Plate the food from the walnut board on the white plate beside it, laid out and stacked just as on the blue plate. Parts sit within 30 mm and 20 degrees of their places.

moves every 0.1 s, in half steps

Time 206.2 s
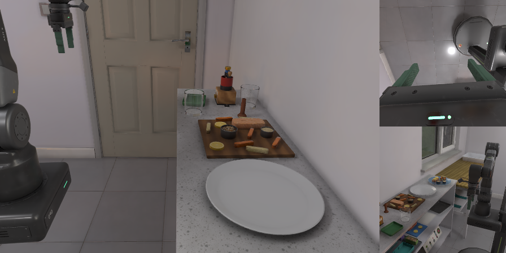C525 R385542508500600500512500401110e381464417

R500498498
B505502500
R502500498 B517508500
B531514500
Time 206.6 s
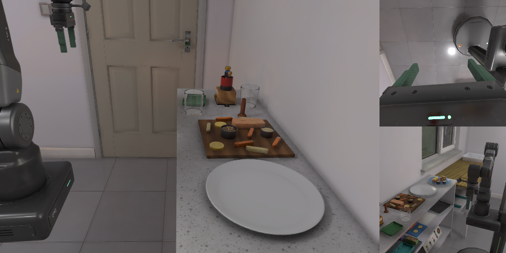C525 R388542510501600500512500401110e383465419

R510502501 B541518500
B543519500
B536516500
B523510500
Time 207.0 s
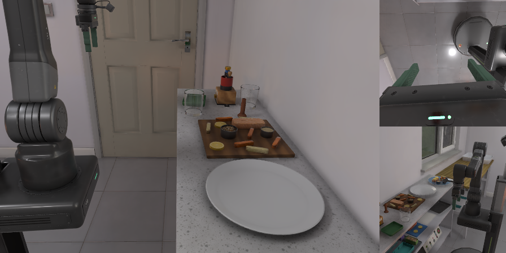C525 R406542520500600500512500401110e400465428

hold
hold
hold
hold
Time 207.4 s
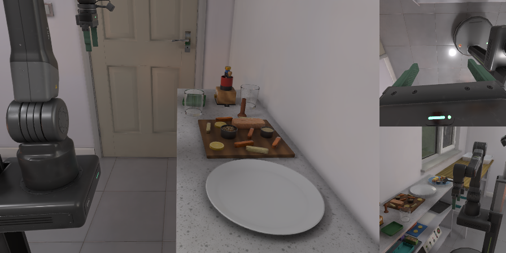C525 R405542520500600500512500401110e402464429

hold
hold
hold
R516500490500500500463
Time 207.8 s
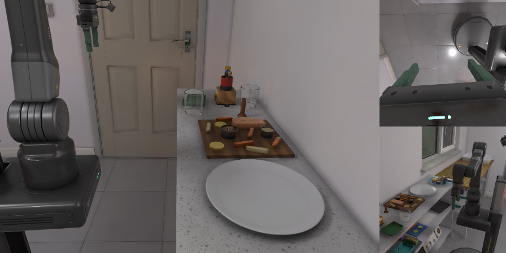C525 R406542520500600500512500401110e402465429

R533500481
R553500471502502500500
R568500466502504500500
R583500458500504500500
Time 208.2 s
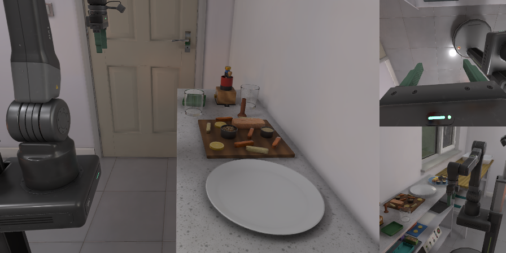C525 R419542514500600501510501400079e404464425

R592500455500504500500
R596502452500504500500
R598502452500506498500
R596504452498508498500
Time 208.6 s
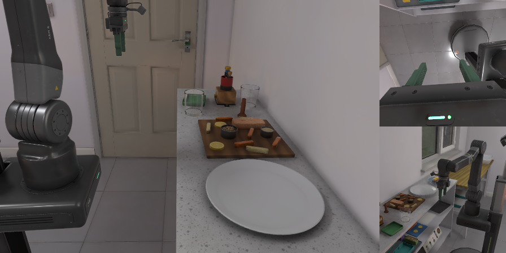C525 R440543503500600501506501400073e407463419

R596504452498508500500
R596506452500508500500
R598508450500510498500
R596508450498512498500
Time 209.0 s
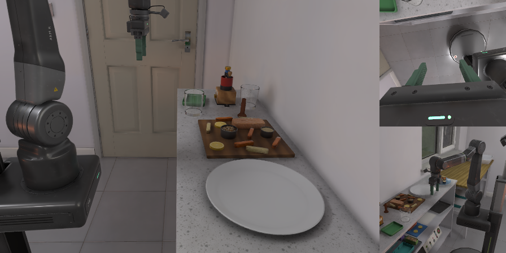C525 R458544494499600501500501400073e409463419

R596510452498512498500
R596512454500512498500
R596514454500514498500
R596516454498514500500
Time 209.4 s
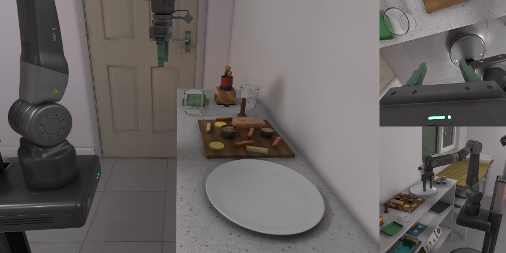C525 R479547484500600501490501401073e415464422

R596520454498512500500
R596522454500510498500
R594524453500510498500
R592528455500510498500
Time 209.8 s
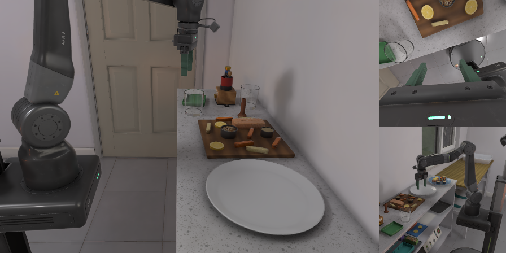C525 R503553473499600501481501402073e426466427

R590534455498508498500
R588540454498508498500
R585546458500508500500
R577556461500506500500
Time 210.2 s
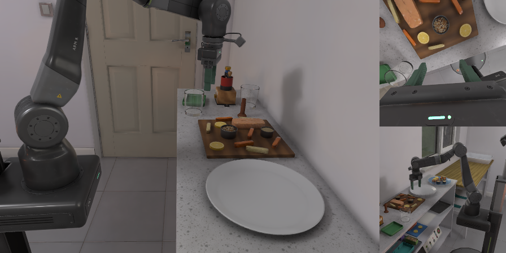C525 R520561464499600500475500403073e440471431

R570566464500504498500
R553572471500504498500
R535572481
R516560490
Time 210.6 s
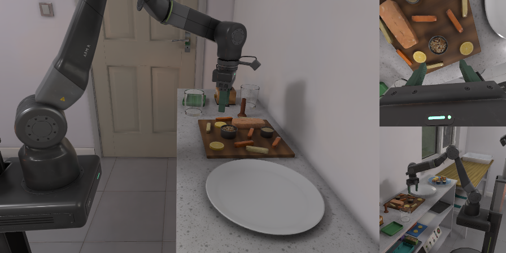C525 R533578458499600500473500404073e453477434

R505540495
R500518498
hold
hold
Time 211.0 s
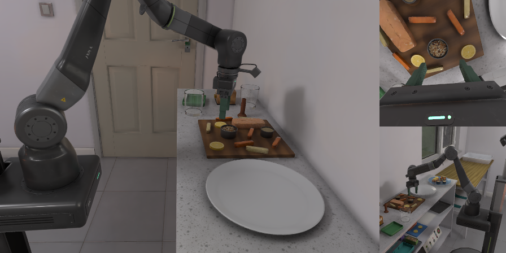C525 R534582458500600500473500404073e456479435

R496498499500502500500
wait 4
R498498498
R496498497
hold
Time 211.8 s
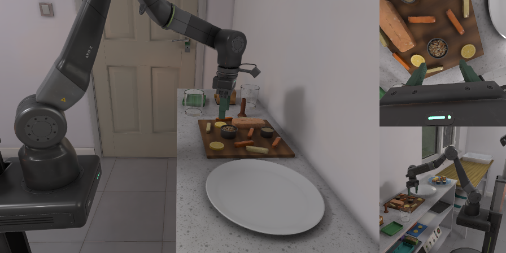C525 R533582458500600500472500404073e456479435

hold
R498498498
hold
R504500501
R514502502
R519516505
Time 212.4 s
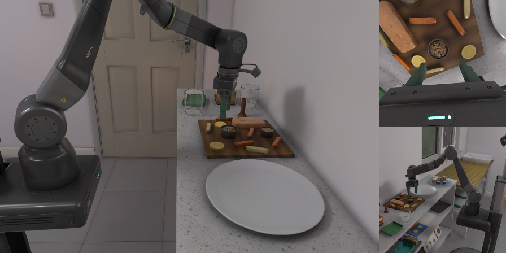C525 R535582458500600500472500404073e457480435

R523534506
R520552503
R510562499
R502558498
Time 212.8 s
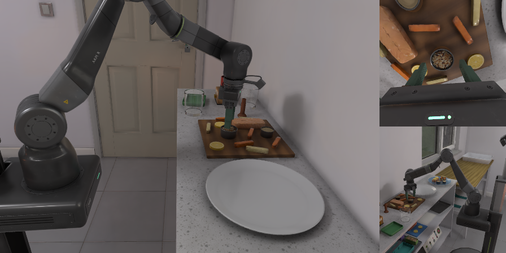C525 R539593459499600500472500404073e464485438

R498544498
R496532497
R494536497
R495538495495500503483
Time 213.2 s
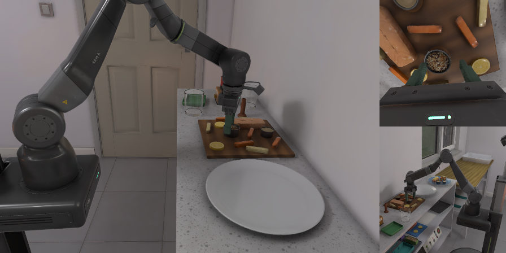C525 R540597460502600504472504404074e465486439

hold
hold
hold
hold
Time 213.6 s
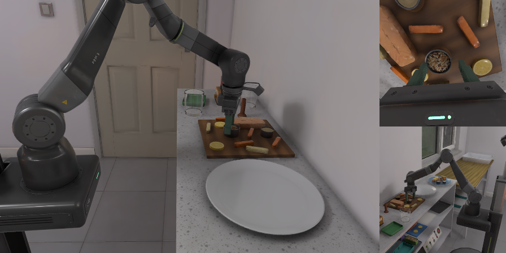C525 R540597460503600506472507404058e465486438

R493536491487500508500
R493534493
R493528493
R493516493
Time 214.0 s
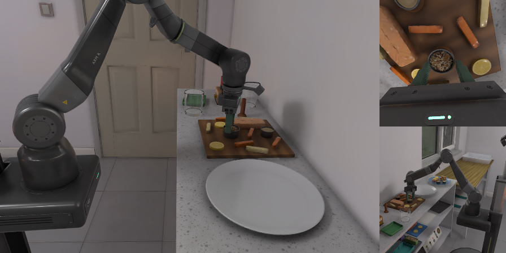C525 R540596460503600505472505404057e465486438

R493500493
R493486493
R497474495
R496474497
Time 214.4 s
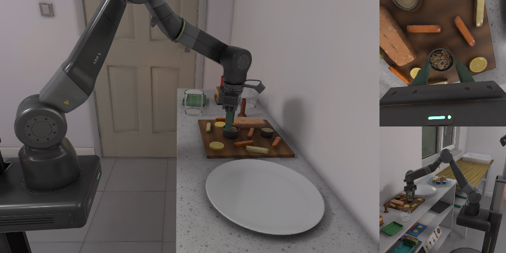C525 R540594459500600501472501404056e464485438

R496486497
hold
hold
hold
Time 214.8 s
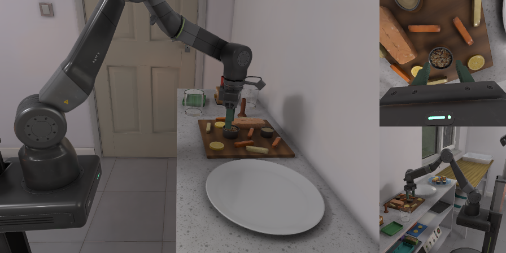C525 R539592459500600500472500404056e463485438

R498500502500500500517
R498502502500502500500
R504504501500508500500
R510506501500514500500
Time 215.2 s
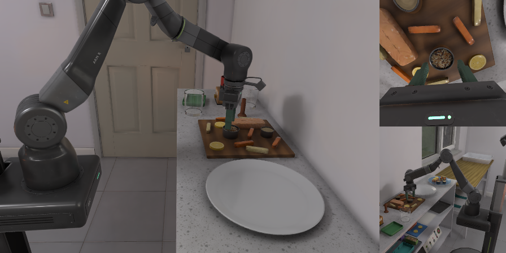C525 R540593460500600500468500405073e464485439

R508512501500514500500
R502516498500510498500
R500518498
R498518498
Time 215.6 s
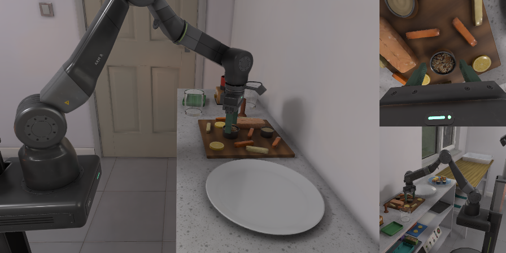C525 R541597460500600500463500407073e466487439

R498520498
R498518498
R498516500
R498512500
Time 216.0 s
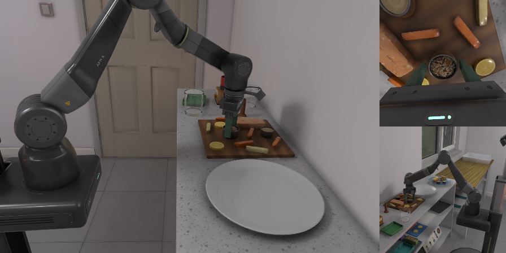C525 R541601460500600500463500407073e468489440

hold
hold
R498500498500500500481
hold
hold
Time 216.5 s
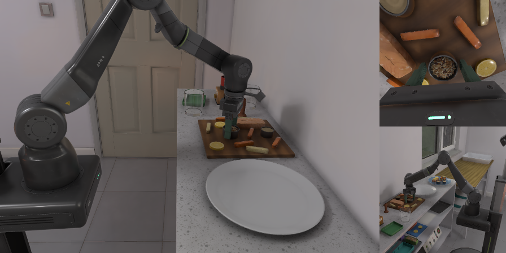C525 R541602460500600500463500407072e468489441

hold
hold
hold
R498496498
R498492498
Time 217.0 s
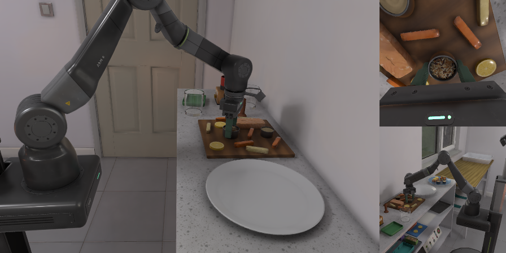C525 R541602460500600500463500407059e468489440

R498484500
R498472500
R498464498
R498462498
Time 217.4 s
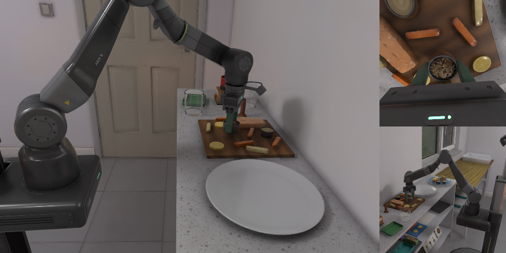C525 R541595460500600500463500407059e466487439

R498470498
R498484500
R498494500
hold
hold
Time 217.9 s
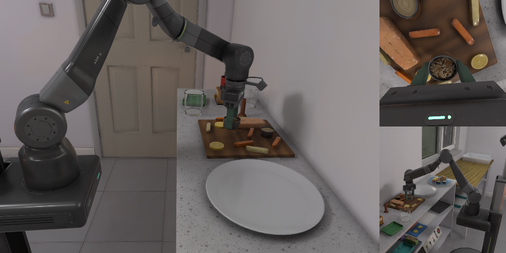C525 R541593460500600500463500407059e465486439

R499486492
R501476480500502500500
R502476458500506500500
R505480436500508500500
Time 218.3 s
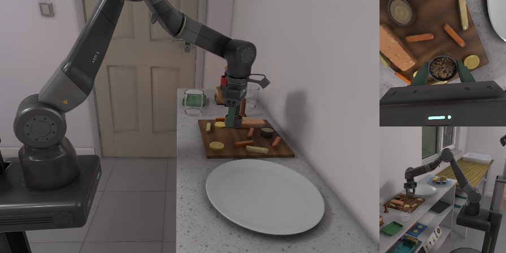C525 R542589454500600500460500408059e464484436

R508488418500512500500
R510494406500514500500
R509498400500516500500
R509502400500518500500
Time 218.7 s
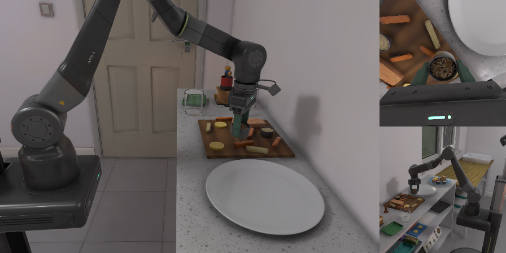C525 R544588433500600501450500413059e464482427

R509506402500518500500
R511510402498516500500
R510516404498514500500
R510524408500512500500
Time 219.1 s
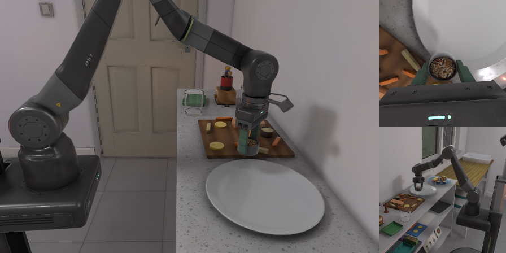C525 R547591412500600500440500420059e468483418

R508534418500508500500
R506542434498506500500
R502544460
R500538484
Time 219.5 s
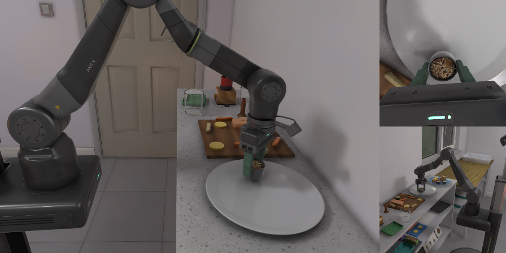C525 R548601400499600500437500422059e474487412

R499524496500500498500
R498512500500500498511
R496504501
hold
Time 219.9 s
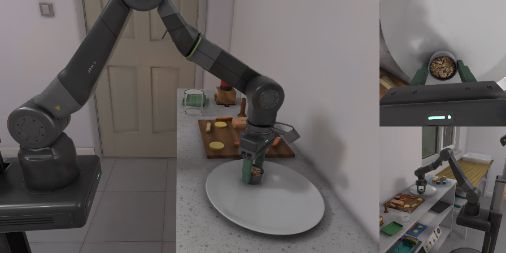C525 R548604399500600500437500422070e475489412

hold
hold
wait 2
R498486500
R499470504500502500513
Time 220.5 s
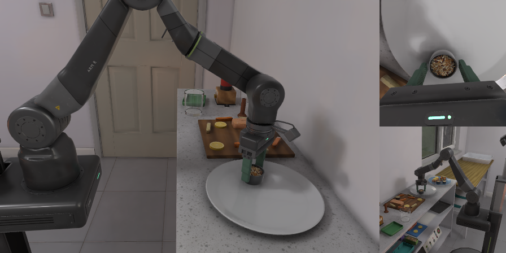C525 R548603399500600500437500422070e475488412

R498454524500504500500
R499448548500510500500
R501458577500520500500
R504474598500530500500
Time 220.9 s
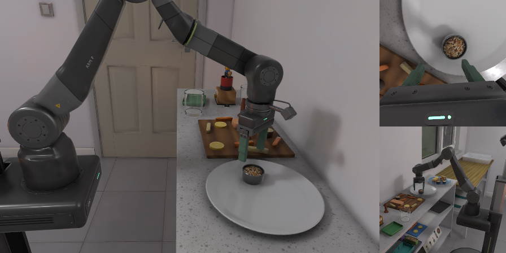C525 R549592412500600500428500430083e470485416

R502488607500536500500
R502494606502538500500
R504498598502538500500
R501504587500536500500
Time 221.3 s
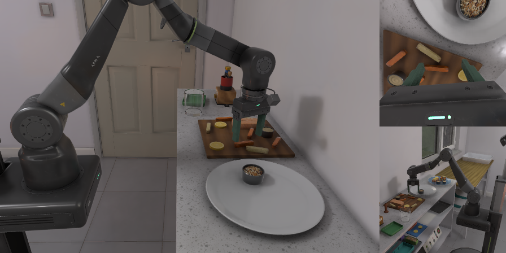C525 R550592435500600500411500454083e470486426

R501512563500528500500
R501516536502520500500
R500510514502512498500
hold
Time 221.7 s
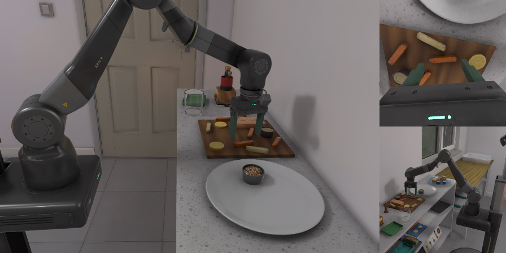C525 R550594442500600500406500466083e471488431

hold
hold
R498514500500502500500
R500528498
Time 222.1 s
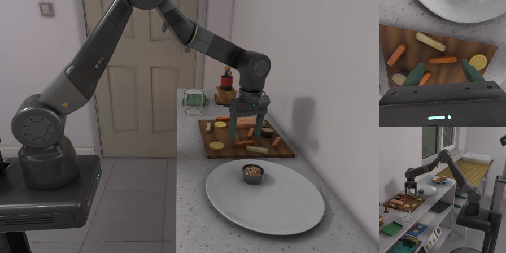C525 R550596442500600500406500467083e471489431

R500534498
R498534498
R496524499
R498514500
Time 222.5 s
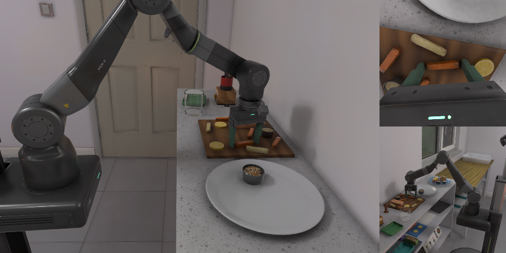C525 R550603442500600500406500467083e474491432

hold
hold
R498498500500500500484
hold
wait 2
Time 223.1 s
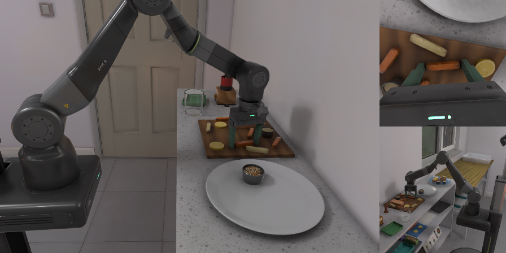C525 R550603442500600500406500467083e475492433

hold
hold
R498496498
R498492498
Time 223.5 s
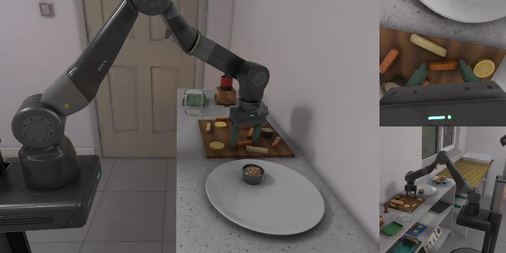C525 R550603442500600500406500467069e475492433

R498484500
R498472500
R498464500
R498466498
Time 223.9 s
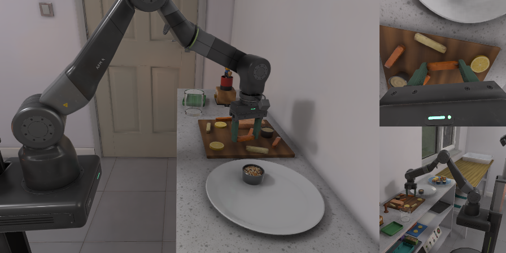C525 R550598442500600500406500467068e473490432

R496472497
R498484500
R498494500
hold
hold
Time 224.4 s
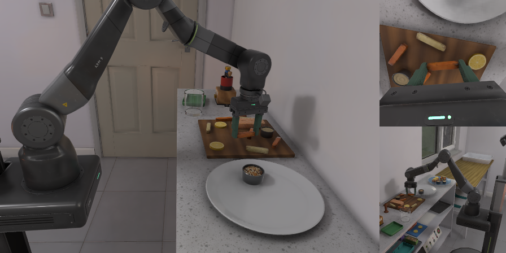C525 R550594442500600500406500467068e471488431

R499486492500492500500
R499476480500482500500
R498476459500474500500
R499482441500468500500
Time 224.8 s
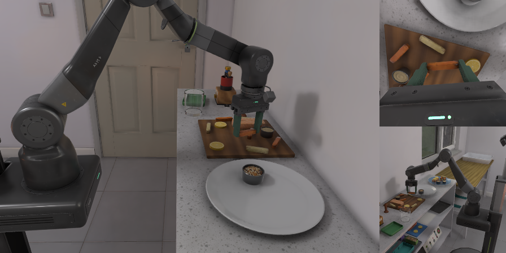C525 R550591439500600500409500458068e470487429

R500488429500466500500
R499492427500464500500
R498496429500464500500
R498498429500464500500
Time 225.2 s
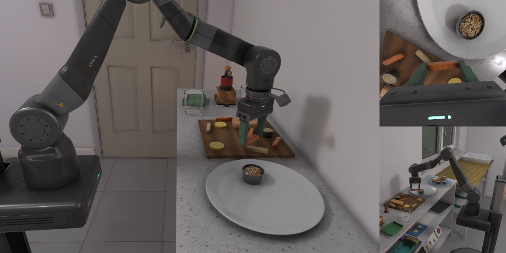C525 R551589422500600500426500433068e470485421

R499500427500464500500
R499500427500466500500
R498502429498466500500
R498502429498464500500
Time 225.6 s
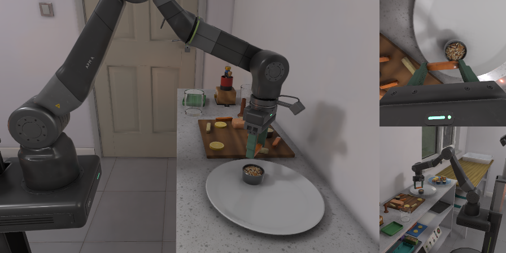C525 R551589408500600501444500417068e471485414

R498504429500464500500
R500506429500464500500
R500508429500464500500
R498508429500464500500
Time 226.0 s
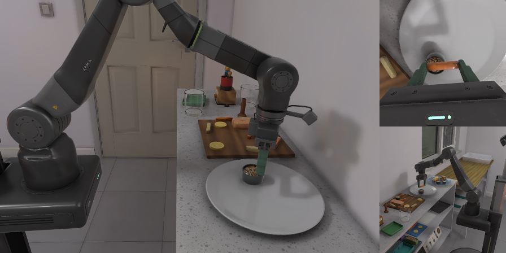C525 R551591390500600501472501404068e473486407

R498514431498466500500
R498520433498466500500
R499528439500468498500
R500536447500474498500
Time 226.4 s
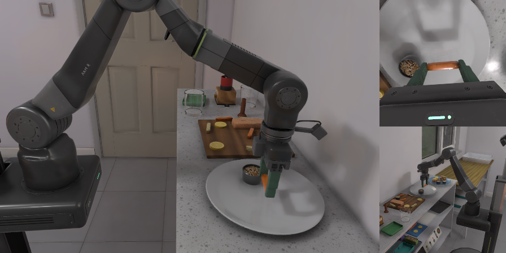C525 R551595377499600500495500400068e476489400

R499544467500486500500
R500542488
R498530500
R498514502498500500512
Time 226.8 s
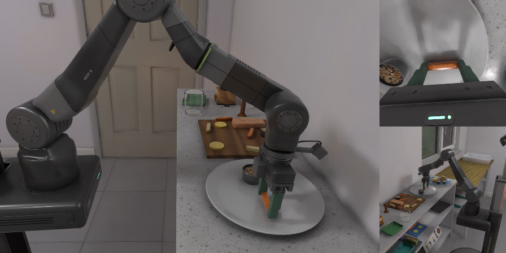C525 R552605371500600501504501400068e480493397

R496504501
R498500502
hold
hold
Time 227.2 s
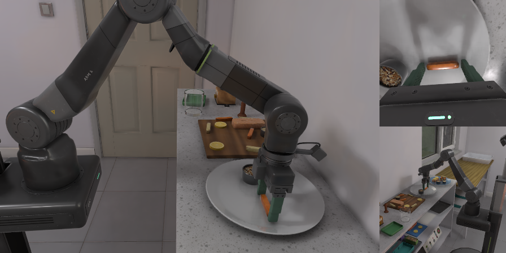C525 R551606371500600500504500400080e480494397

hold
hold
hold
R498498502
R497498504
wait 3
R498486500
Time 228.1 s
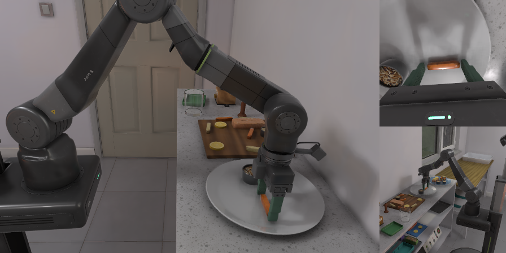C525 R551606371500600500504500400080e480494397

R498472502
R502454514
R509444532
R520450558500504500500
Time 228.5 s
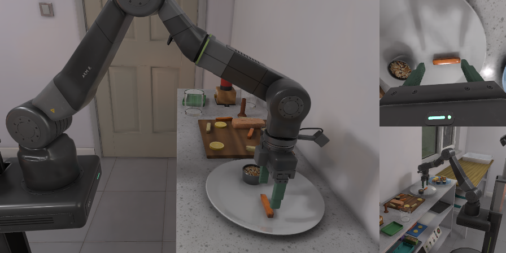C525 R552598373500600500504500400080e477490399

R527464579500510500500
R531474592500512500500
R532482594500516500500
R531488594500520500500
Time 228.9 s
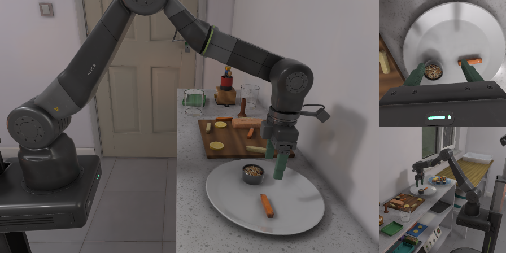C525 R558591391499600500497500400080e478491409

R531490594500524498500
R533492594502528498500
R533494594502530500500
R533498594500530500500
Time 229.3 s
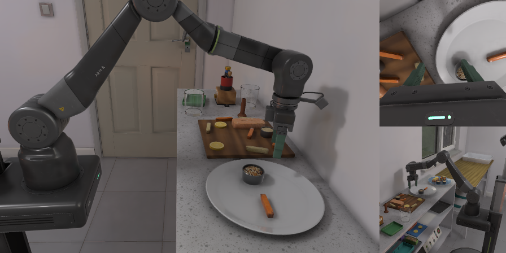C525 R567589414500600500474500403080e482495418

R533498594500528500500
R533500592500524500500
R531504590500520498500
R528508583502516498500
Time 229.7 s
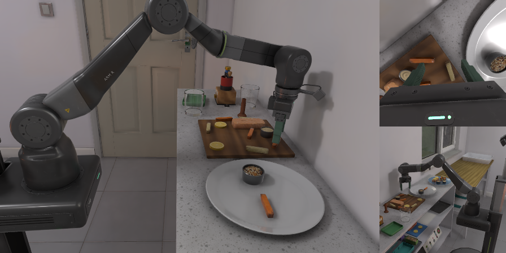C525 R575590435500600500456499410080e486503429

R524512572502514498500
R515518549500510500500
R508520526500504500500
R502512510
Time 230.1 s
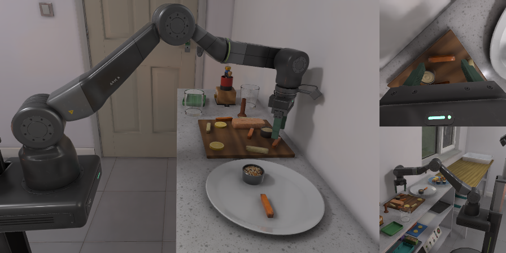C525 R579594446500600500450500414080e490510435

hold
hold
hold
hold
hold
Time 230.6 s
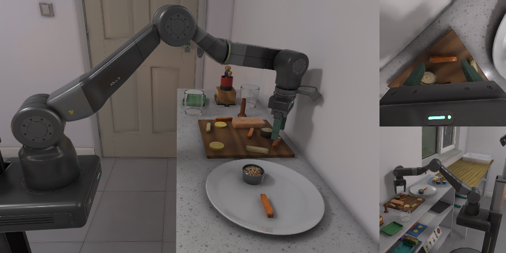C525 R579594447500600500450500414080e490510435

R499498496
hold
hold
hold
R498512500
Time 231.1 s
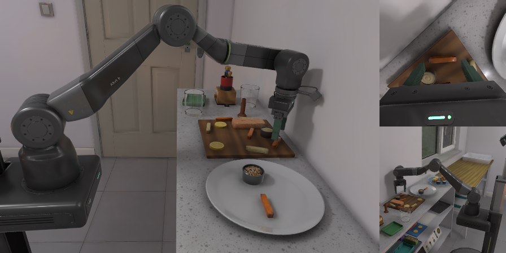C525 R579594446500600500450500414080e490510435

R498528500
R498536500
R498532498
R498524498
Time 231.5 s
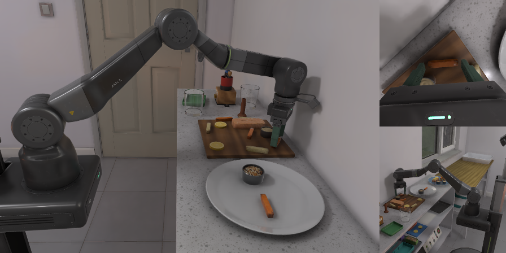C525 R579601446500600500450500414080e492512436

R496514499
R498504500
hold
hold
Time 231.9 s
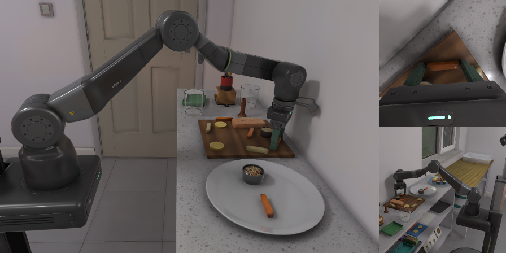C525 R579603446500600500450500414080e492513436

R498498500500500500487
hold
hold
hold
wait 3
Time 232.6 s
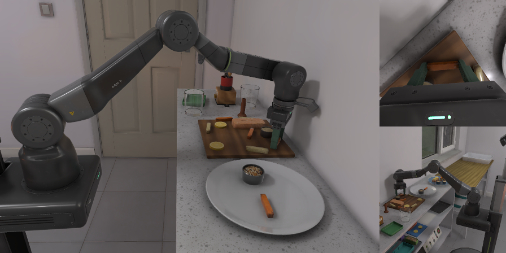C525 R579603447500600500450500414069e492513436

R498492498
R498484498
R498472498
R496464499
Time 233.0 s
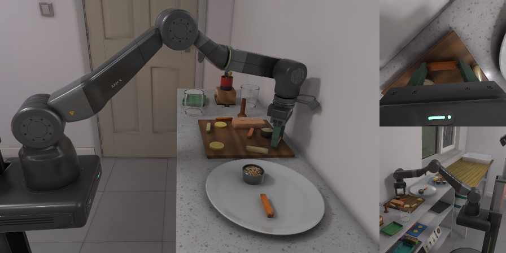C525 R579600446500600500450500414069e492512435

R496464499
R498472500
R498484500
hold
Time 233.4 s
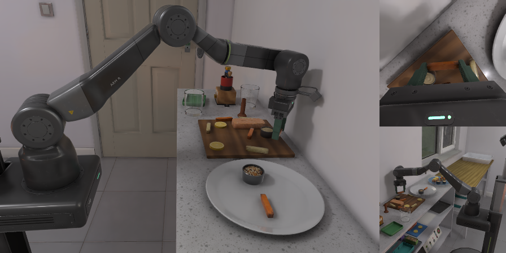C525 R579594446500600500450500414069e490510435

hold
R498498498
R499496496
R494486489500498500500
R487478478500496500500
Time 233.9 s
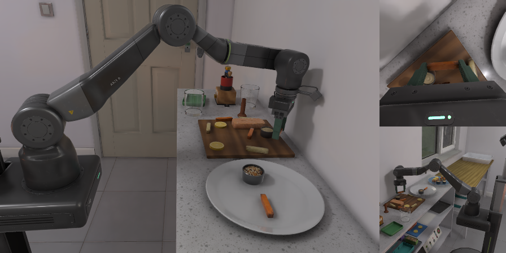C525 R579593446500600500450500413069e490509435

R475478454500492500500
R464482430500488500500
R457486411500484500500
R452492404500480500500
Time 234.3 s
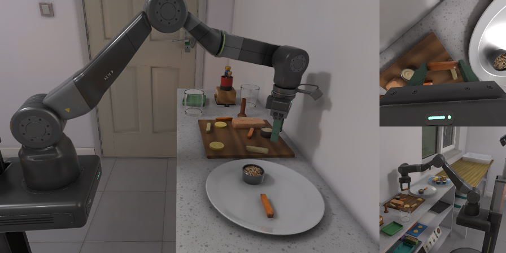C525 R573590434500600500457500410069e484500427

R448496401500476500500
R448498401500472500500
R448502399500468500500
R450504400500468500500
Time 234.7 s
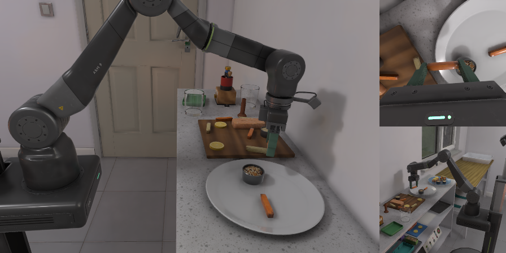C525 R561590410500600501478501402069e477491416

R450506402500472500500
R450506402498476500500
R450512402498480502500
R449518405500484502500
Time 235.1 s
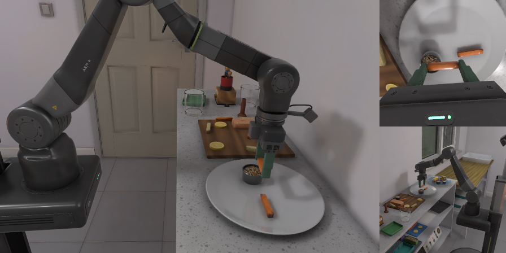C525 R550592387500600500497500400069e472486406

R455530410500488500500
R459538421498492500500
R471546449
R487546480
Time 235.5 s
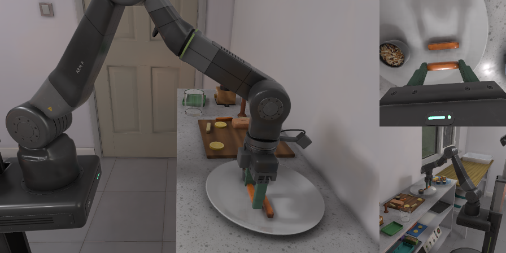C525 R542599372500600500504500400069e472487398

R495534495
R498520500500500500511
hold
R498500502
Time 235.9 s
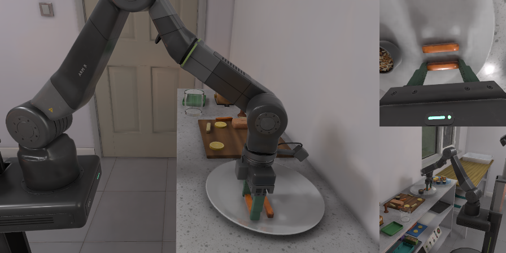C525 R542606370500600500504501400069e475489397

hold
hold
hold
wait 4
R497500504
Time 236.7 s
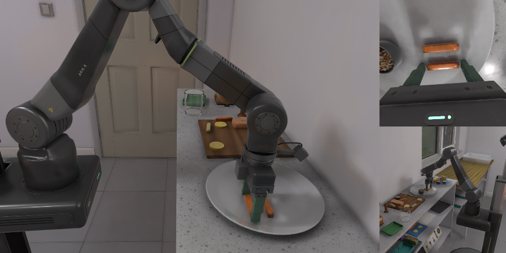C525 R541606370500600500504500400080e475489397

hold
hold
hold
R498482500
R497466504
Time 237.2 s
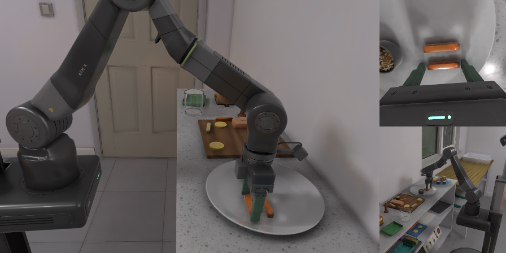C525 R541606371499600500504500400080e474488397

R493452523
R489446549
R485452577
R482466596500502500500
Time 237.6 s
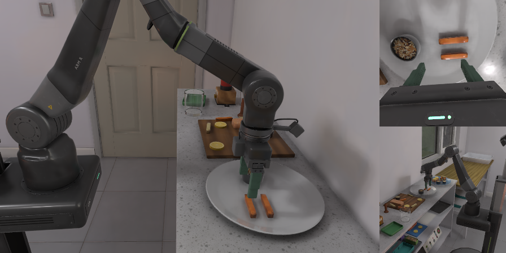C525 R540594380500600500504500400080e467482403

R478478604
R478482606500504500500
R478486606
R476490606500504500500
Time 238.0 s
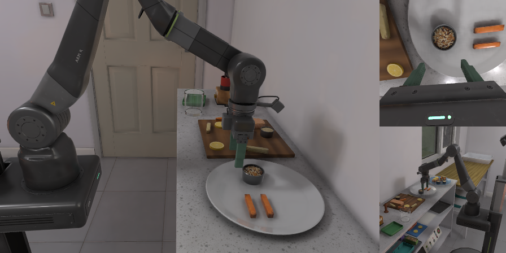C525 R535590404500600500502500400080e460478413

R478494606502506500500
R478494606502506500500
R478496606500506500500
R478496606500506500500
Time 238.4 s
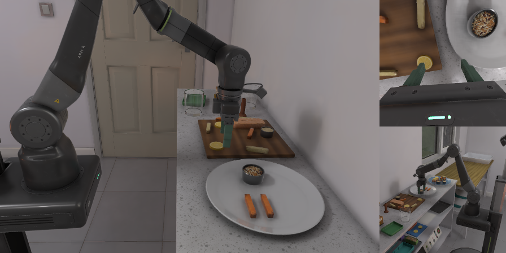C525 R531589427500600499497499400080e456476423

R478498606502506500500
R478498606502506500500
R476500606502504500500
R477504602502504498500
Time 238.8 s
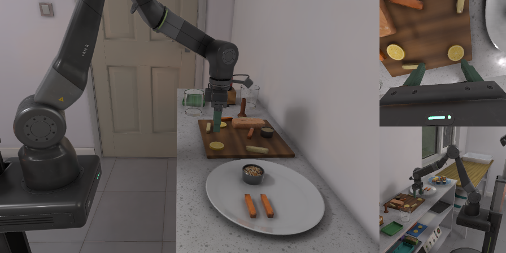C525 R526589451500600500493500400080e453477432

R480510596
R481514584500502500500
R487516559
R491518533
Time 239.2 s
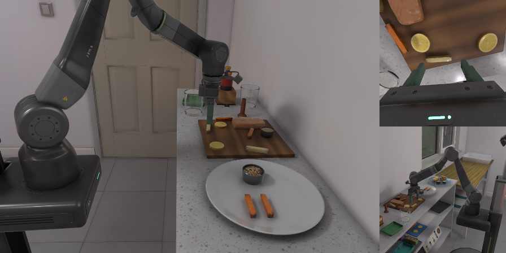C525 R522592469500600499491499400080e453479441

R496512514
hold
hold
hold
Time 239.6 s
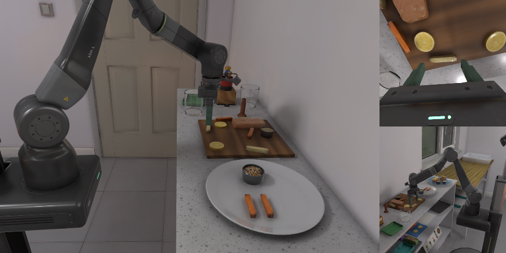C525 R522594471500600500491500400080e453480443

hold
hold
R499498496
R499498494
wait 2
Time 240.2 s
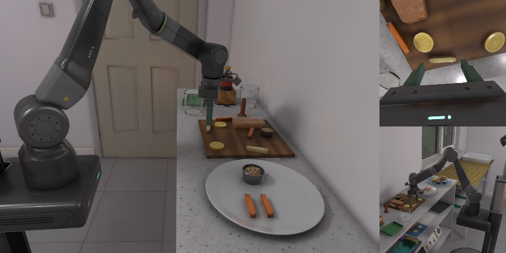C525 R522594471500600500491500400080e454480442

hold
R496514499500502500500
R496528499
R498534500
R498532498
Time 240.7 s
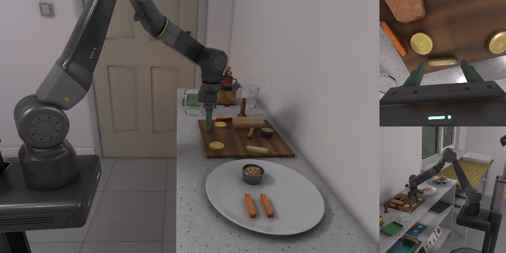C525 R522599471500600500490500400080e456482444

R498524498
R498514498
hold
hold
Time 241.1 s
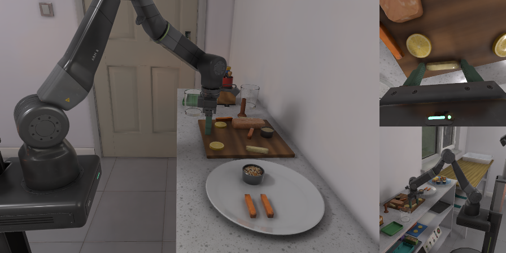C525 R522603471500600500490500400080e457484445

R498498498502500500488
hold
hold
hold
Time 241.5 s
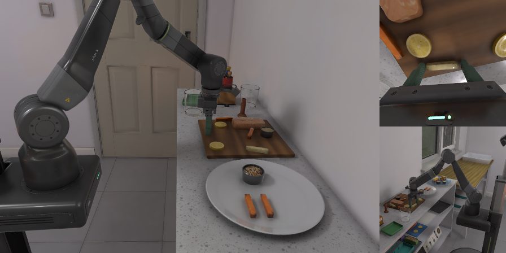C525 R522603471499600501490500400080e457484445

hold
hold
hold
R498492498
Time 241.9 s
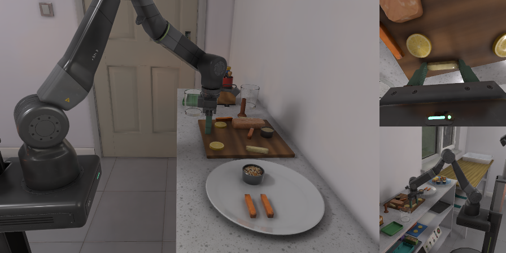C525 R522603471499600500490500400069e457484445

R498484498
R498472500
R498464500
R498464498
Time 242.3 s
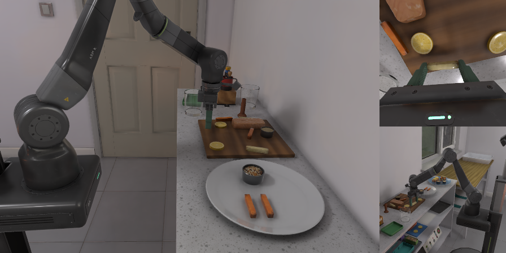C525 R522597471500600501490501400068e455482443

R498472498
R498484498
hold
hold
hold
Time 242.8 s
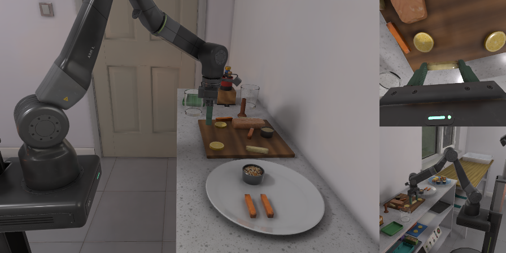C525 R522594471500600501490500400068e454480442

R500488488500510500500
R504480472500520500500
R510478447500528500500
R515482423500536500500
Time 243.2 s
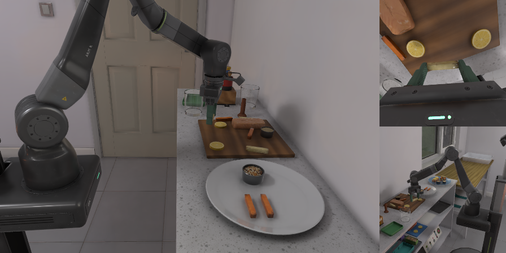C525 R524591463499600501473500404068e453479439

R520488406500538500500
R521490398500538498500
R522494396498538498500
R522496396498538500500
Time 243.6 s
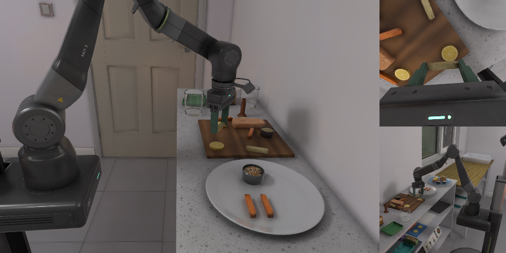C525 R529589444500600501449501414068e454477429

R522498396500538500500
R522500396500538500500
R522500396498538500500
R521500398498538500500
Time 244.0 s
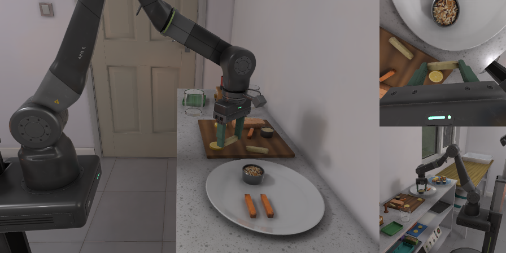C525 R534589421500600500426500432068e458477420

R521502398500536500500
R524504396500536500500
R521506398498538500500
R521506398498538500500
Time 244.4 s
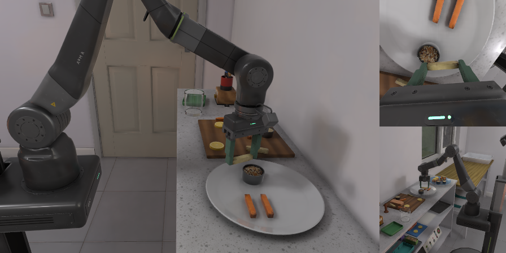C525 R540591395500600500409500459068e464480410

R521508398500538500500
R521514400500538500500
R520520404498538500500
R519526412498534500500
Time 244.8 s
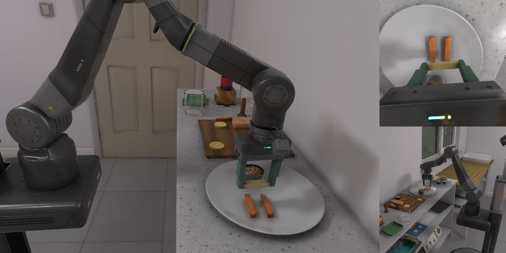C525 R545595373500600501401500487068e471485400

R514532435498522498500
R508536463498512498500
R500526486
R498516498500500500512
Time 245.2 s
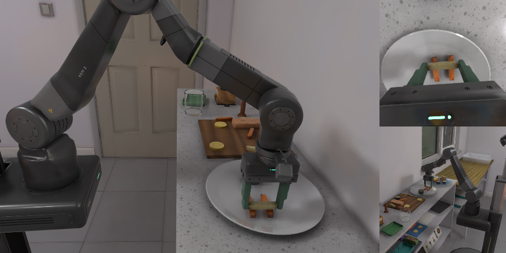C525 R547601365500600500400500496068e476490395

R498506502500500500500
hold
hold
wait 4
R497498504
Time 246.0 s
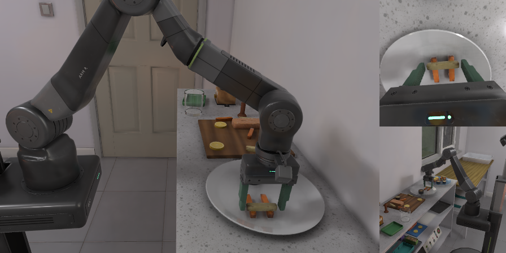C525 R547602365500600500400500496080e476490395

R497498506
hold
hold
hold
R498484502
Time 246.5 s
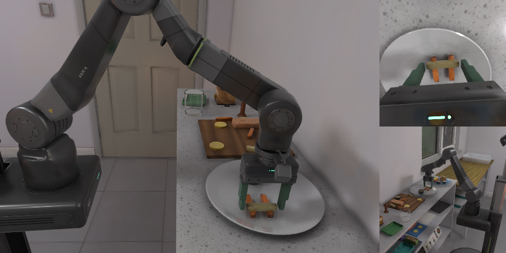C525 R547602366500600500400500496080e476490395

R499468506
R501452522
R504442541
R506442566
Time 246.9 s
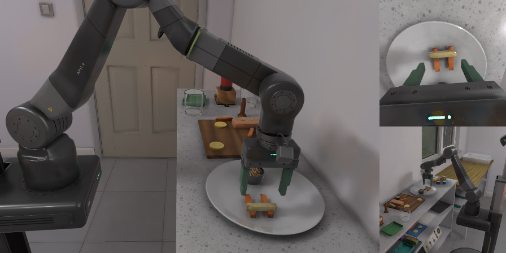C525 R547594369500600500400500496080e472486398

R507450586500502500500
R510460597500504500500
R512470599
R511476601500504500500
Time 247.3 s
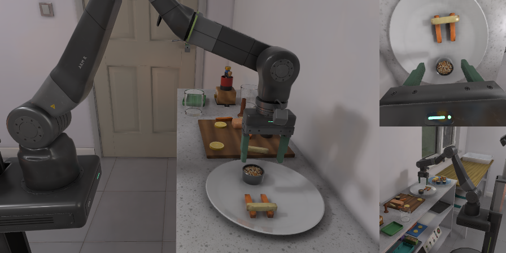C525 R550584391500600500400500498080e469483408

R511480603
R511482603502504500500
R511486603502506500500
R511488603500506498500
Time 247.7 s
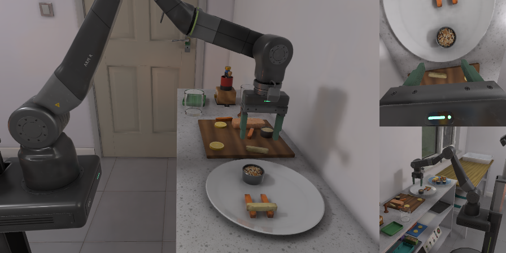C525 R553580413500600500400500501080e468483417

R511490603500506498500
R509490602500506500500
R511492601502508500500
R511494601502508500500
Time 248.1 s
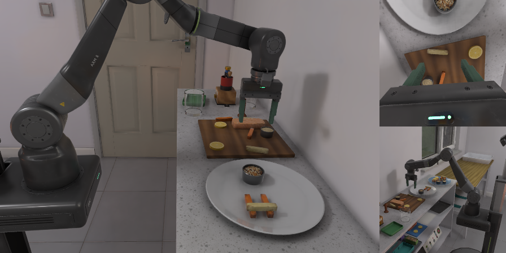C525 R555578436500600500400500507080e469486427

R511494601500506500500
R511496603500506500500
R513496603
R511498601502504498500
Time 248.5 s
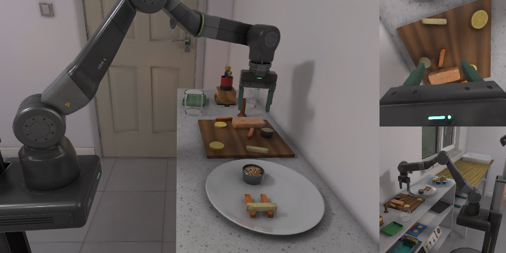C525 R558578457500600499401500511080e472492438

R511498601502504498500
R511500601500504500500
R511504601500504500500
R510508593
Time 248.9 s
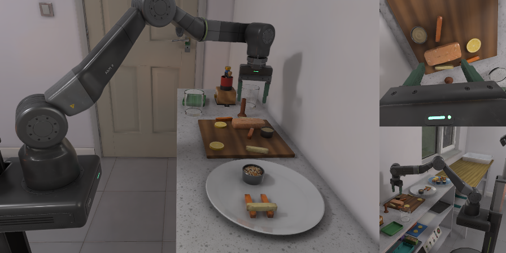C525 R561578482500600499401500514080e476501451

R509512578
R504518553
R502520529502502500500
R501512510
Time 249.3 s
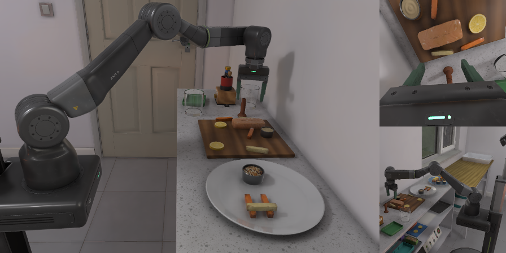C525 R563581495500600500401500515080e479510458

hold
hold
hold
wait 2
R497496493
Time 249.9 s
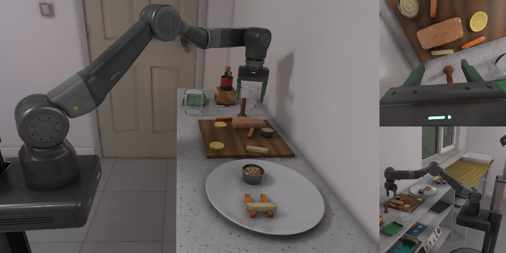C525 R563583496500600500401500515080e479510458

hold
R499498496
hold
hold
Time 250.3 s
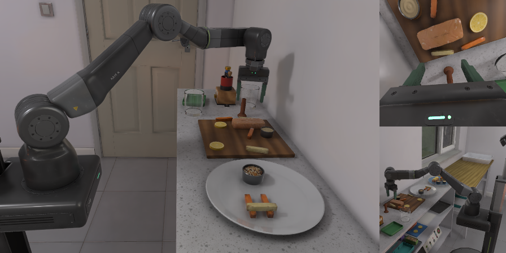C525 R563583495500600500401500515080e479510458

R498512498
R498530498
R498554498
R498570498
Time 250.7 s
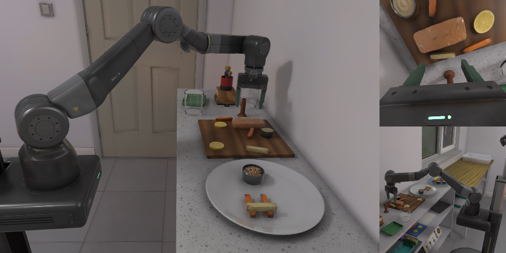C525 R563590495500600500401500515080e480512459

R498568498
R498556498
R498534498
R498518498
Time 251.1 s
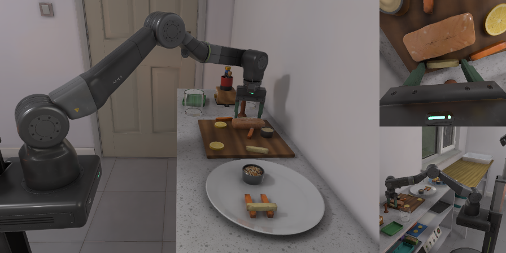C525 R563603495500600500401500515080e482515460

R498506498
hold
hold
R498498498500502500487
hold
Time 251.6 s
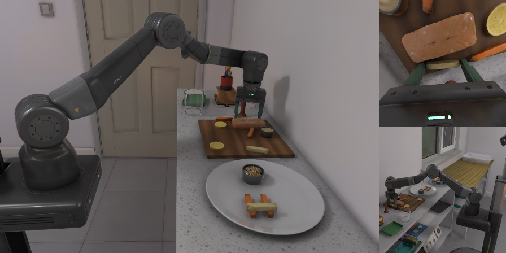C525 R563603495500600500401500516080e482516460

hold
R498496498
hold
hold
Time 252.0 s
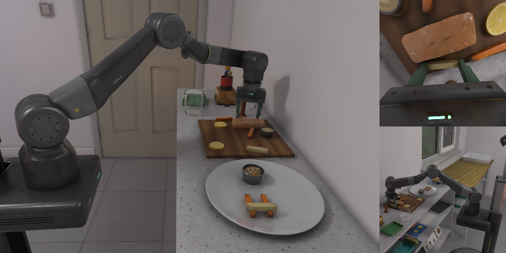C525 R563603495500600500401500516068e482516460

hold
R498492498
R498482498
R498472498
R496464497
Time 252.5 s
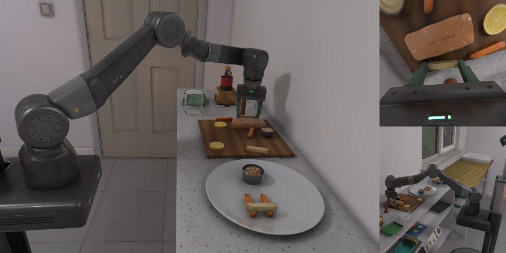C525 R563600495500600500401500516068e482515460

R496464497
R498470498
R498484498
R498494498
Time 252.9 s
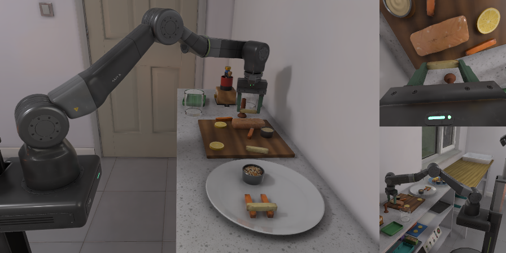C525 R563594495500600500401500516068e481513459

hold
hold
R498488488
R496480473500498500500
R490478448
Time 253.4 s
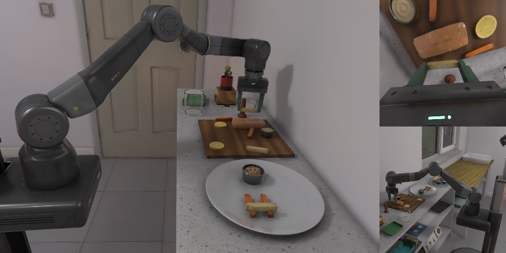C525 R563592491500600500401500515068e480511457

R487482425500498500500
R486484405500496500500
R483490396500496500500
R482494392500496500500
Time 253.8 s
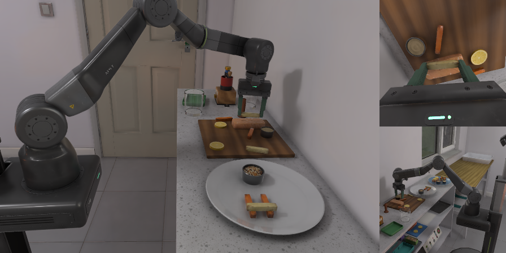C525 R560589474500600500401500513068e477500447

R484496392500494500500
R484498392500494500500
R482498392498494500500
R482498392498492500500
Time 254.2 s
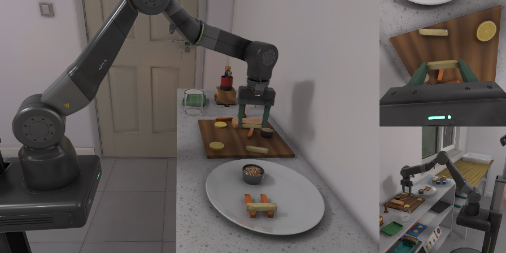C525 R557589450500600500400500509068e474492435

R484498392500492500500
R484500392500492500500
R484502392500492500500
R483502394500494500500
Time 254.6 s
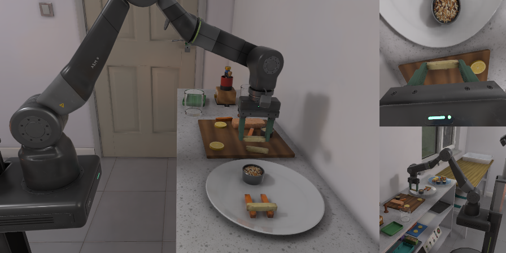C525 R553590423500600501400500502068e472487423

R483504394498494500500
R481506394498494500500
R483506394500494500500
R483508394
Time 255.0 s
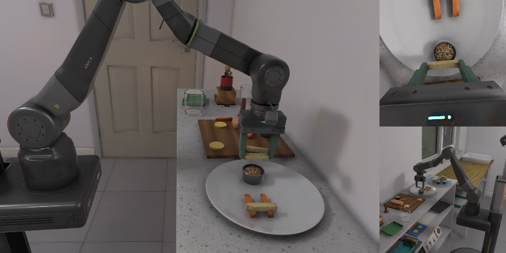C525 R550591400500600501400500497068e471485413

R483514396498498500500
R484520403498498500500
R485526411
R487532435
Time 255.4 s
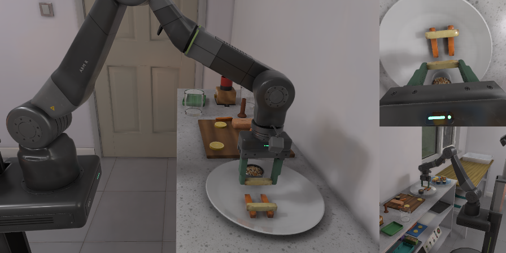C525 R547597379500600500400500496068e472486403

R493534465
R496526487
R498514498500498500512
R498504502
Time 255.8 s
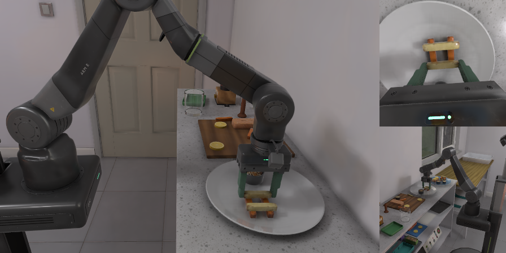C525 R546602376500600501400500495068e475488400

hold
hold
hold
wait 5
R497500504
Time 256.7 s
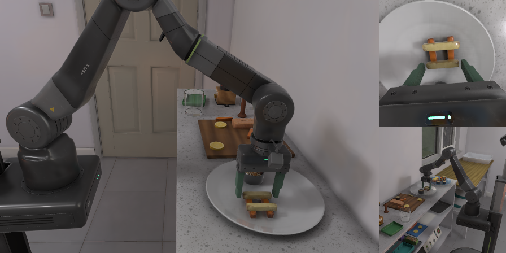C525 R546602376500600500400500496080e475489400

hold
hold
hold
R497484504
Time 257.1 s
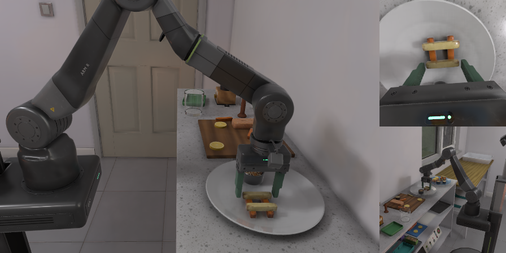C525 R546602376500600501400500496080e475489400

R499468510
R497460534
R495460562
R493468588
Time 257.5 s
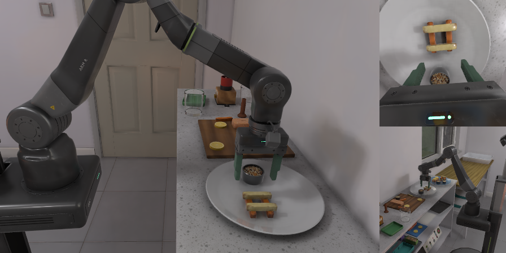C525 R546594386500600500400500496080e471485404

R493476602500498500500
R490484606500496500500
R490486606500496500500
R492490608500496500500
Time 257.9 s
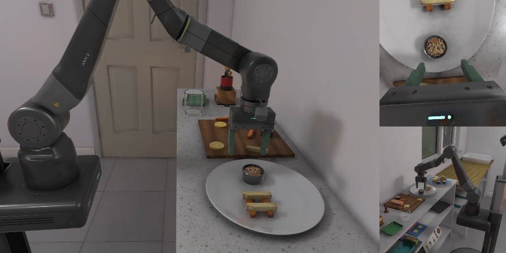C525 R544590410500600500400500493080e466482415

R492492608500494500500
R492494608502494500500
R492494606502494500500
R492496606500492500500
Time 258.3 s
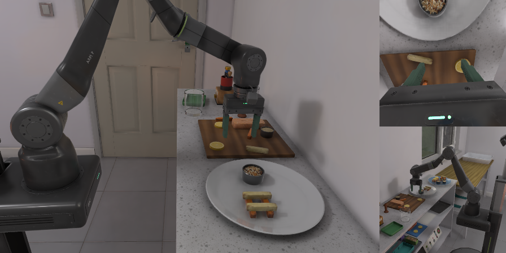C525 R543589434500600500401500488080e464482425

R492496608500492500500
R492498606502492500500
R492498606502492500500
R492500606502494498500
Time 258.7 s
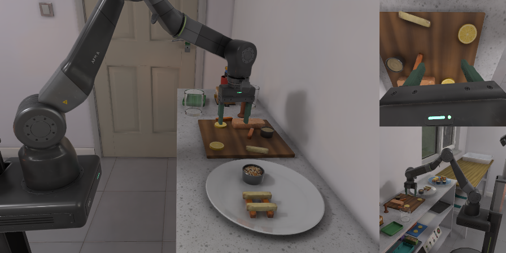C525 R542589458500600500402500482080e464484436

R492500606500494498500
R492502606500494500500
R493504604
R492510596502498500500
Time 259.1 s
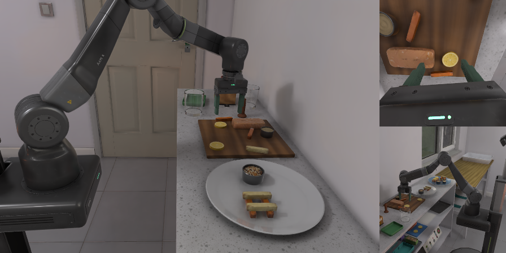C525 R540590479500600499402500479080e464489447

R492512584502496500500
R495516560
R497518536
R498510514
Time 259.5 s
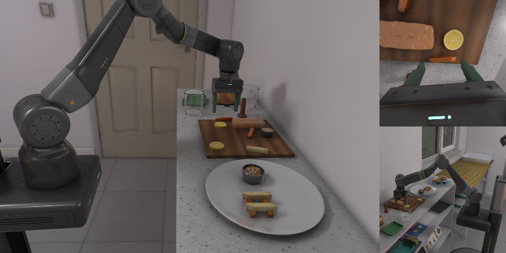C525 R539594493500600500403500478080e465494455

hold
hold
R498498498
hold
R499498496
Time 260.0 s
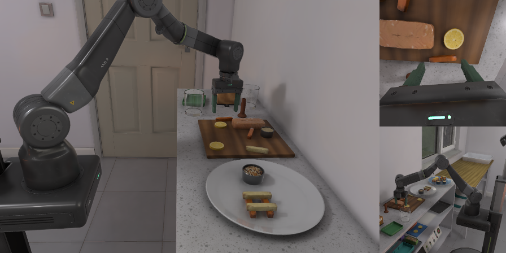C525 R539594494500600500403500478080e465494455

hold
hold
hold
R499512496
R499528496
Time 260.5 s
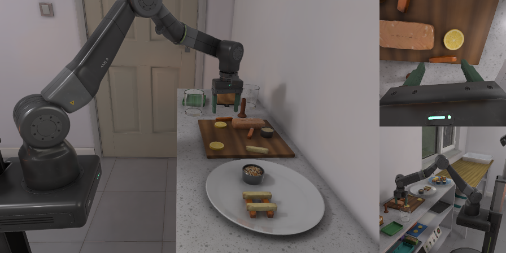C525 R539594493500600500403500477080e466495455

R498534498
R498532498
R498524498
R498514498
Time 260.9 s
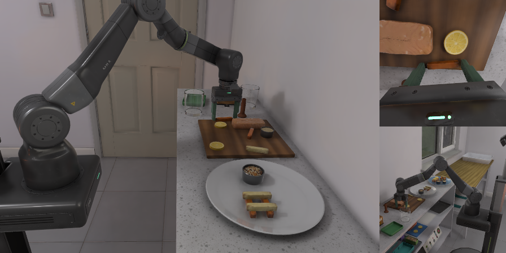C525 R540603493500600500403500478080e468497457

R498504498
hold
hold
R498498498500500500488
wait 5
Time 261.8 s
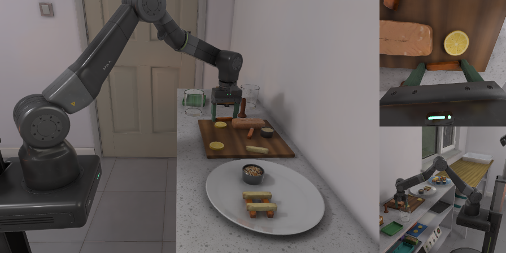C525 R540603493500600500403500478080e468498457

hold
hold
R498494498
R498488498
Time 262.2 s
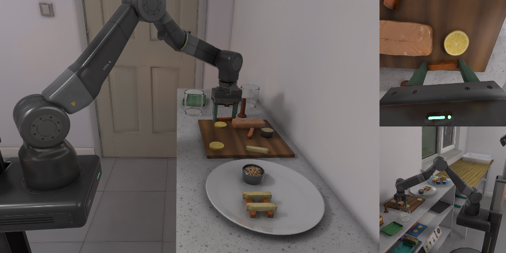C525 R540603493500600500403500478069e468498457

R498478498
R498466498
R498462498
R498468498
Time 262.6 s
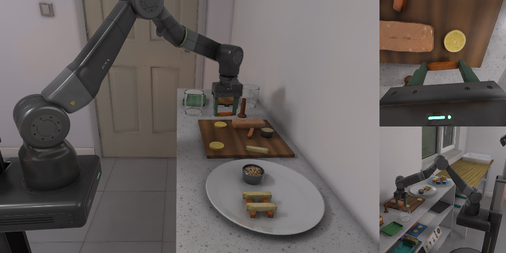C525 R540598493500600500403500478069e466495456

R498478498
hold
hold
R498498498
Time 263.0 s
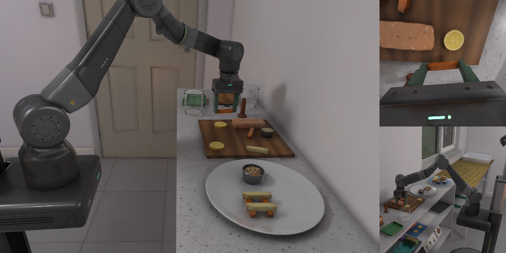C525 R540594493500600500403500478069e465494455

hold
R499492492500498498500
R499484482500494498500
R498480459500488500500
R498484433500478500500
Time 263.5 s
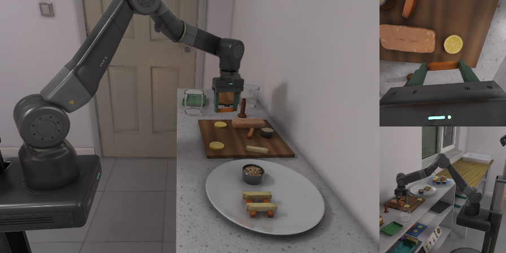C525 R540592489500600500404500473069e464492452

R499486413500470500500
R499488399500466500500
R500490393500464500500
R500492391500462500500
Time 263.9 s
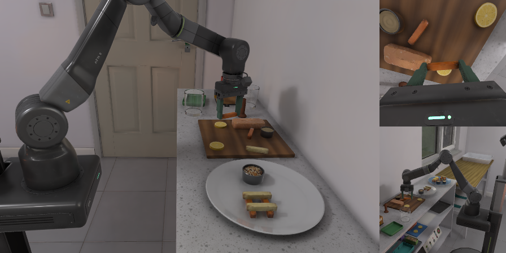C525 R540590468501600501414501450069e463486442

R500496391500462500500
R500498391500462500500
R500498391498464500500
R500498391498464500500
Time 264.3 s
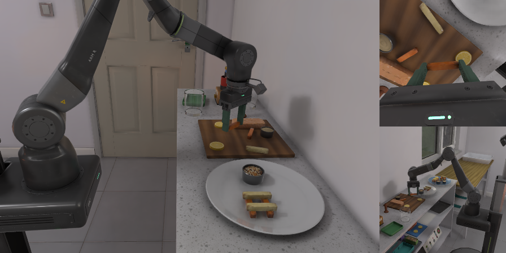C525 R540589444500600501432501427069e462482430

R500498391498462500500
R500498391500462500500
R500500393500462500500
R500502393498462500500
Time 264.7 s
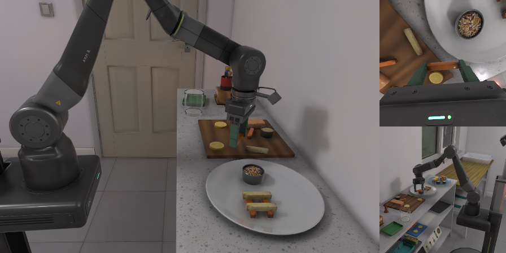C525 R541589423500600501452501412069e463480420

R500502393498462500500
R500502393498464500500
R500504393498464500500
R500508393500464500500
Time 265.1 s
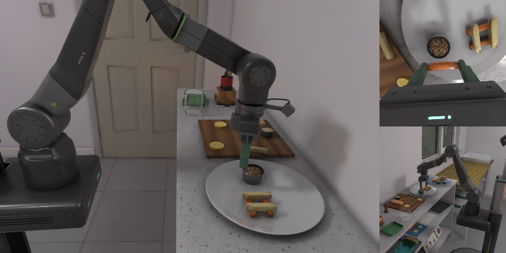C525 R541590396500600500482500402069e465480410

R502510395500466500500
R501514399498474500500
R500520419498482500500
R498526445
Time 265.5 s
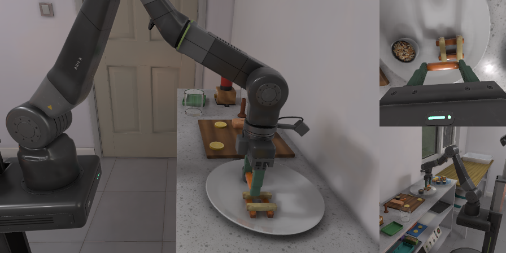C525 R541594374500600501503501400069e469484400

R498524469498496500500
R498518490
R498510500500500500511
hold
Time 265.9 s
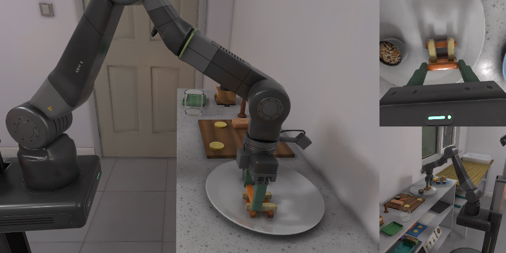C525 R542598370500600500505500400069e471486397

hold
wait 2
R498498502
hold
hold
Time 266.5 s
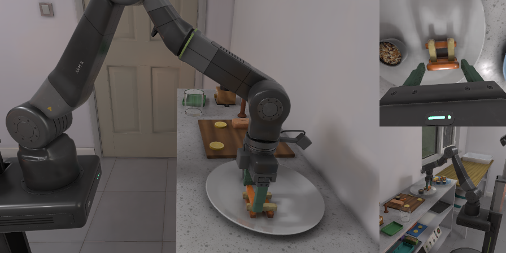C525 R542598370500600500504500400080e471486397

hold
R498498502
R497498504
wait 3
R498482502
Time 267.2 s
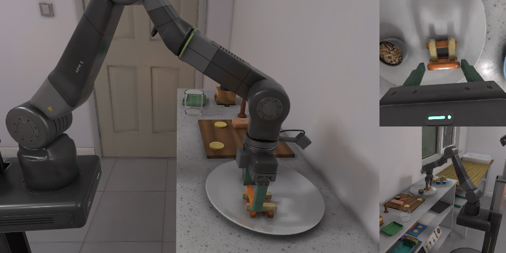C525 R542598371500600500504500400080e471486398

R499468506500500500460
R503462531500496500460
R509466562500488500460
R515474589500476500460
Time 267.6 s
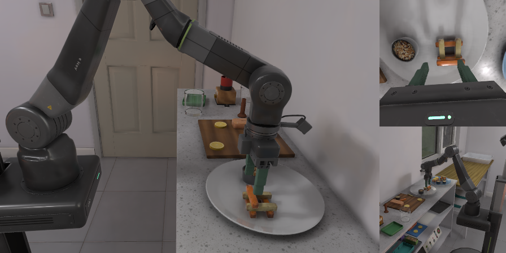C525 R543591377500600500508500400053e468483401

R517484600500466500471
R519492604500462500500
R519496604500462500500
R519496604500462500500
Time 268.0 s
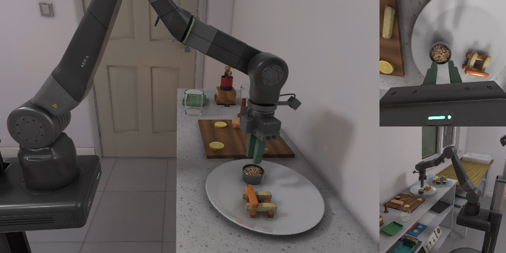C525 R547589400499600500535500406024e469483412

R519496604500462500500
R519498604502462498500
R519500604502462500500
R519500604500462500500
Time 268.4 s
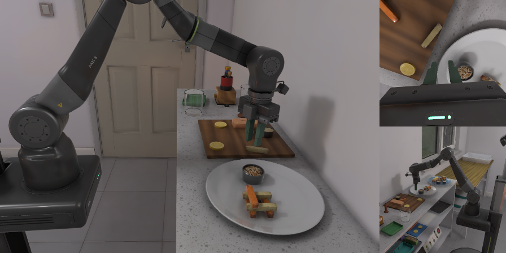C525 R552589423499600500561500421024e471486422

R519502604500462498500
R519504602502462500500
R519504602502462500500
R518508596500462500500
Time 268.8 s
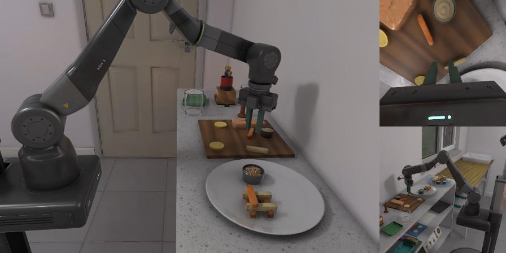C525 R556590443499600500579500439024e474492433

R516512585500464498500
R511516562502470498500
R505518537502478500500
R502510514500488500500
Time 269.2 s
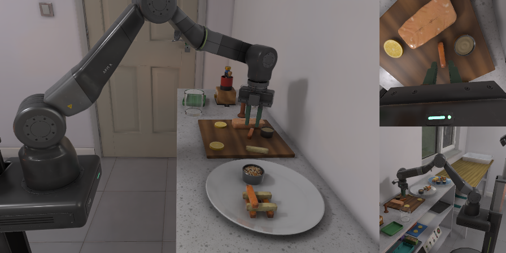C525 R560593460500600500592500461024e477497441

R499502504
hold
hold
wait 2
R499498496
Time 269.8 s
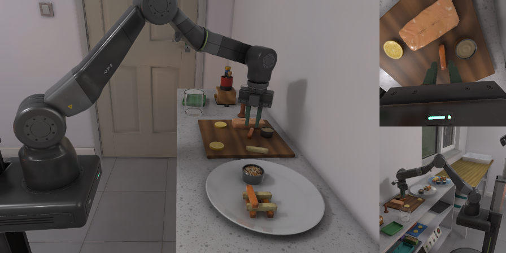C525 R560594461500600500593500464024e477498441

R499498494
hold
hold
hold
R496514499500498500500
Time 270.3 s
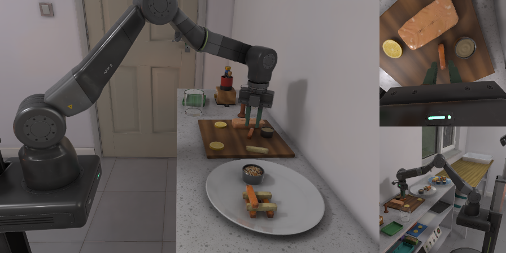C525 R560594461500600500593500464024e477498441

R496528499500496500500
R498534500
R498532500
R498524500
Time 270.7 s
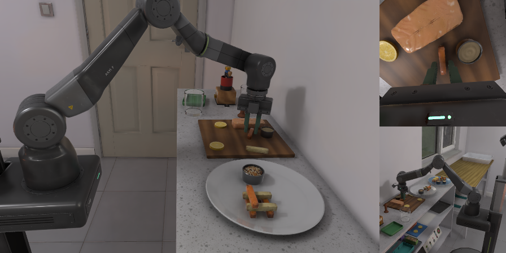C525 R560601461499600499594500465024e479500442

R498514498
hold
hold
R498498500502500500489
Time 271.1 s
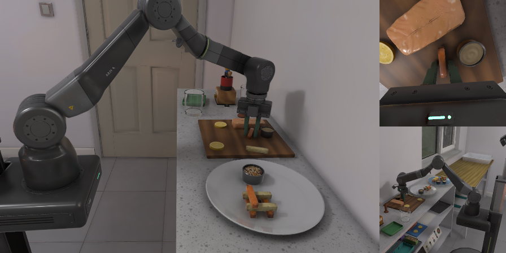C525 R560603461500600499594500465024e480501442

hold
hold
hold
hold
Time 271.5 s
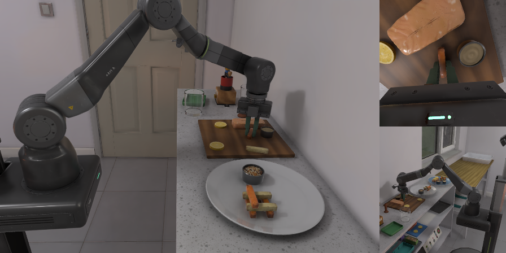C525 R560603461499600500594501465014e480501442

hold
hold
R498492498
R498484498
R498472498
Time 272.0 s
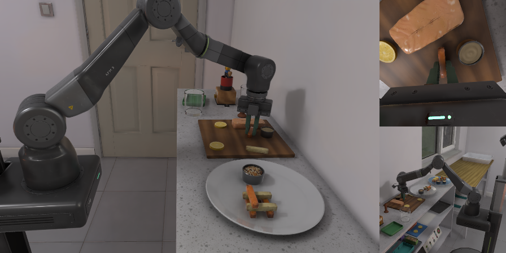C525 R560601461499600500594501465014e480500442

R498464500
R498464500
R498470498
R498482498
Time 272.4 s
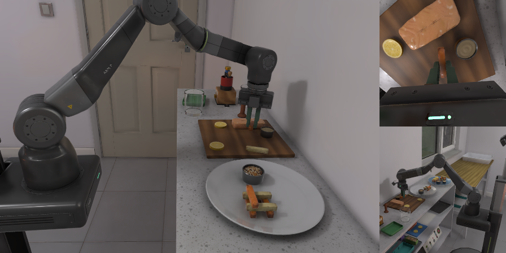C525 R560594461500600500594501465014e478498441

hold
hold
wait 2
R498490490500498500500
R495482477
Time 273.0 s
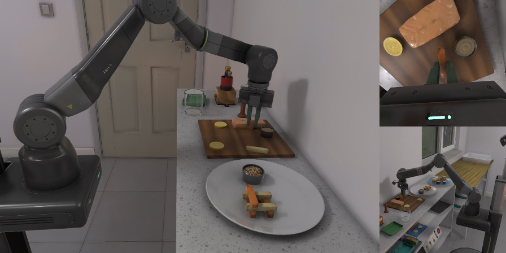C525 R559593460499600500594501466014e477497441

R493480452500496500500
R492482430500492500500
R493486412500492500500
R490490402500490500500
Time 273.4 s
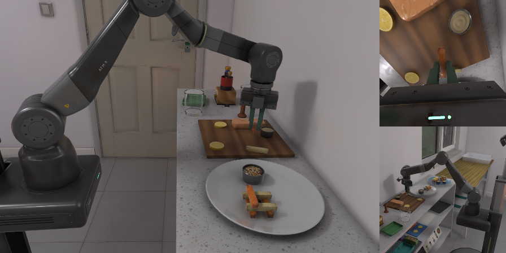C525 R558590443499600500596501471014e475492433

R489494397500486500500
R489496395500484498500
R489498397498482500500
R489498397498482500500
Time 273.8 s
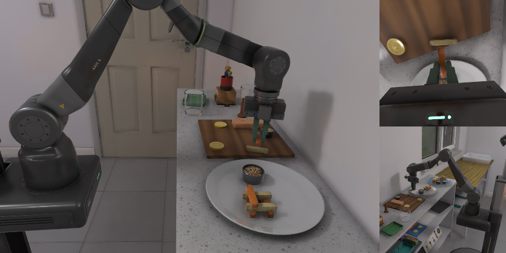C525 R556589421499600500599501484014e474488423

R489500397500482500500
R487498397500482500500
R487500399500484500500
R489504399498486500500
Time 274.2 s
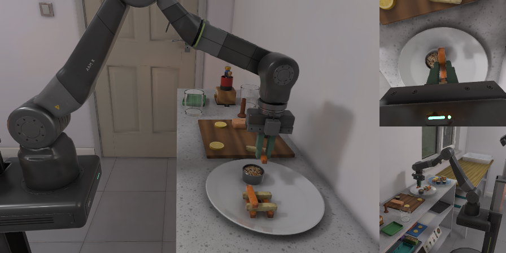C525 R554590398500600501600500497014e473487412

R491506398498488500500
R491508400500492500500
R490514405500494500500
R490518416498494500500
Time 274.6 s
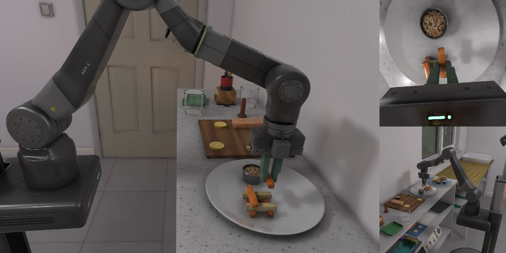C525 R552593376499600500600501504014e475488402

R493524440
R495528467
R496522487
R496512497500500500510
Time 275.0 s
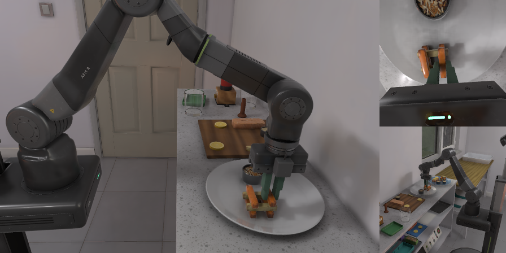C525 R551598369499600500600501504014e477491397

hold
R498500502
hold
hold
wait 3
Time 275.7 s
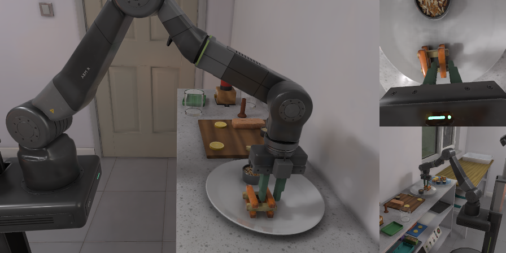C525 R551598369499600500600501504024e478491397

R497500506
hold
hold
hold
R498484500
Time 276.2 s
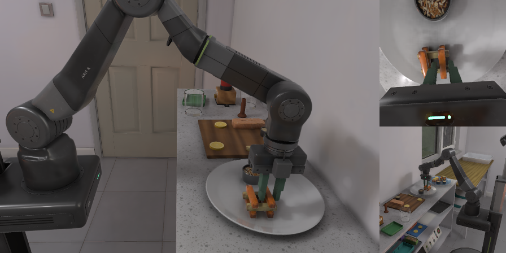C525 R551599370499600500600501504024e478491397

R499470504500500498540
R502462527500500498540
R504462555500502500540
R508472582500504500540
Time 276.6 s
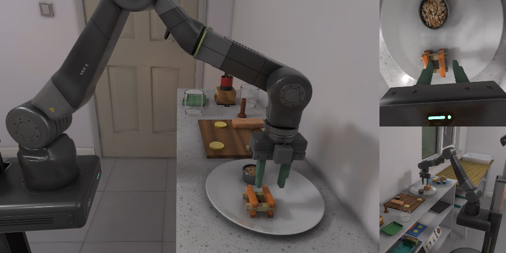C525 R552592376500600500600500504053e475488400

R510482597500506500530
R511490601500510500500
R511494603500512500500
R511496603500514500500
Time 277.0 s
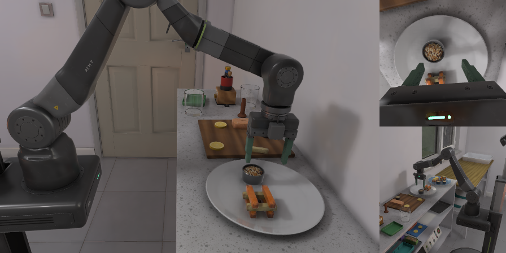C525 R554589395500600500600500498083e474487411

R511498601500516500500
R509502600500516500500
R509504600502514500500
R510508593502512500500
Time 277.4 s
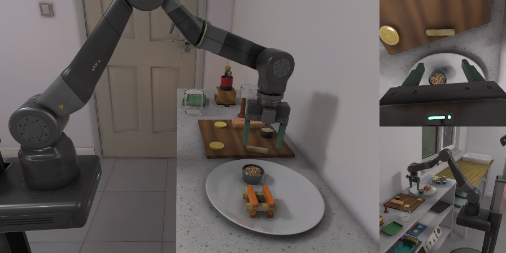C525 R558590420499600500599501485083e475489421

R509514578500510500500
R504518555500506498500
R501518533
R500510512502502500500
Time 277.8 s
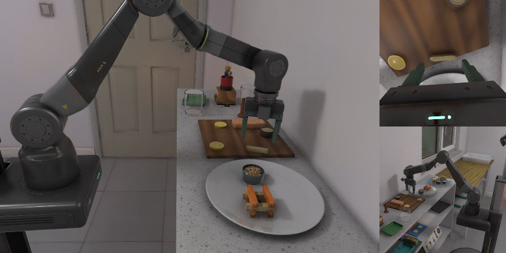C525 R559593433500600499598500480083e477492428

hold
hold
hold
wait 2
R498500498
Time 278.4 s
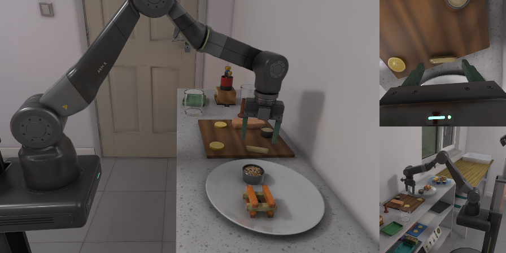C525 R559594433499600500598501479083e477493428

hold
hold
R498498498
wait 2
R498512500
R498528500
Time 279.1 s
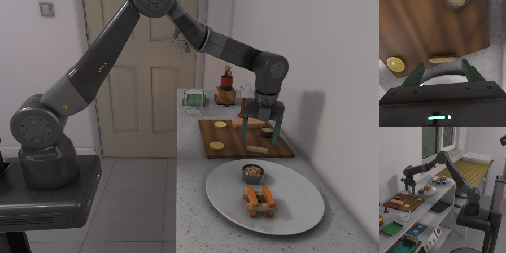C525 R559594433500600500598501479083e478493428

R498536500
R498534500
R498524500
R498512500
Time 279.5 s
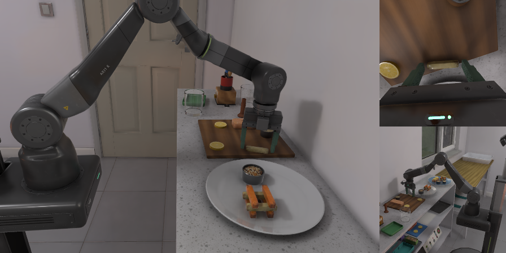C525 R559602433499600500598501479083e480496428

hold
R498500498
R498500498500500500485
hold
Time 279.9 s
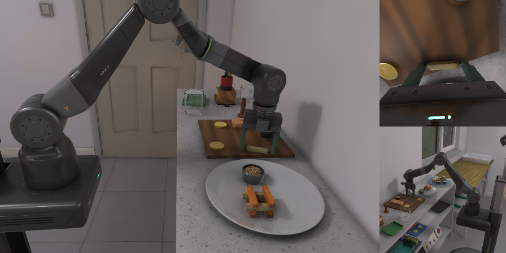C525 R559603433499600500598501479080e481496428

hold
hold
R498496500
R498492500
R498484500
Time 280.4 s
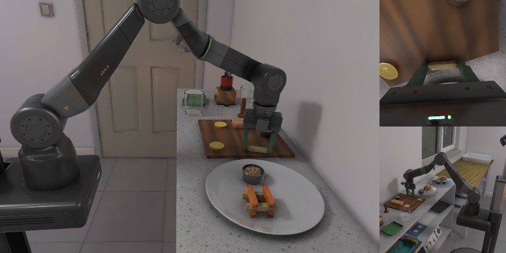C525 R559603433499600500598501479069e480496428

R498472500
R498464500
R498464500
R498472500
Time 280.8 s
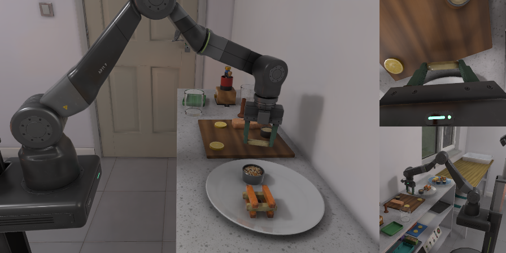C525 R559597433499600500598501479069e478493428

R498484500
hold
hold
hold
R496488489
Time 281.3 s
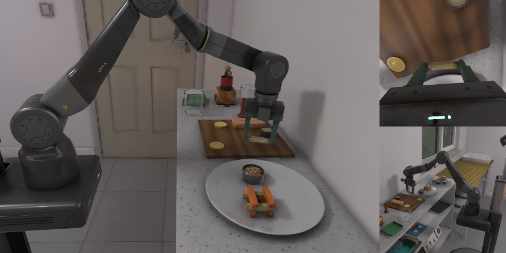C525 R559594433499600500598501479069e477493428

R493476477500498500500
R489472450500494498500
R483478425500492500500
R478484406500488500500
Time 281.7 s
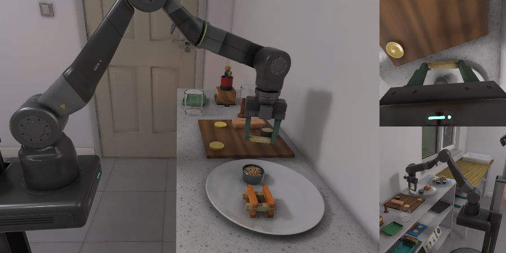C525 R557589423500600500599500483069e474489422

R477488395500486500500
R476492391500484500500
R475496393498482500500
R475500393498484500500
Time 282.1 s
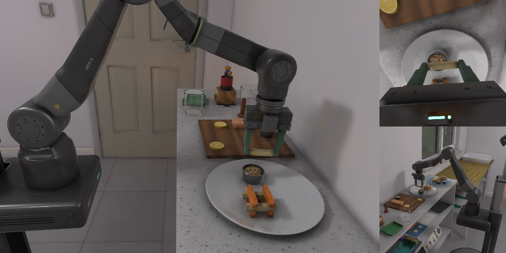C525 R552588399500600500600500495069e471485411

R475502393500488500500
R477506395500490500500
R478512406498492500500
R482520431
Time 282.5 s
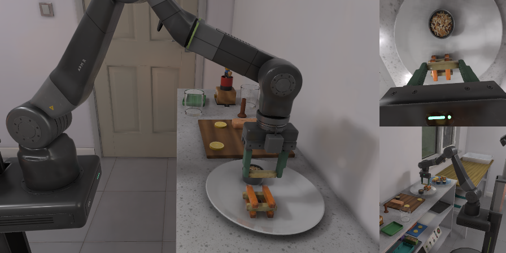C525 R548590377500600500600500504069e471485401

R488526456
R495522479500500500500
R499514496500500500511
R498506502
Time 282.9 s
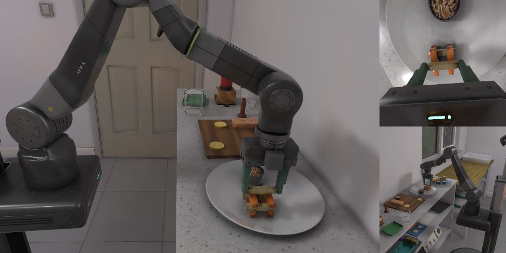C525 R546594370500600500600500504069e473487398

hold
hold
hold
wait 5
R497498504
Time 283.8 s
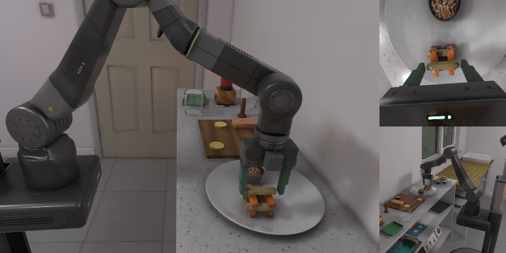C525 R546595370500600500600500504080e473487398

hold
hold
hold
R498484502
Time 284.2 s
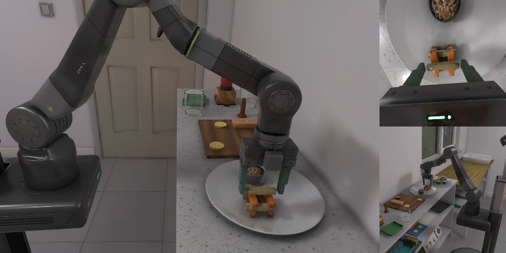C525 R546595371500600500600500504080e473487398

R499470506500500500487
R502464529500504500500
R506464553500510500500
R509472576500520500500
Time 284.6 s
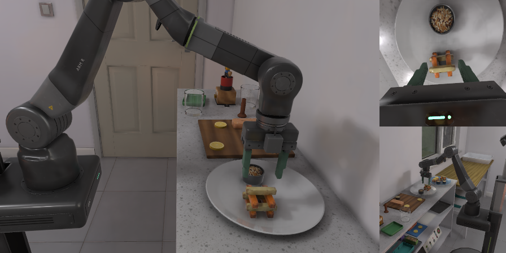C525 R547588377500600500600500500068e470484401

R509484588500530500500
R510490593500536500500
R510494595500536500500
R510496595500536500500
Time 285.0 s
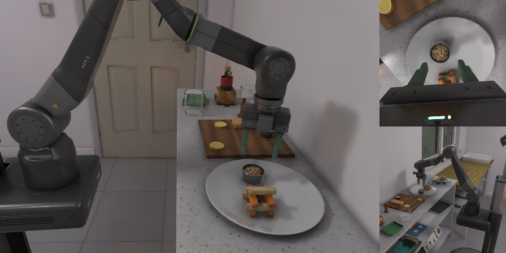C525 R550586399499600500596500472067e469484410

R510496593500538500500
R511498591502538500500
R510500593502536498500
R510500593500536498500
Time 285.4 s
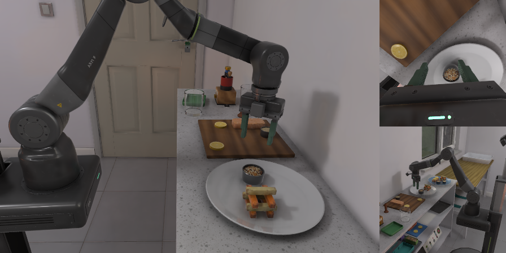C525 R553585420500600500584500446067e470485419

R510500593500536500500
R510500593500536500500
R511500591502536500500
R511502591502536500500
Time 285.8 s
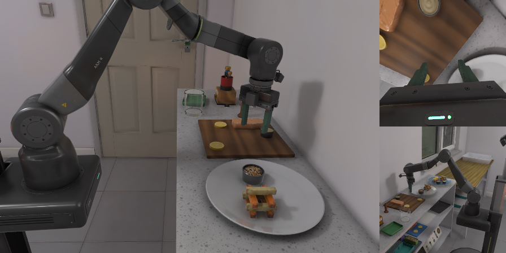C525 R556586440500600500566500425067e472488429

R511502591500536500500
R510504593500536500500
R510506593502538498500
R511510591502538498500
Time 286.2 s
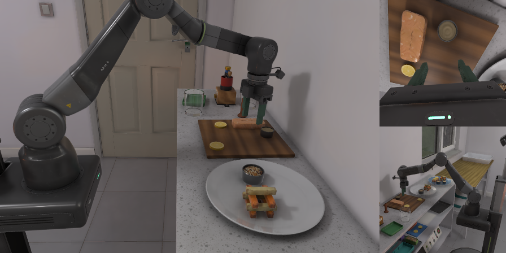C525 R559587461500600500542500409067e474494439

R511510589500536500500
R510514584500536500500
R509520576500536500500
R506524552502530500500
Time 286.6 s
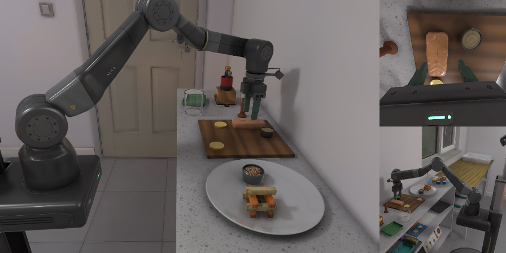C525 R561591479499600499516500401067e478502449

R502524529502522498500
R499512510500512498500
R498502502
hold
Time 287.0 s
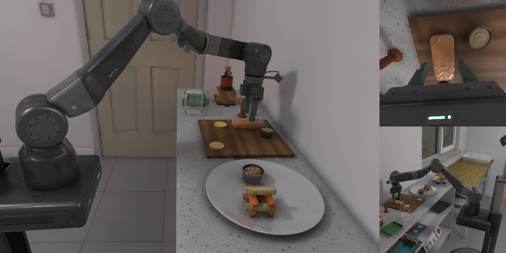C525 R561594482500600500508500400067e479505452

hold
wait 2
R499498494
R499496494
hold
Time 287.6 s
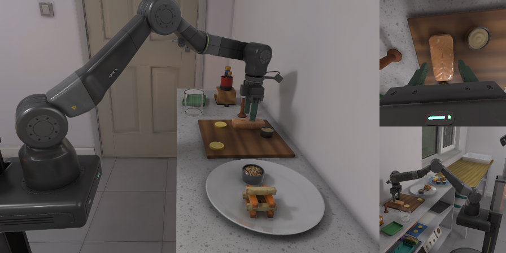C525 R562594481500600500508500400067e479505452

hold
hold
R498512498
R496524497
R496528497
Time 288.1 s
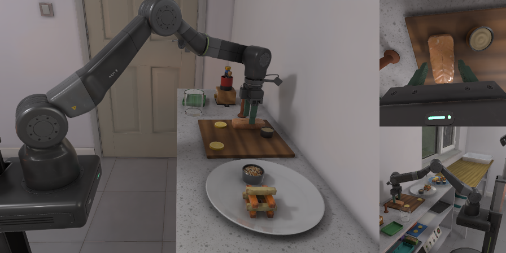C525 R561597481500600500508500400067e479506452

R498524498
R498518498
R498512498
hold
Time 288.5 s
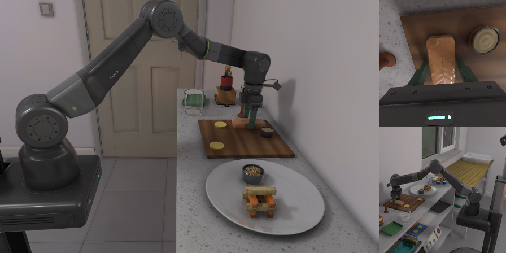C525 R561602481500600500508500400067e480507453

R498500498
R498498498502502500483
hold
R498496498500500500500
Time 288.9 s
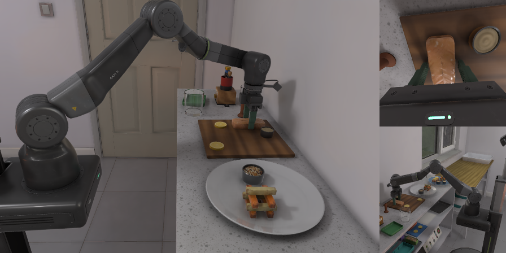C525 R561602481500600500508500400055e481507452

hold
hold
R498492498
R498482498
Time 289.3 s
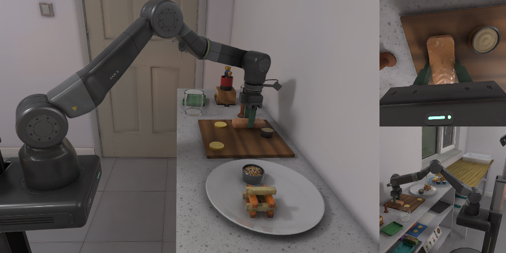C525 R561601481500600500508500400051e480507452

R498470498
R498464498
R498464498
R498468498
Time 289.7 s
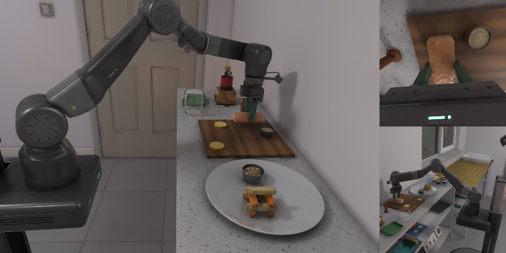C525 R561594481500600500508500400051e479505452

R498480498
hold
hold
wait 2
R498488488500492500500
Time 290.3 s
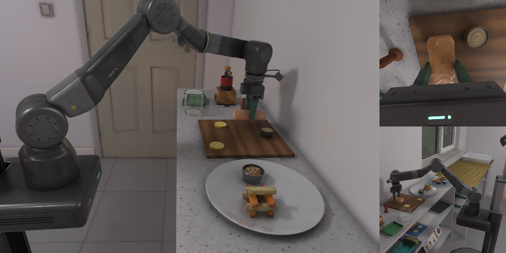C525 R561593481500600500508500400051e479504451

R500480476500482500500
R501478454500472500500
R500482433500466500500
R502486419500464498500
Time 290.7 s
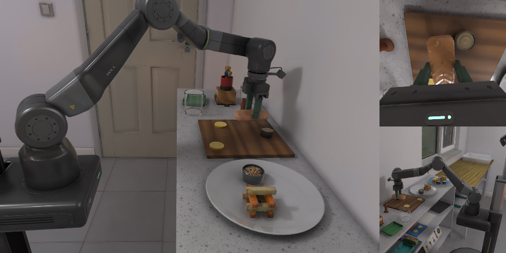C525 R562589474499600500524500403051e478500446

R502490417500464500500
R502492417500464500500
R502496419500462500500
R502496419500462500500
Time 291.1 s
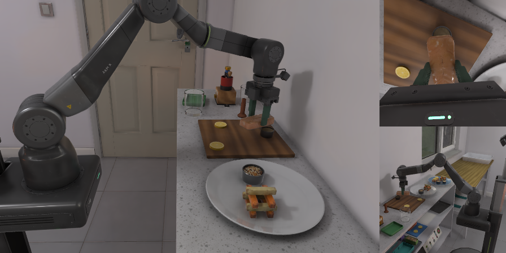C525 R563588456500600500550500413051e477496437

R502496417500464500500
R500498417500464500500
R502498419500464500500
R502498419498464500500
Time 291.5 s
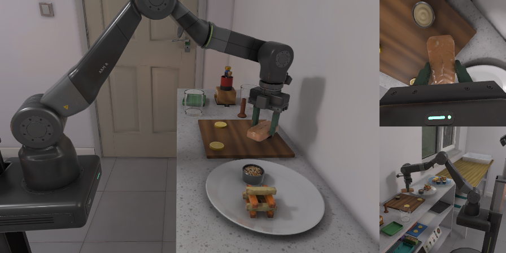C525 R563588436500600501575501433051e478494429

R502498417498462500500
R500500419500462500500
R500502419500464500500
R502502419500464500500
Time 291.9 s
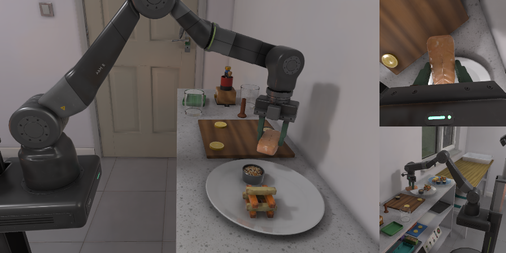C525 R564588418499600500590501457051e479493420

R502502419500462500500
R502504421500462500500
R502506421500464500500
R502510421498464498500
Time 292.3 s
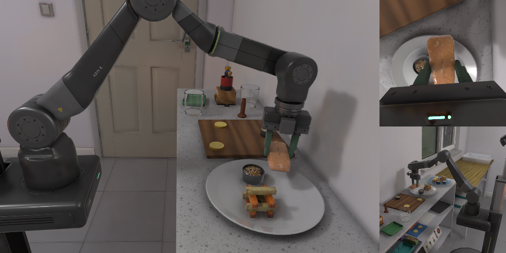C525 R565590400499600500599501485051e481494412

R502514421498466498500
R500526431500474500500
R500538443500484500500
R501546468
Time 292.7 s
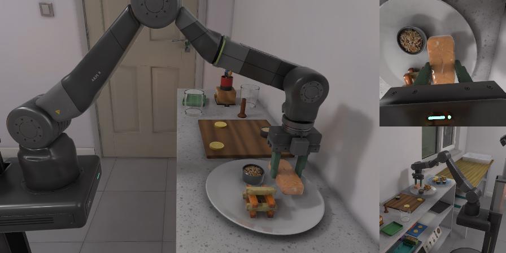C525 R566596385500600500600500505051e484497405

R499546490
R498534502
R497518504500500500512
R498504502
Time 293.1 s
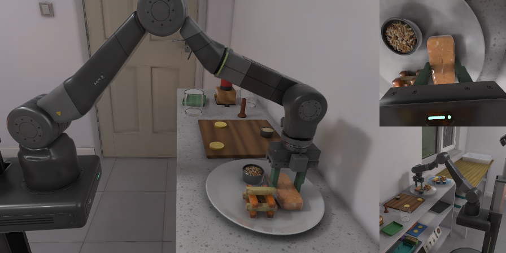C525 R566604384500600500600500505051e487500404

R498500502
hold
hold
hold
hold
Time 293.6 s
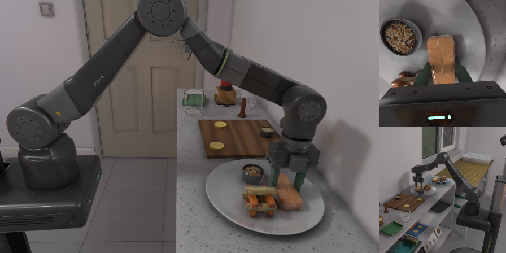C525 R566604384500600500600500505052e487500404

hold
hold
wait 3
R497498504
hold
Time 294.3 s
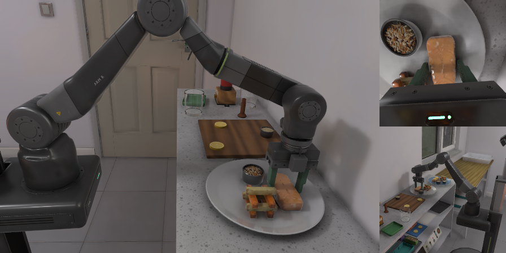C525 R566604384500600500600500505063e487500404

hold
hold
R498484502500500500497
R495468505
R485452522
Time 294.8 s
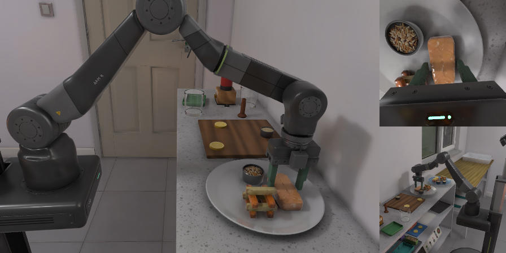C525 R566601385500600500600500505063e486499404

R469446542500504500500
R452452564500510500500
R442466578500514500500
R437478586500518500500
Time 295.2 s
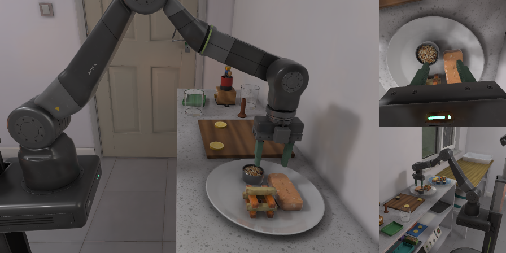C525 R556591397500600500600500499060e476489411

R436486588500524500500
R436492590500530502500
R436496590500534502500
R434498587500532500500
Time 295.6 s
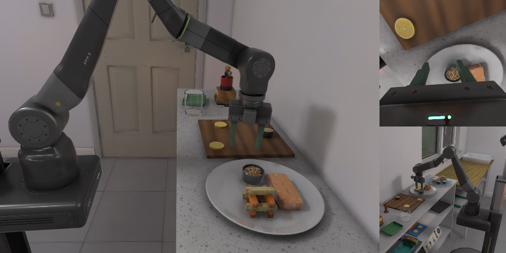C525 R543589417500600499597500477060e465481419

R437500586500528500500
R442506580502524500500
R449512571502518500500
R462518549502512500500
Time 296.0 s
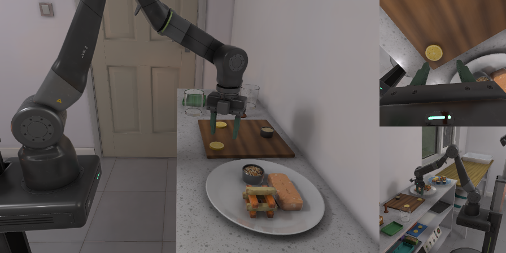C525 R530591435500600500591500459060e456477426

R478522527500508500500
R490516511
hold
hold
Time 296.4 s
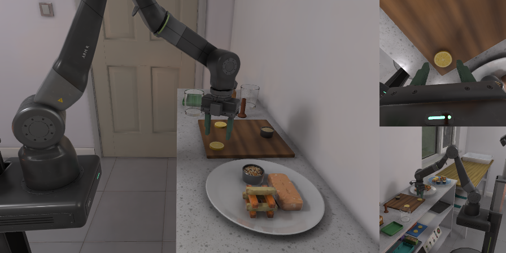C525 R527594439500600499590500456060e456477428

hold
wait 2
R498498498
R499498496
hold
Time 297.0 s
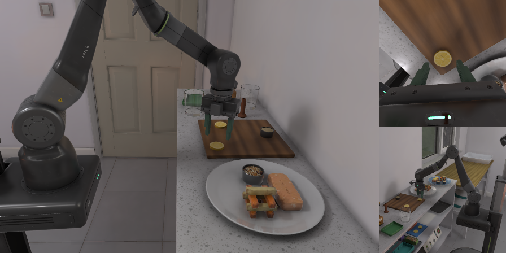C525 R527594438500600500590500456060e456477428

hold
hold
R498514500
R498530502
R498538502
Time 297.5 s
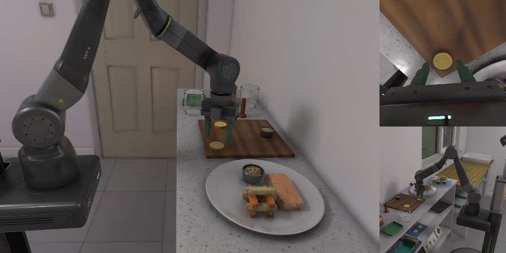C525 R527598439500600500590500456060e458479429

R498536500
R498524498
R498512498
hold
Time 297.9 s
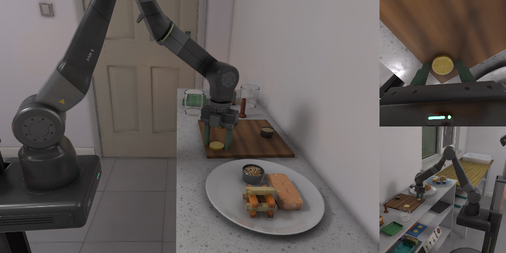C525 R527603439500600500590500456060e461481430

R498502500
R498500500500500500484
hold
hold
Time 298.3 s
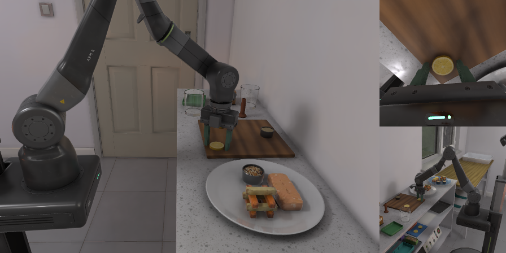C525 R527604439500600500590500456051e461481430

hold
R498496500
R498492500
R498484500
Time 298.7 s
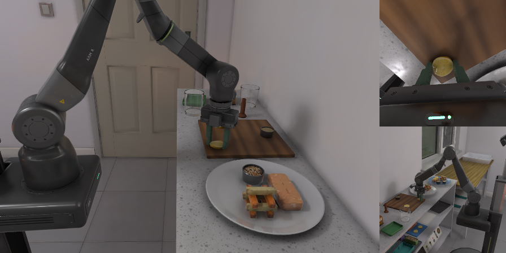C525 R527603439500600500590500456045e461481430

R498472498
R498464498
R498466500
R498472500
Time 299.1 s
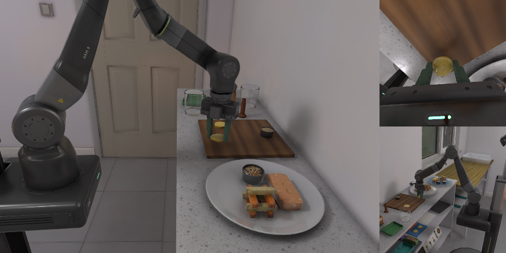C525 R527596439500600500590500456045e457478429

R498484500
R498494498
hold
hold
R503488492
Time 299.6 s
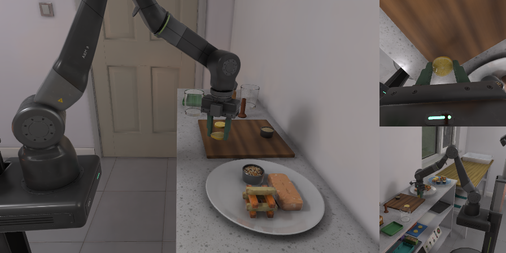C525 R527595438500600500590500456045e456478428

R511478479500502500500
R525478457502504500500
R538482437500504500500
R548488420500506500500
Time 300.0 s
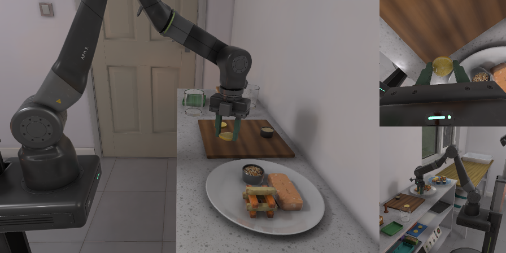C525 R534590428500600500589500454045e458478424

R551492413500510500500
R554496409500512500500
R556498409500512500500
R554500409498512500500
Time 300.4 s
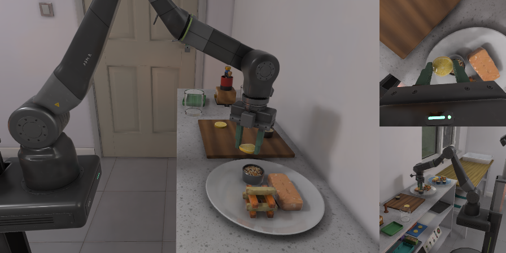C525 R547590408499600501584501446045e467482416

R554502409498510498500
R556506411500508498500
R554510411500508500500
R553516415498506500500
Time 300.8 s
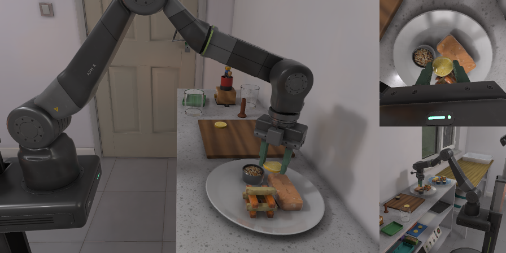C525 R558591390499600501581501441045e478490407

R548522424498504498500
R532530446
R517532468500502500500
R506524489
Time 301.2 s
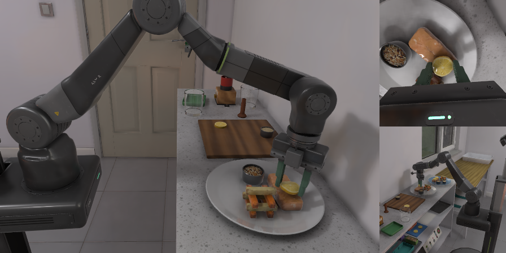C525 R566599377499600500580501439045e486499401

R500516498500500500512
hold
hold
hold
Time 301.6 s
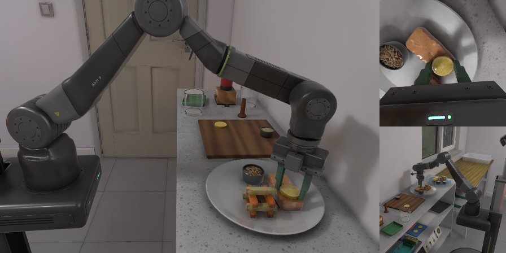C525 R566600377499600500580501440057e487500400

hold
hold
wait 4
R495498503
hold
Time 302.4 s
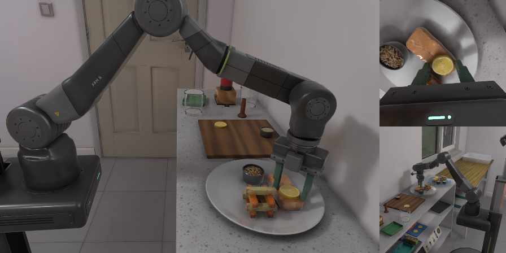C525 R566600377499600500580501440057e487500401

hold
hold
R497484504
R496470514
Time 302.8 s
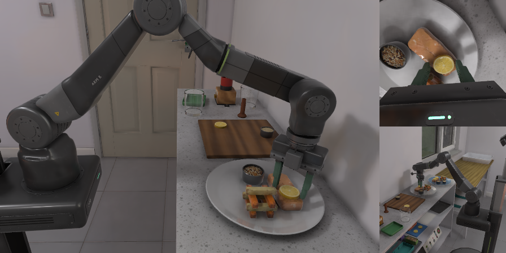C525 R566598378499600500580501439057e486500401

R488464539
R478468567
R470472591498502498500
R467480600
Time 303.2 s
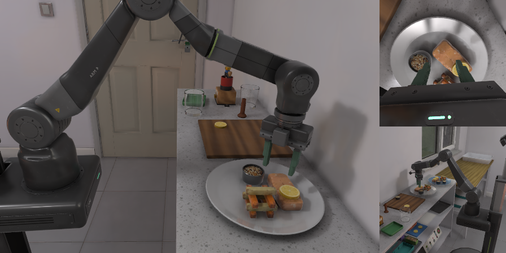C525 R562592391500600500579500439057e480493408

R466486604500502500500
R468490604
R466490604502502500500
R466492604502504500500
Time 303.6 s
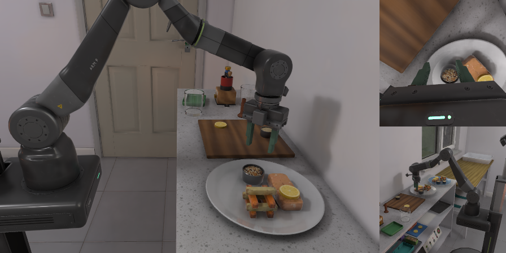C525 R554590417500600500578500437057e473487418

R466494604500506500500
R466498604
R466496604502504500500
R467498602502504500500
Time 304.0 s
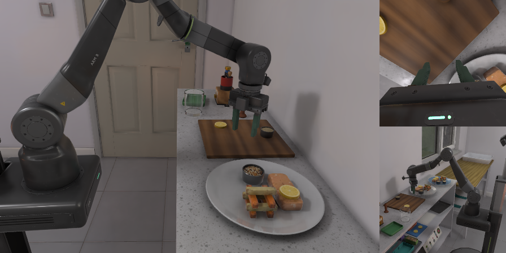C525 R547589440500600500576500435057e468485428

R467498602500504500500
R466500604500504500500
R466502604
R467506600502502500500
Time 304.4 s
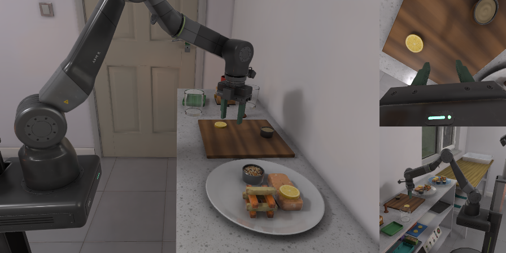C525 R540590463500600499574500433057e463485439

R470508595
R473512583502502500500
R479516560
R487518534
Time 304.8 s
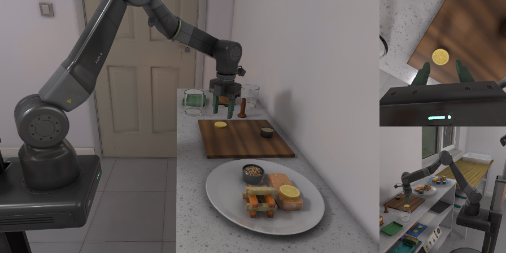C525 R535593480500600500573500432057e461487447

R494510513
R498502502500500500500
hold
hold
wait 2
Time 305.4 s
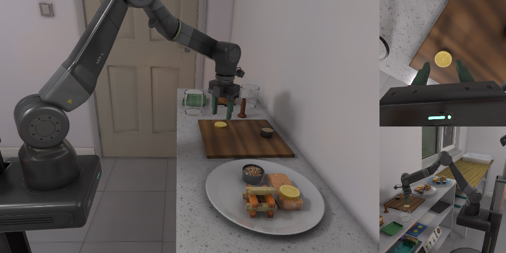C525 R535594481500600500573500432057e462488449

R499498494
hold
hold
hold
R498514498
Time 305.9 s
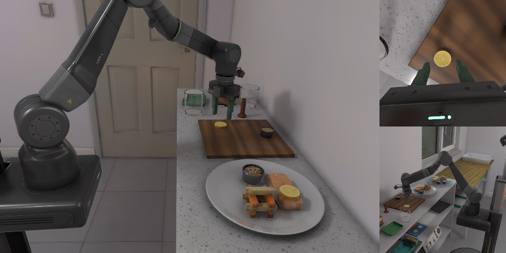C525 R535594480500600500573500432057e462488448

R498528498
R498536498
R498536498
R498526498
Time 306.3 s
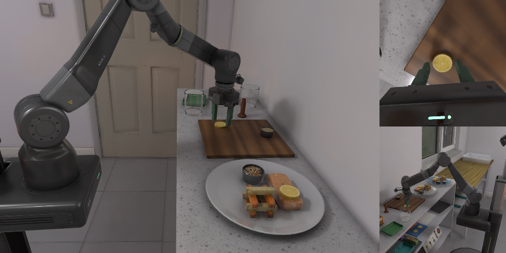C525 R535601480500600500573500432057e464491450

R498512500
R496504497
hold
R498498498
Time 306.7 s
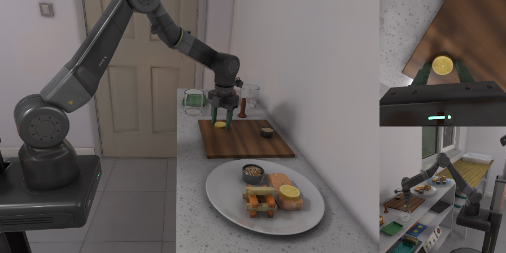C525 R535604480500600500573500432057e465491451

R500498498500500500488
hold
R498498498
hold
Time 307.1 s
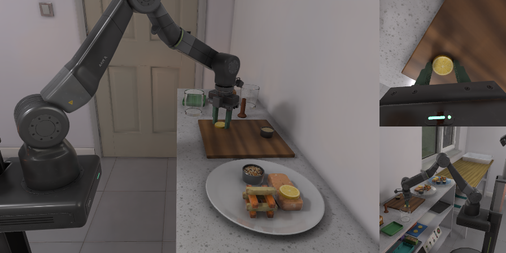C525 R535604480500600500573500432047e465492451

hold
hold
hold
R498492498
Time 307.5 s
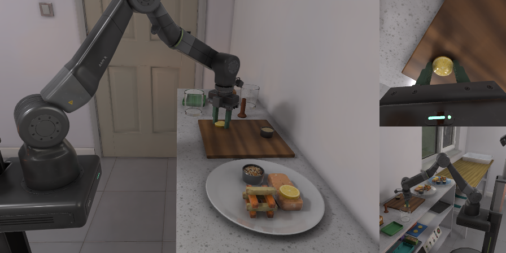C525 R535604480500600500573500432045e465492451

R498484498
R498472498
R498464500
R498464500
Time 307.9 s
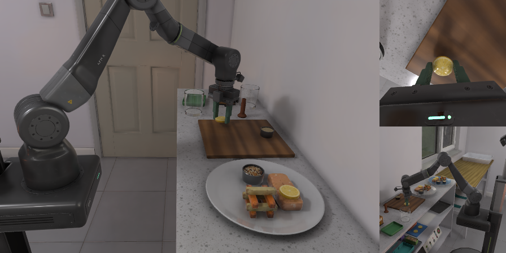C525 R535597480500600500573500432045e463490449

R498470498
R498484498
R498494498
hold
hold
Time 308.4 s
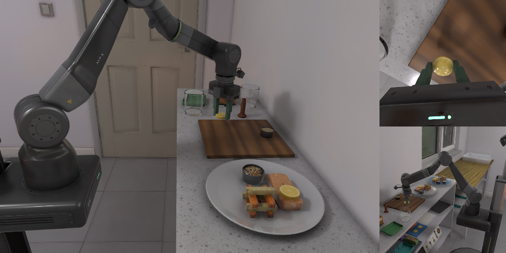C525 R535595480500600500573500432045e462488449

R502490488
R506480475
R513478451
R521482430
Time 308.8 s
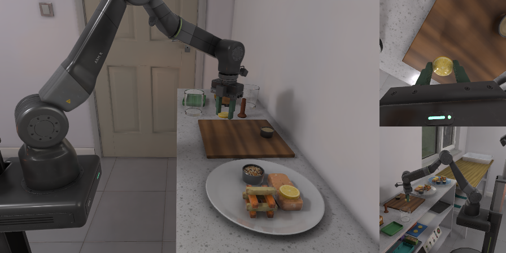C525 R537591473500600500573500432045e462487445

R527488413500498500500
R531490403500496500500
R533494398500496500500
R533496398500496500500
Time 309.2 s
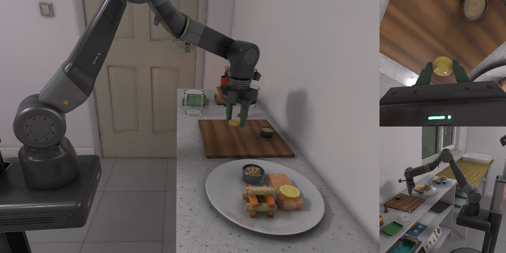C525 R544590455499600500575500434045e465485436

R531498400500496500500
R531498400500496500500
R533500400500494500500
R533502400498494498500
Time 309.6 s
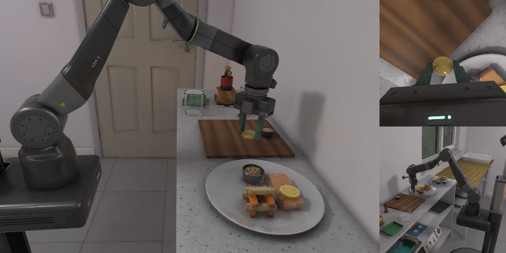C525 R552590430499600501578501437045e471487426

R531502400498496498500
R531504401
R533506402500498500500
R533510402
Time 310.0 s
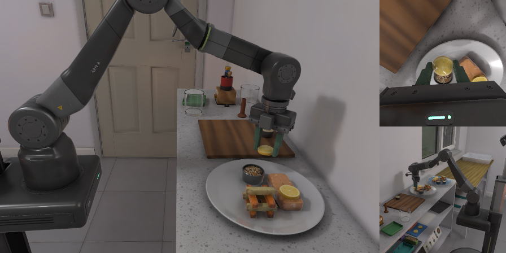C525 R559591410499600501579501438045e477490417

R530516407498498500500
R527522417
R519526440
R509530465
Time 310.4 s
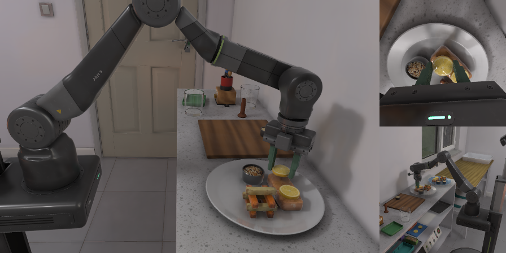C525 R565596392499600500579501439045e483496408

R502524486
R498514498500500498512
R498504502
hold
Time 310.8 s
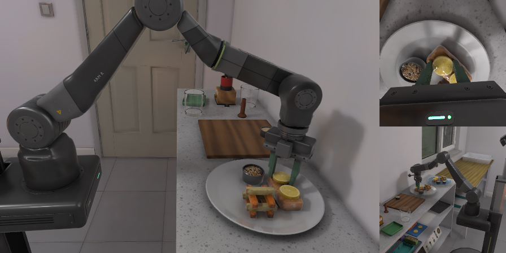C525 R566600391500600500579500439047e485498407

hold
hold
hold
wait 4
R497500504
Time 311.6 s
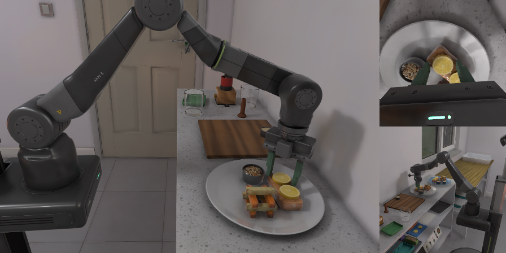C525 R566600391500600500579500439057e485498407

hold
hold
hold
R497484504500500500503
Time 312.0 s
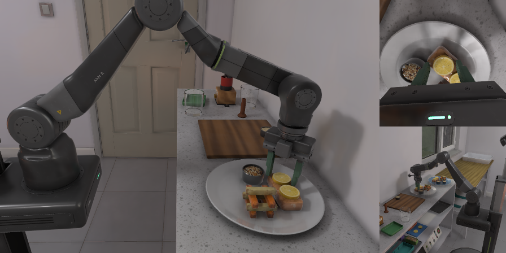C525 R565600391500600500579500439057e485498408

R500468512
R502460539
R506462568
R510470593
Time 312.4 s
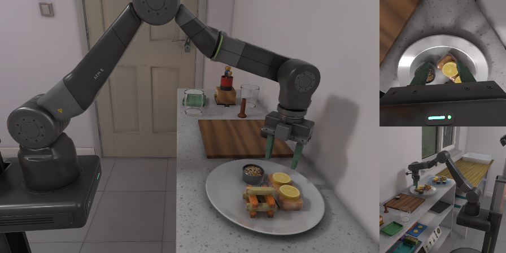C525 R567592402500600500579500439060e483496412

R513478603
R512486609
R512492611
R512494611
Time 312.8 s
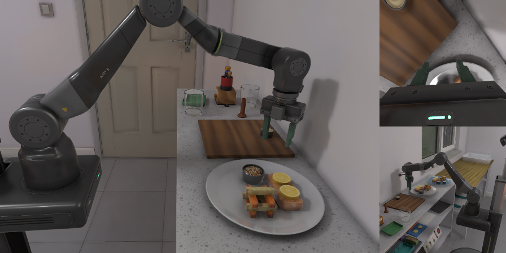C525 R570590423500600500579500439060e483497423

R512496609
R512498609
R512502607
R511508601
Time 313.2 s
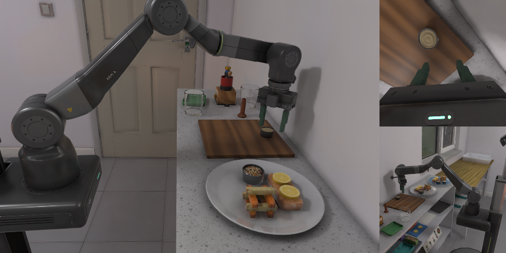C525 R573589447500600500579500439060e485503435

R509512588
R505518561
R503522535
R500514514
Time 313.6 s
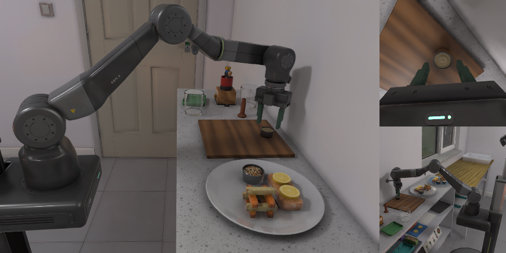C525 R575594463500600500579500439060e487510443

hold
R498496498
hold
R498500498
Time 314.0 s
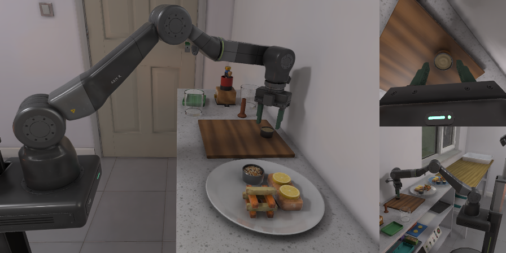C525 R575594463500600500579500439060e487510443

R499510496
R499520496
R498526498
R498524498
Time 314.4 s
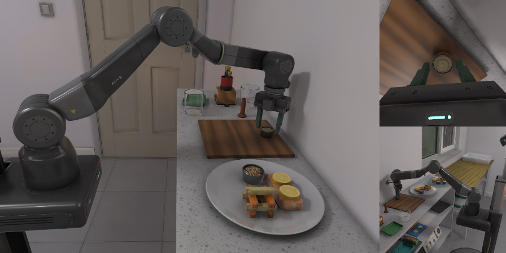C525 R575599462500600500579500439060e488511443

R498518498
R498512498
R498506500
hold
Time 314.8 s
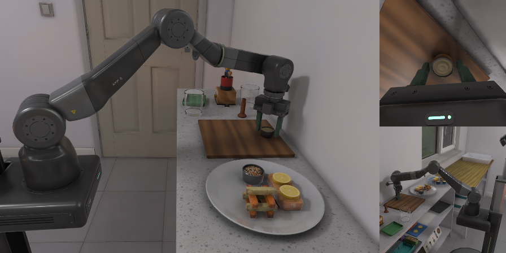C525 R575602462500600500579500439060e489513443

hold
R498498498500500500481
hold
hold
hold
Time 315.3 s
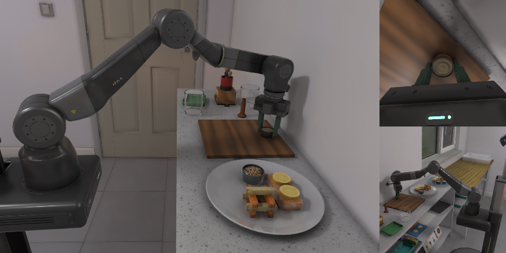C525 R575602462500600500579500439047e489513444

R496496497
R496490497
R498482500
R498472500
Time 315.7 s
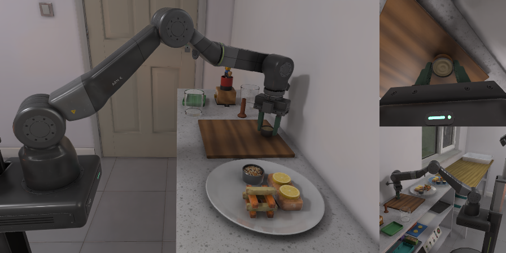C525 R575600462500600500579500439046e488512443

R498466500
R498464498
R498470498
R498482498
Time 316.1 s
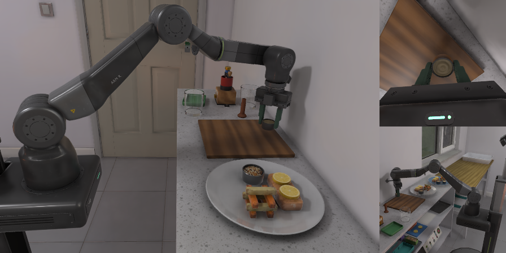C525 R575594462500600500579500439046e487510443

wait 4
R498498498
hold
hold
R494488489
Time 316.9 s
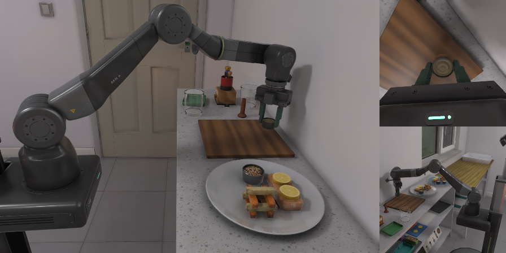C525 R575593462500600500579500439046e487510443

R487480478500498500500
R476478458500496500500
R466480440500496500500
R457484423500496500500
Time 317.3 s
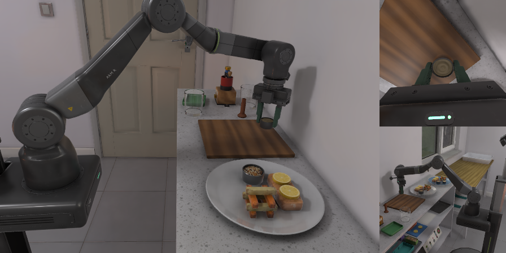C525 R569588452500600500581500441046e483502438

R450490414500494500500
R449494409500492500500
R449496409500490500500
R449498409500490502500
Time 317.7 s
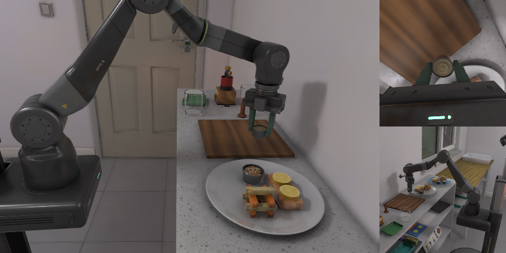C525 R559588434500600500584500446046e475491427

R449498409500490502500
R451500410498490500500
R451502410498490500500
R449504409500492500500
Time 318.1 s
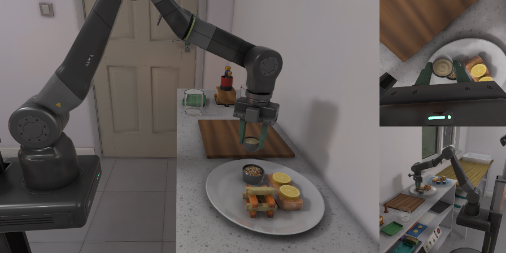C525 R547588412500600500588500453046e468483418

R449506411500494500500
R450510412
R452516414498496500500
R458534429
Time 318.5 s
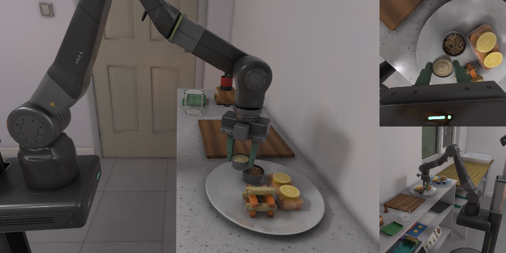C525 R537592393500600500590500456046e463479409

R468548447
R482550471
R493544491
R498530502
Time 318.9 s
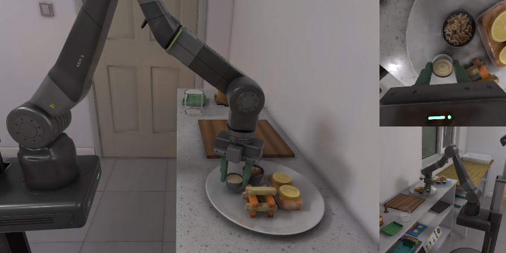C525 R534603387500600500590500456046e467482406

R498516502500500500511
hold
hold
hold
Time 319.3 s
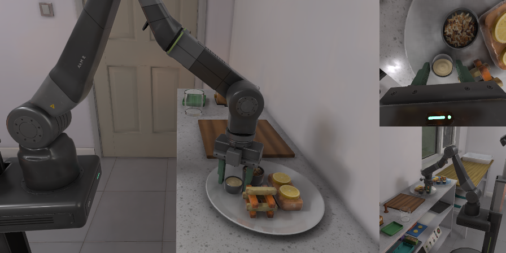C525 R534604387500600500590500456057e468483406

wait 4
R500500502
hold
R498498502
hold
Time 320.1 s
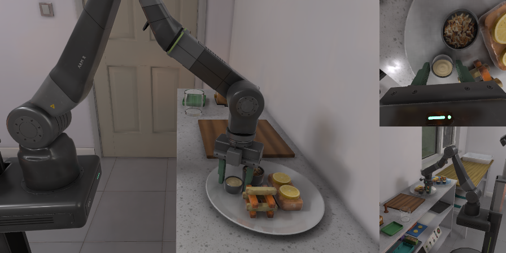C525 R534604388500600500590500456057e468483406

hold
R498490502
R498480502
R498464502
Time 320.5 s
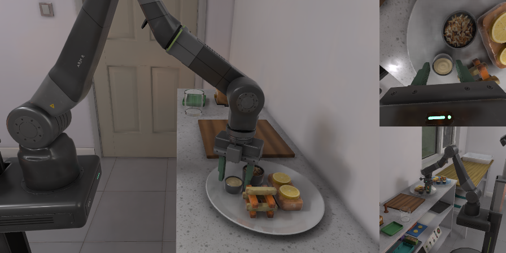C525 R534601388500600500590500456057e467482406

R496450501500500500540
R490438501500500500540
R482432501500500500540
R469430503500500500540
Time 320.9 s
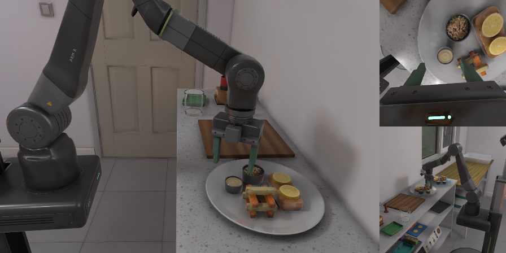C525 R531587388500600500590500456089e459477406

R459436506500500500532
R452448507
R450460507
R461474506
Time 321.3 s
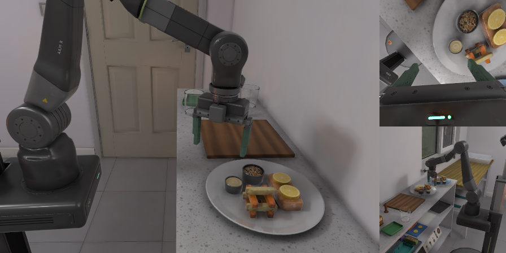C525 R521577389500600500590500456110e446470407

R473486504
R486494502
hold
hold
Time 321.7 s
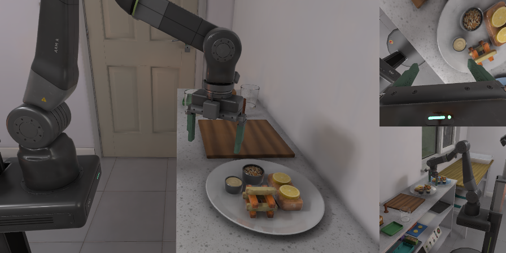C525 R519576390500600500590500456110e442469407

hold
hold
hold
hold
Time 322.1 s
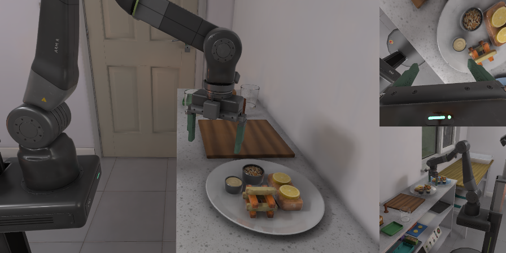C525 R519576390500600500590500456110e442469407

hold
hold
hold
hold
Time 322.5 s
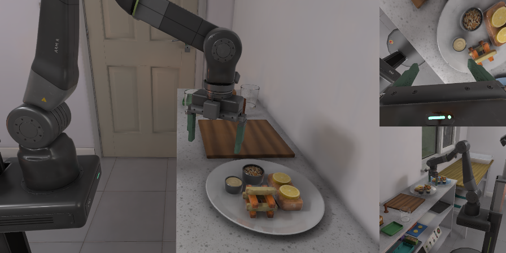C525 R519576390500600500590500456110e442469407

done
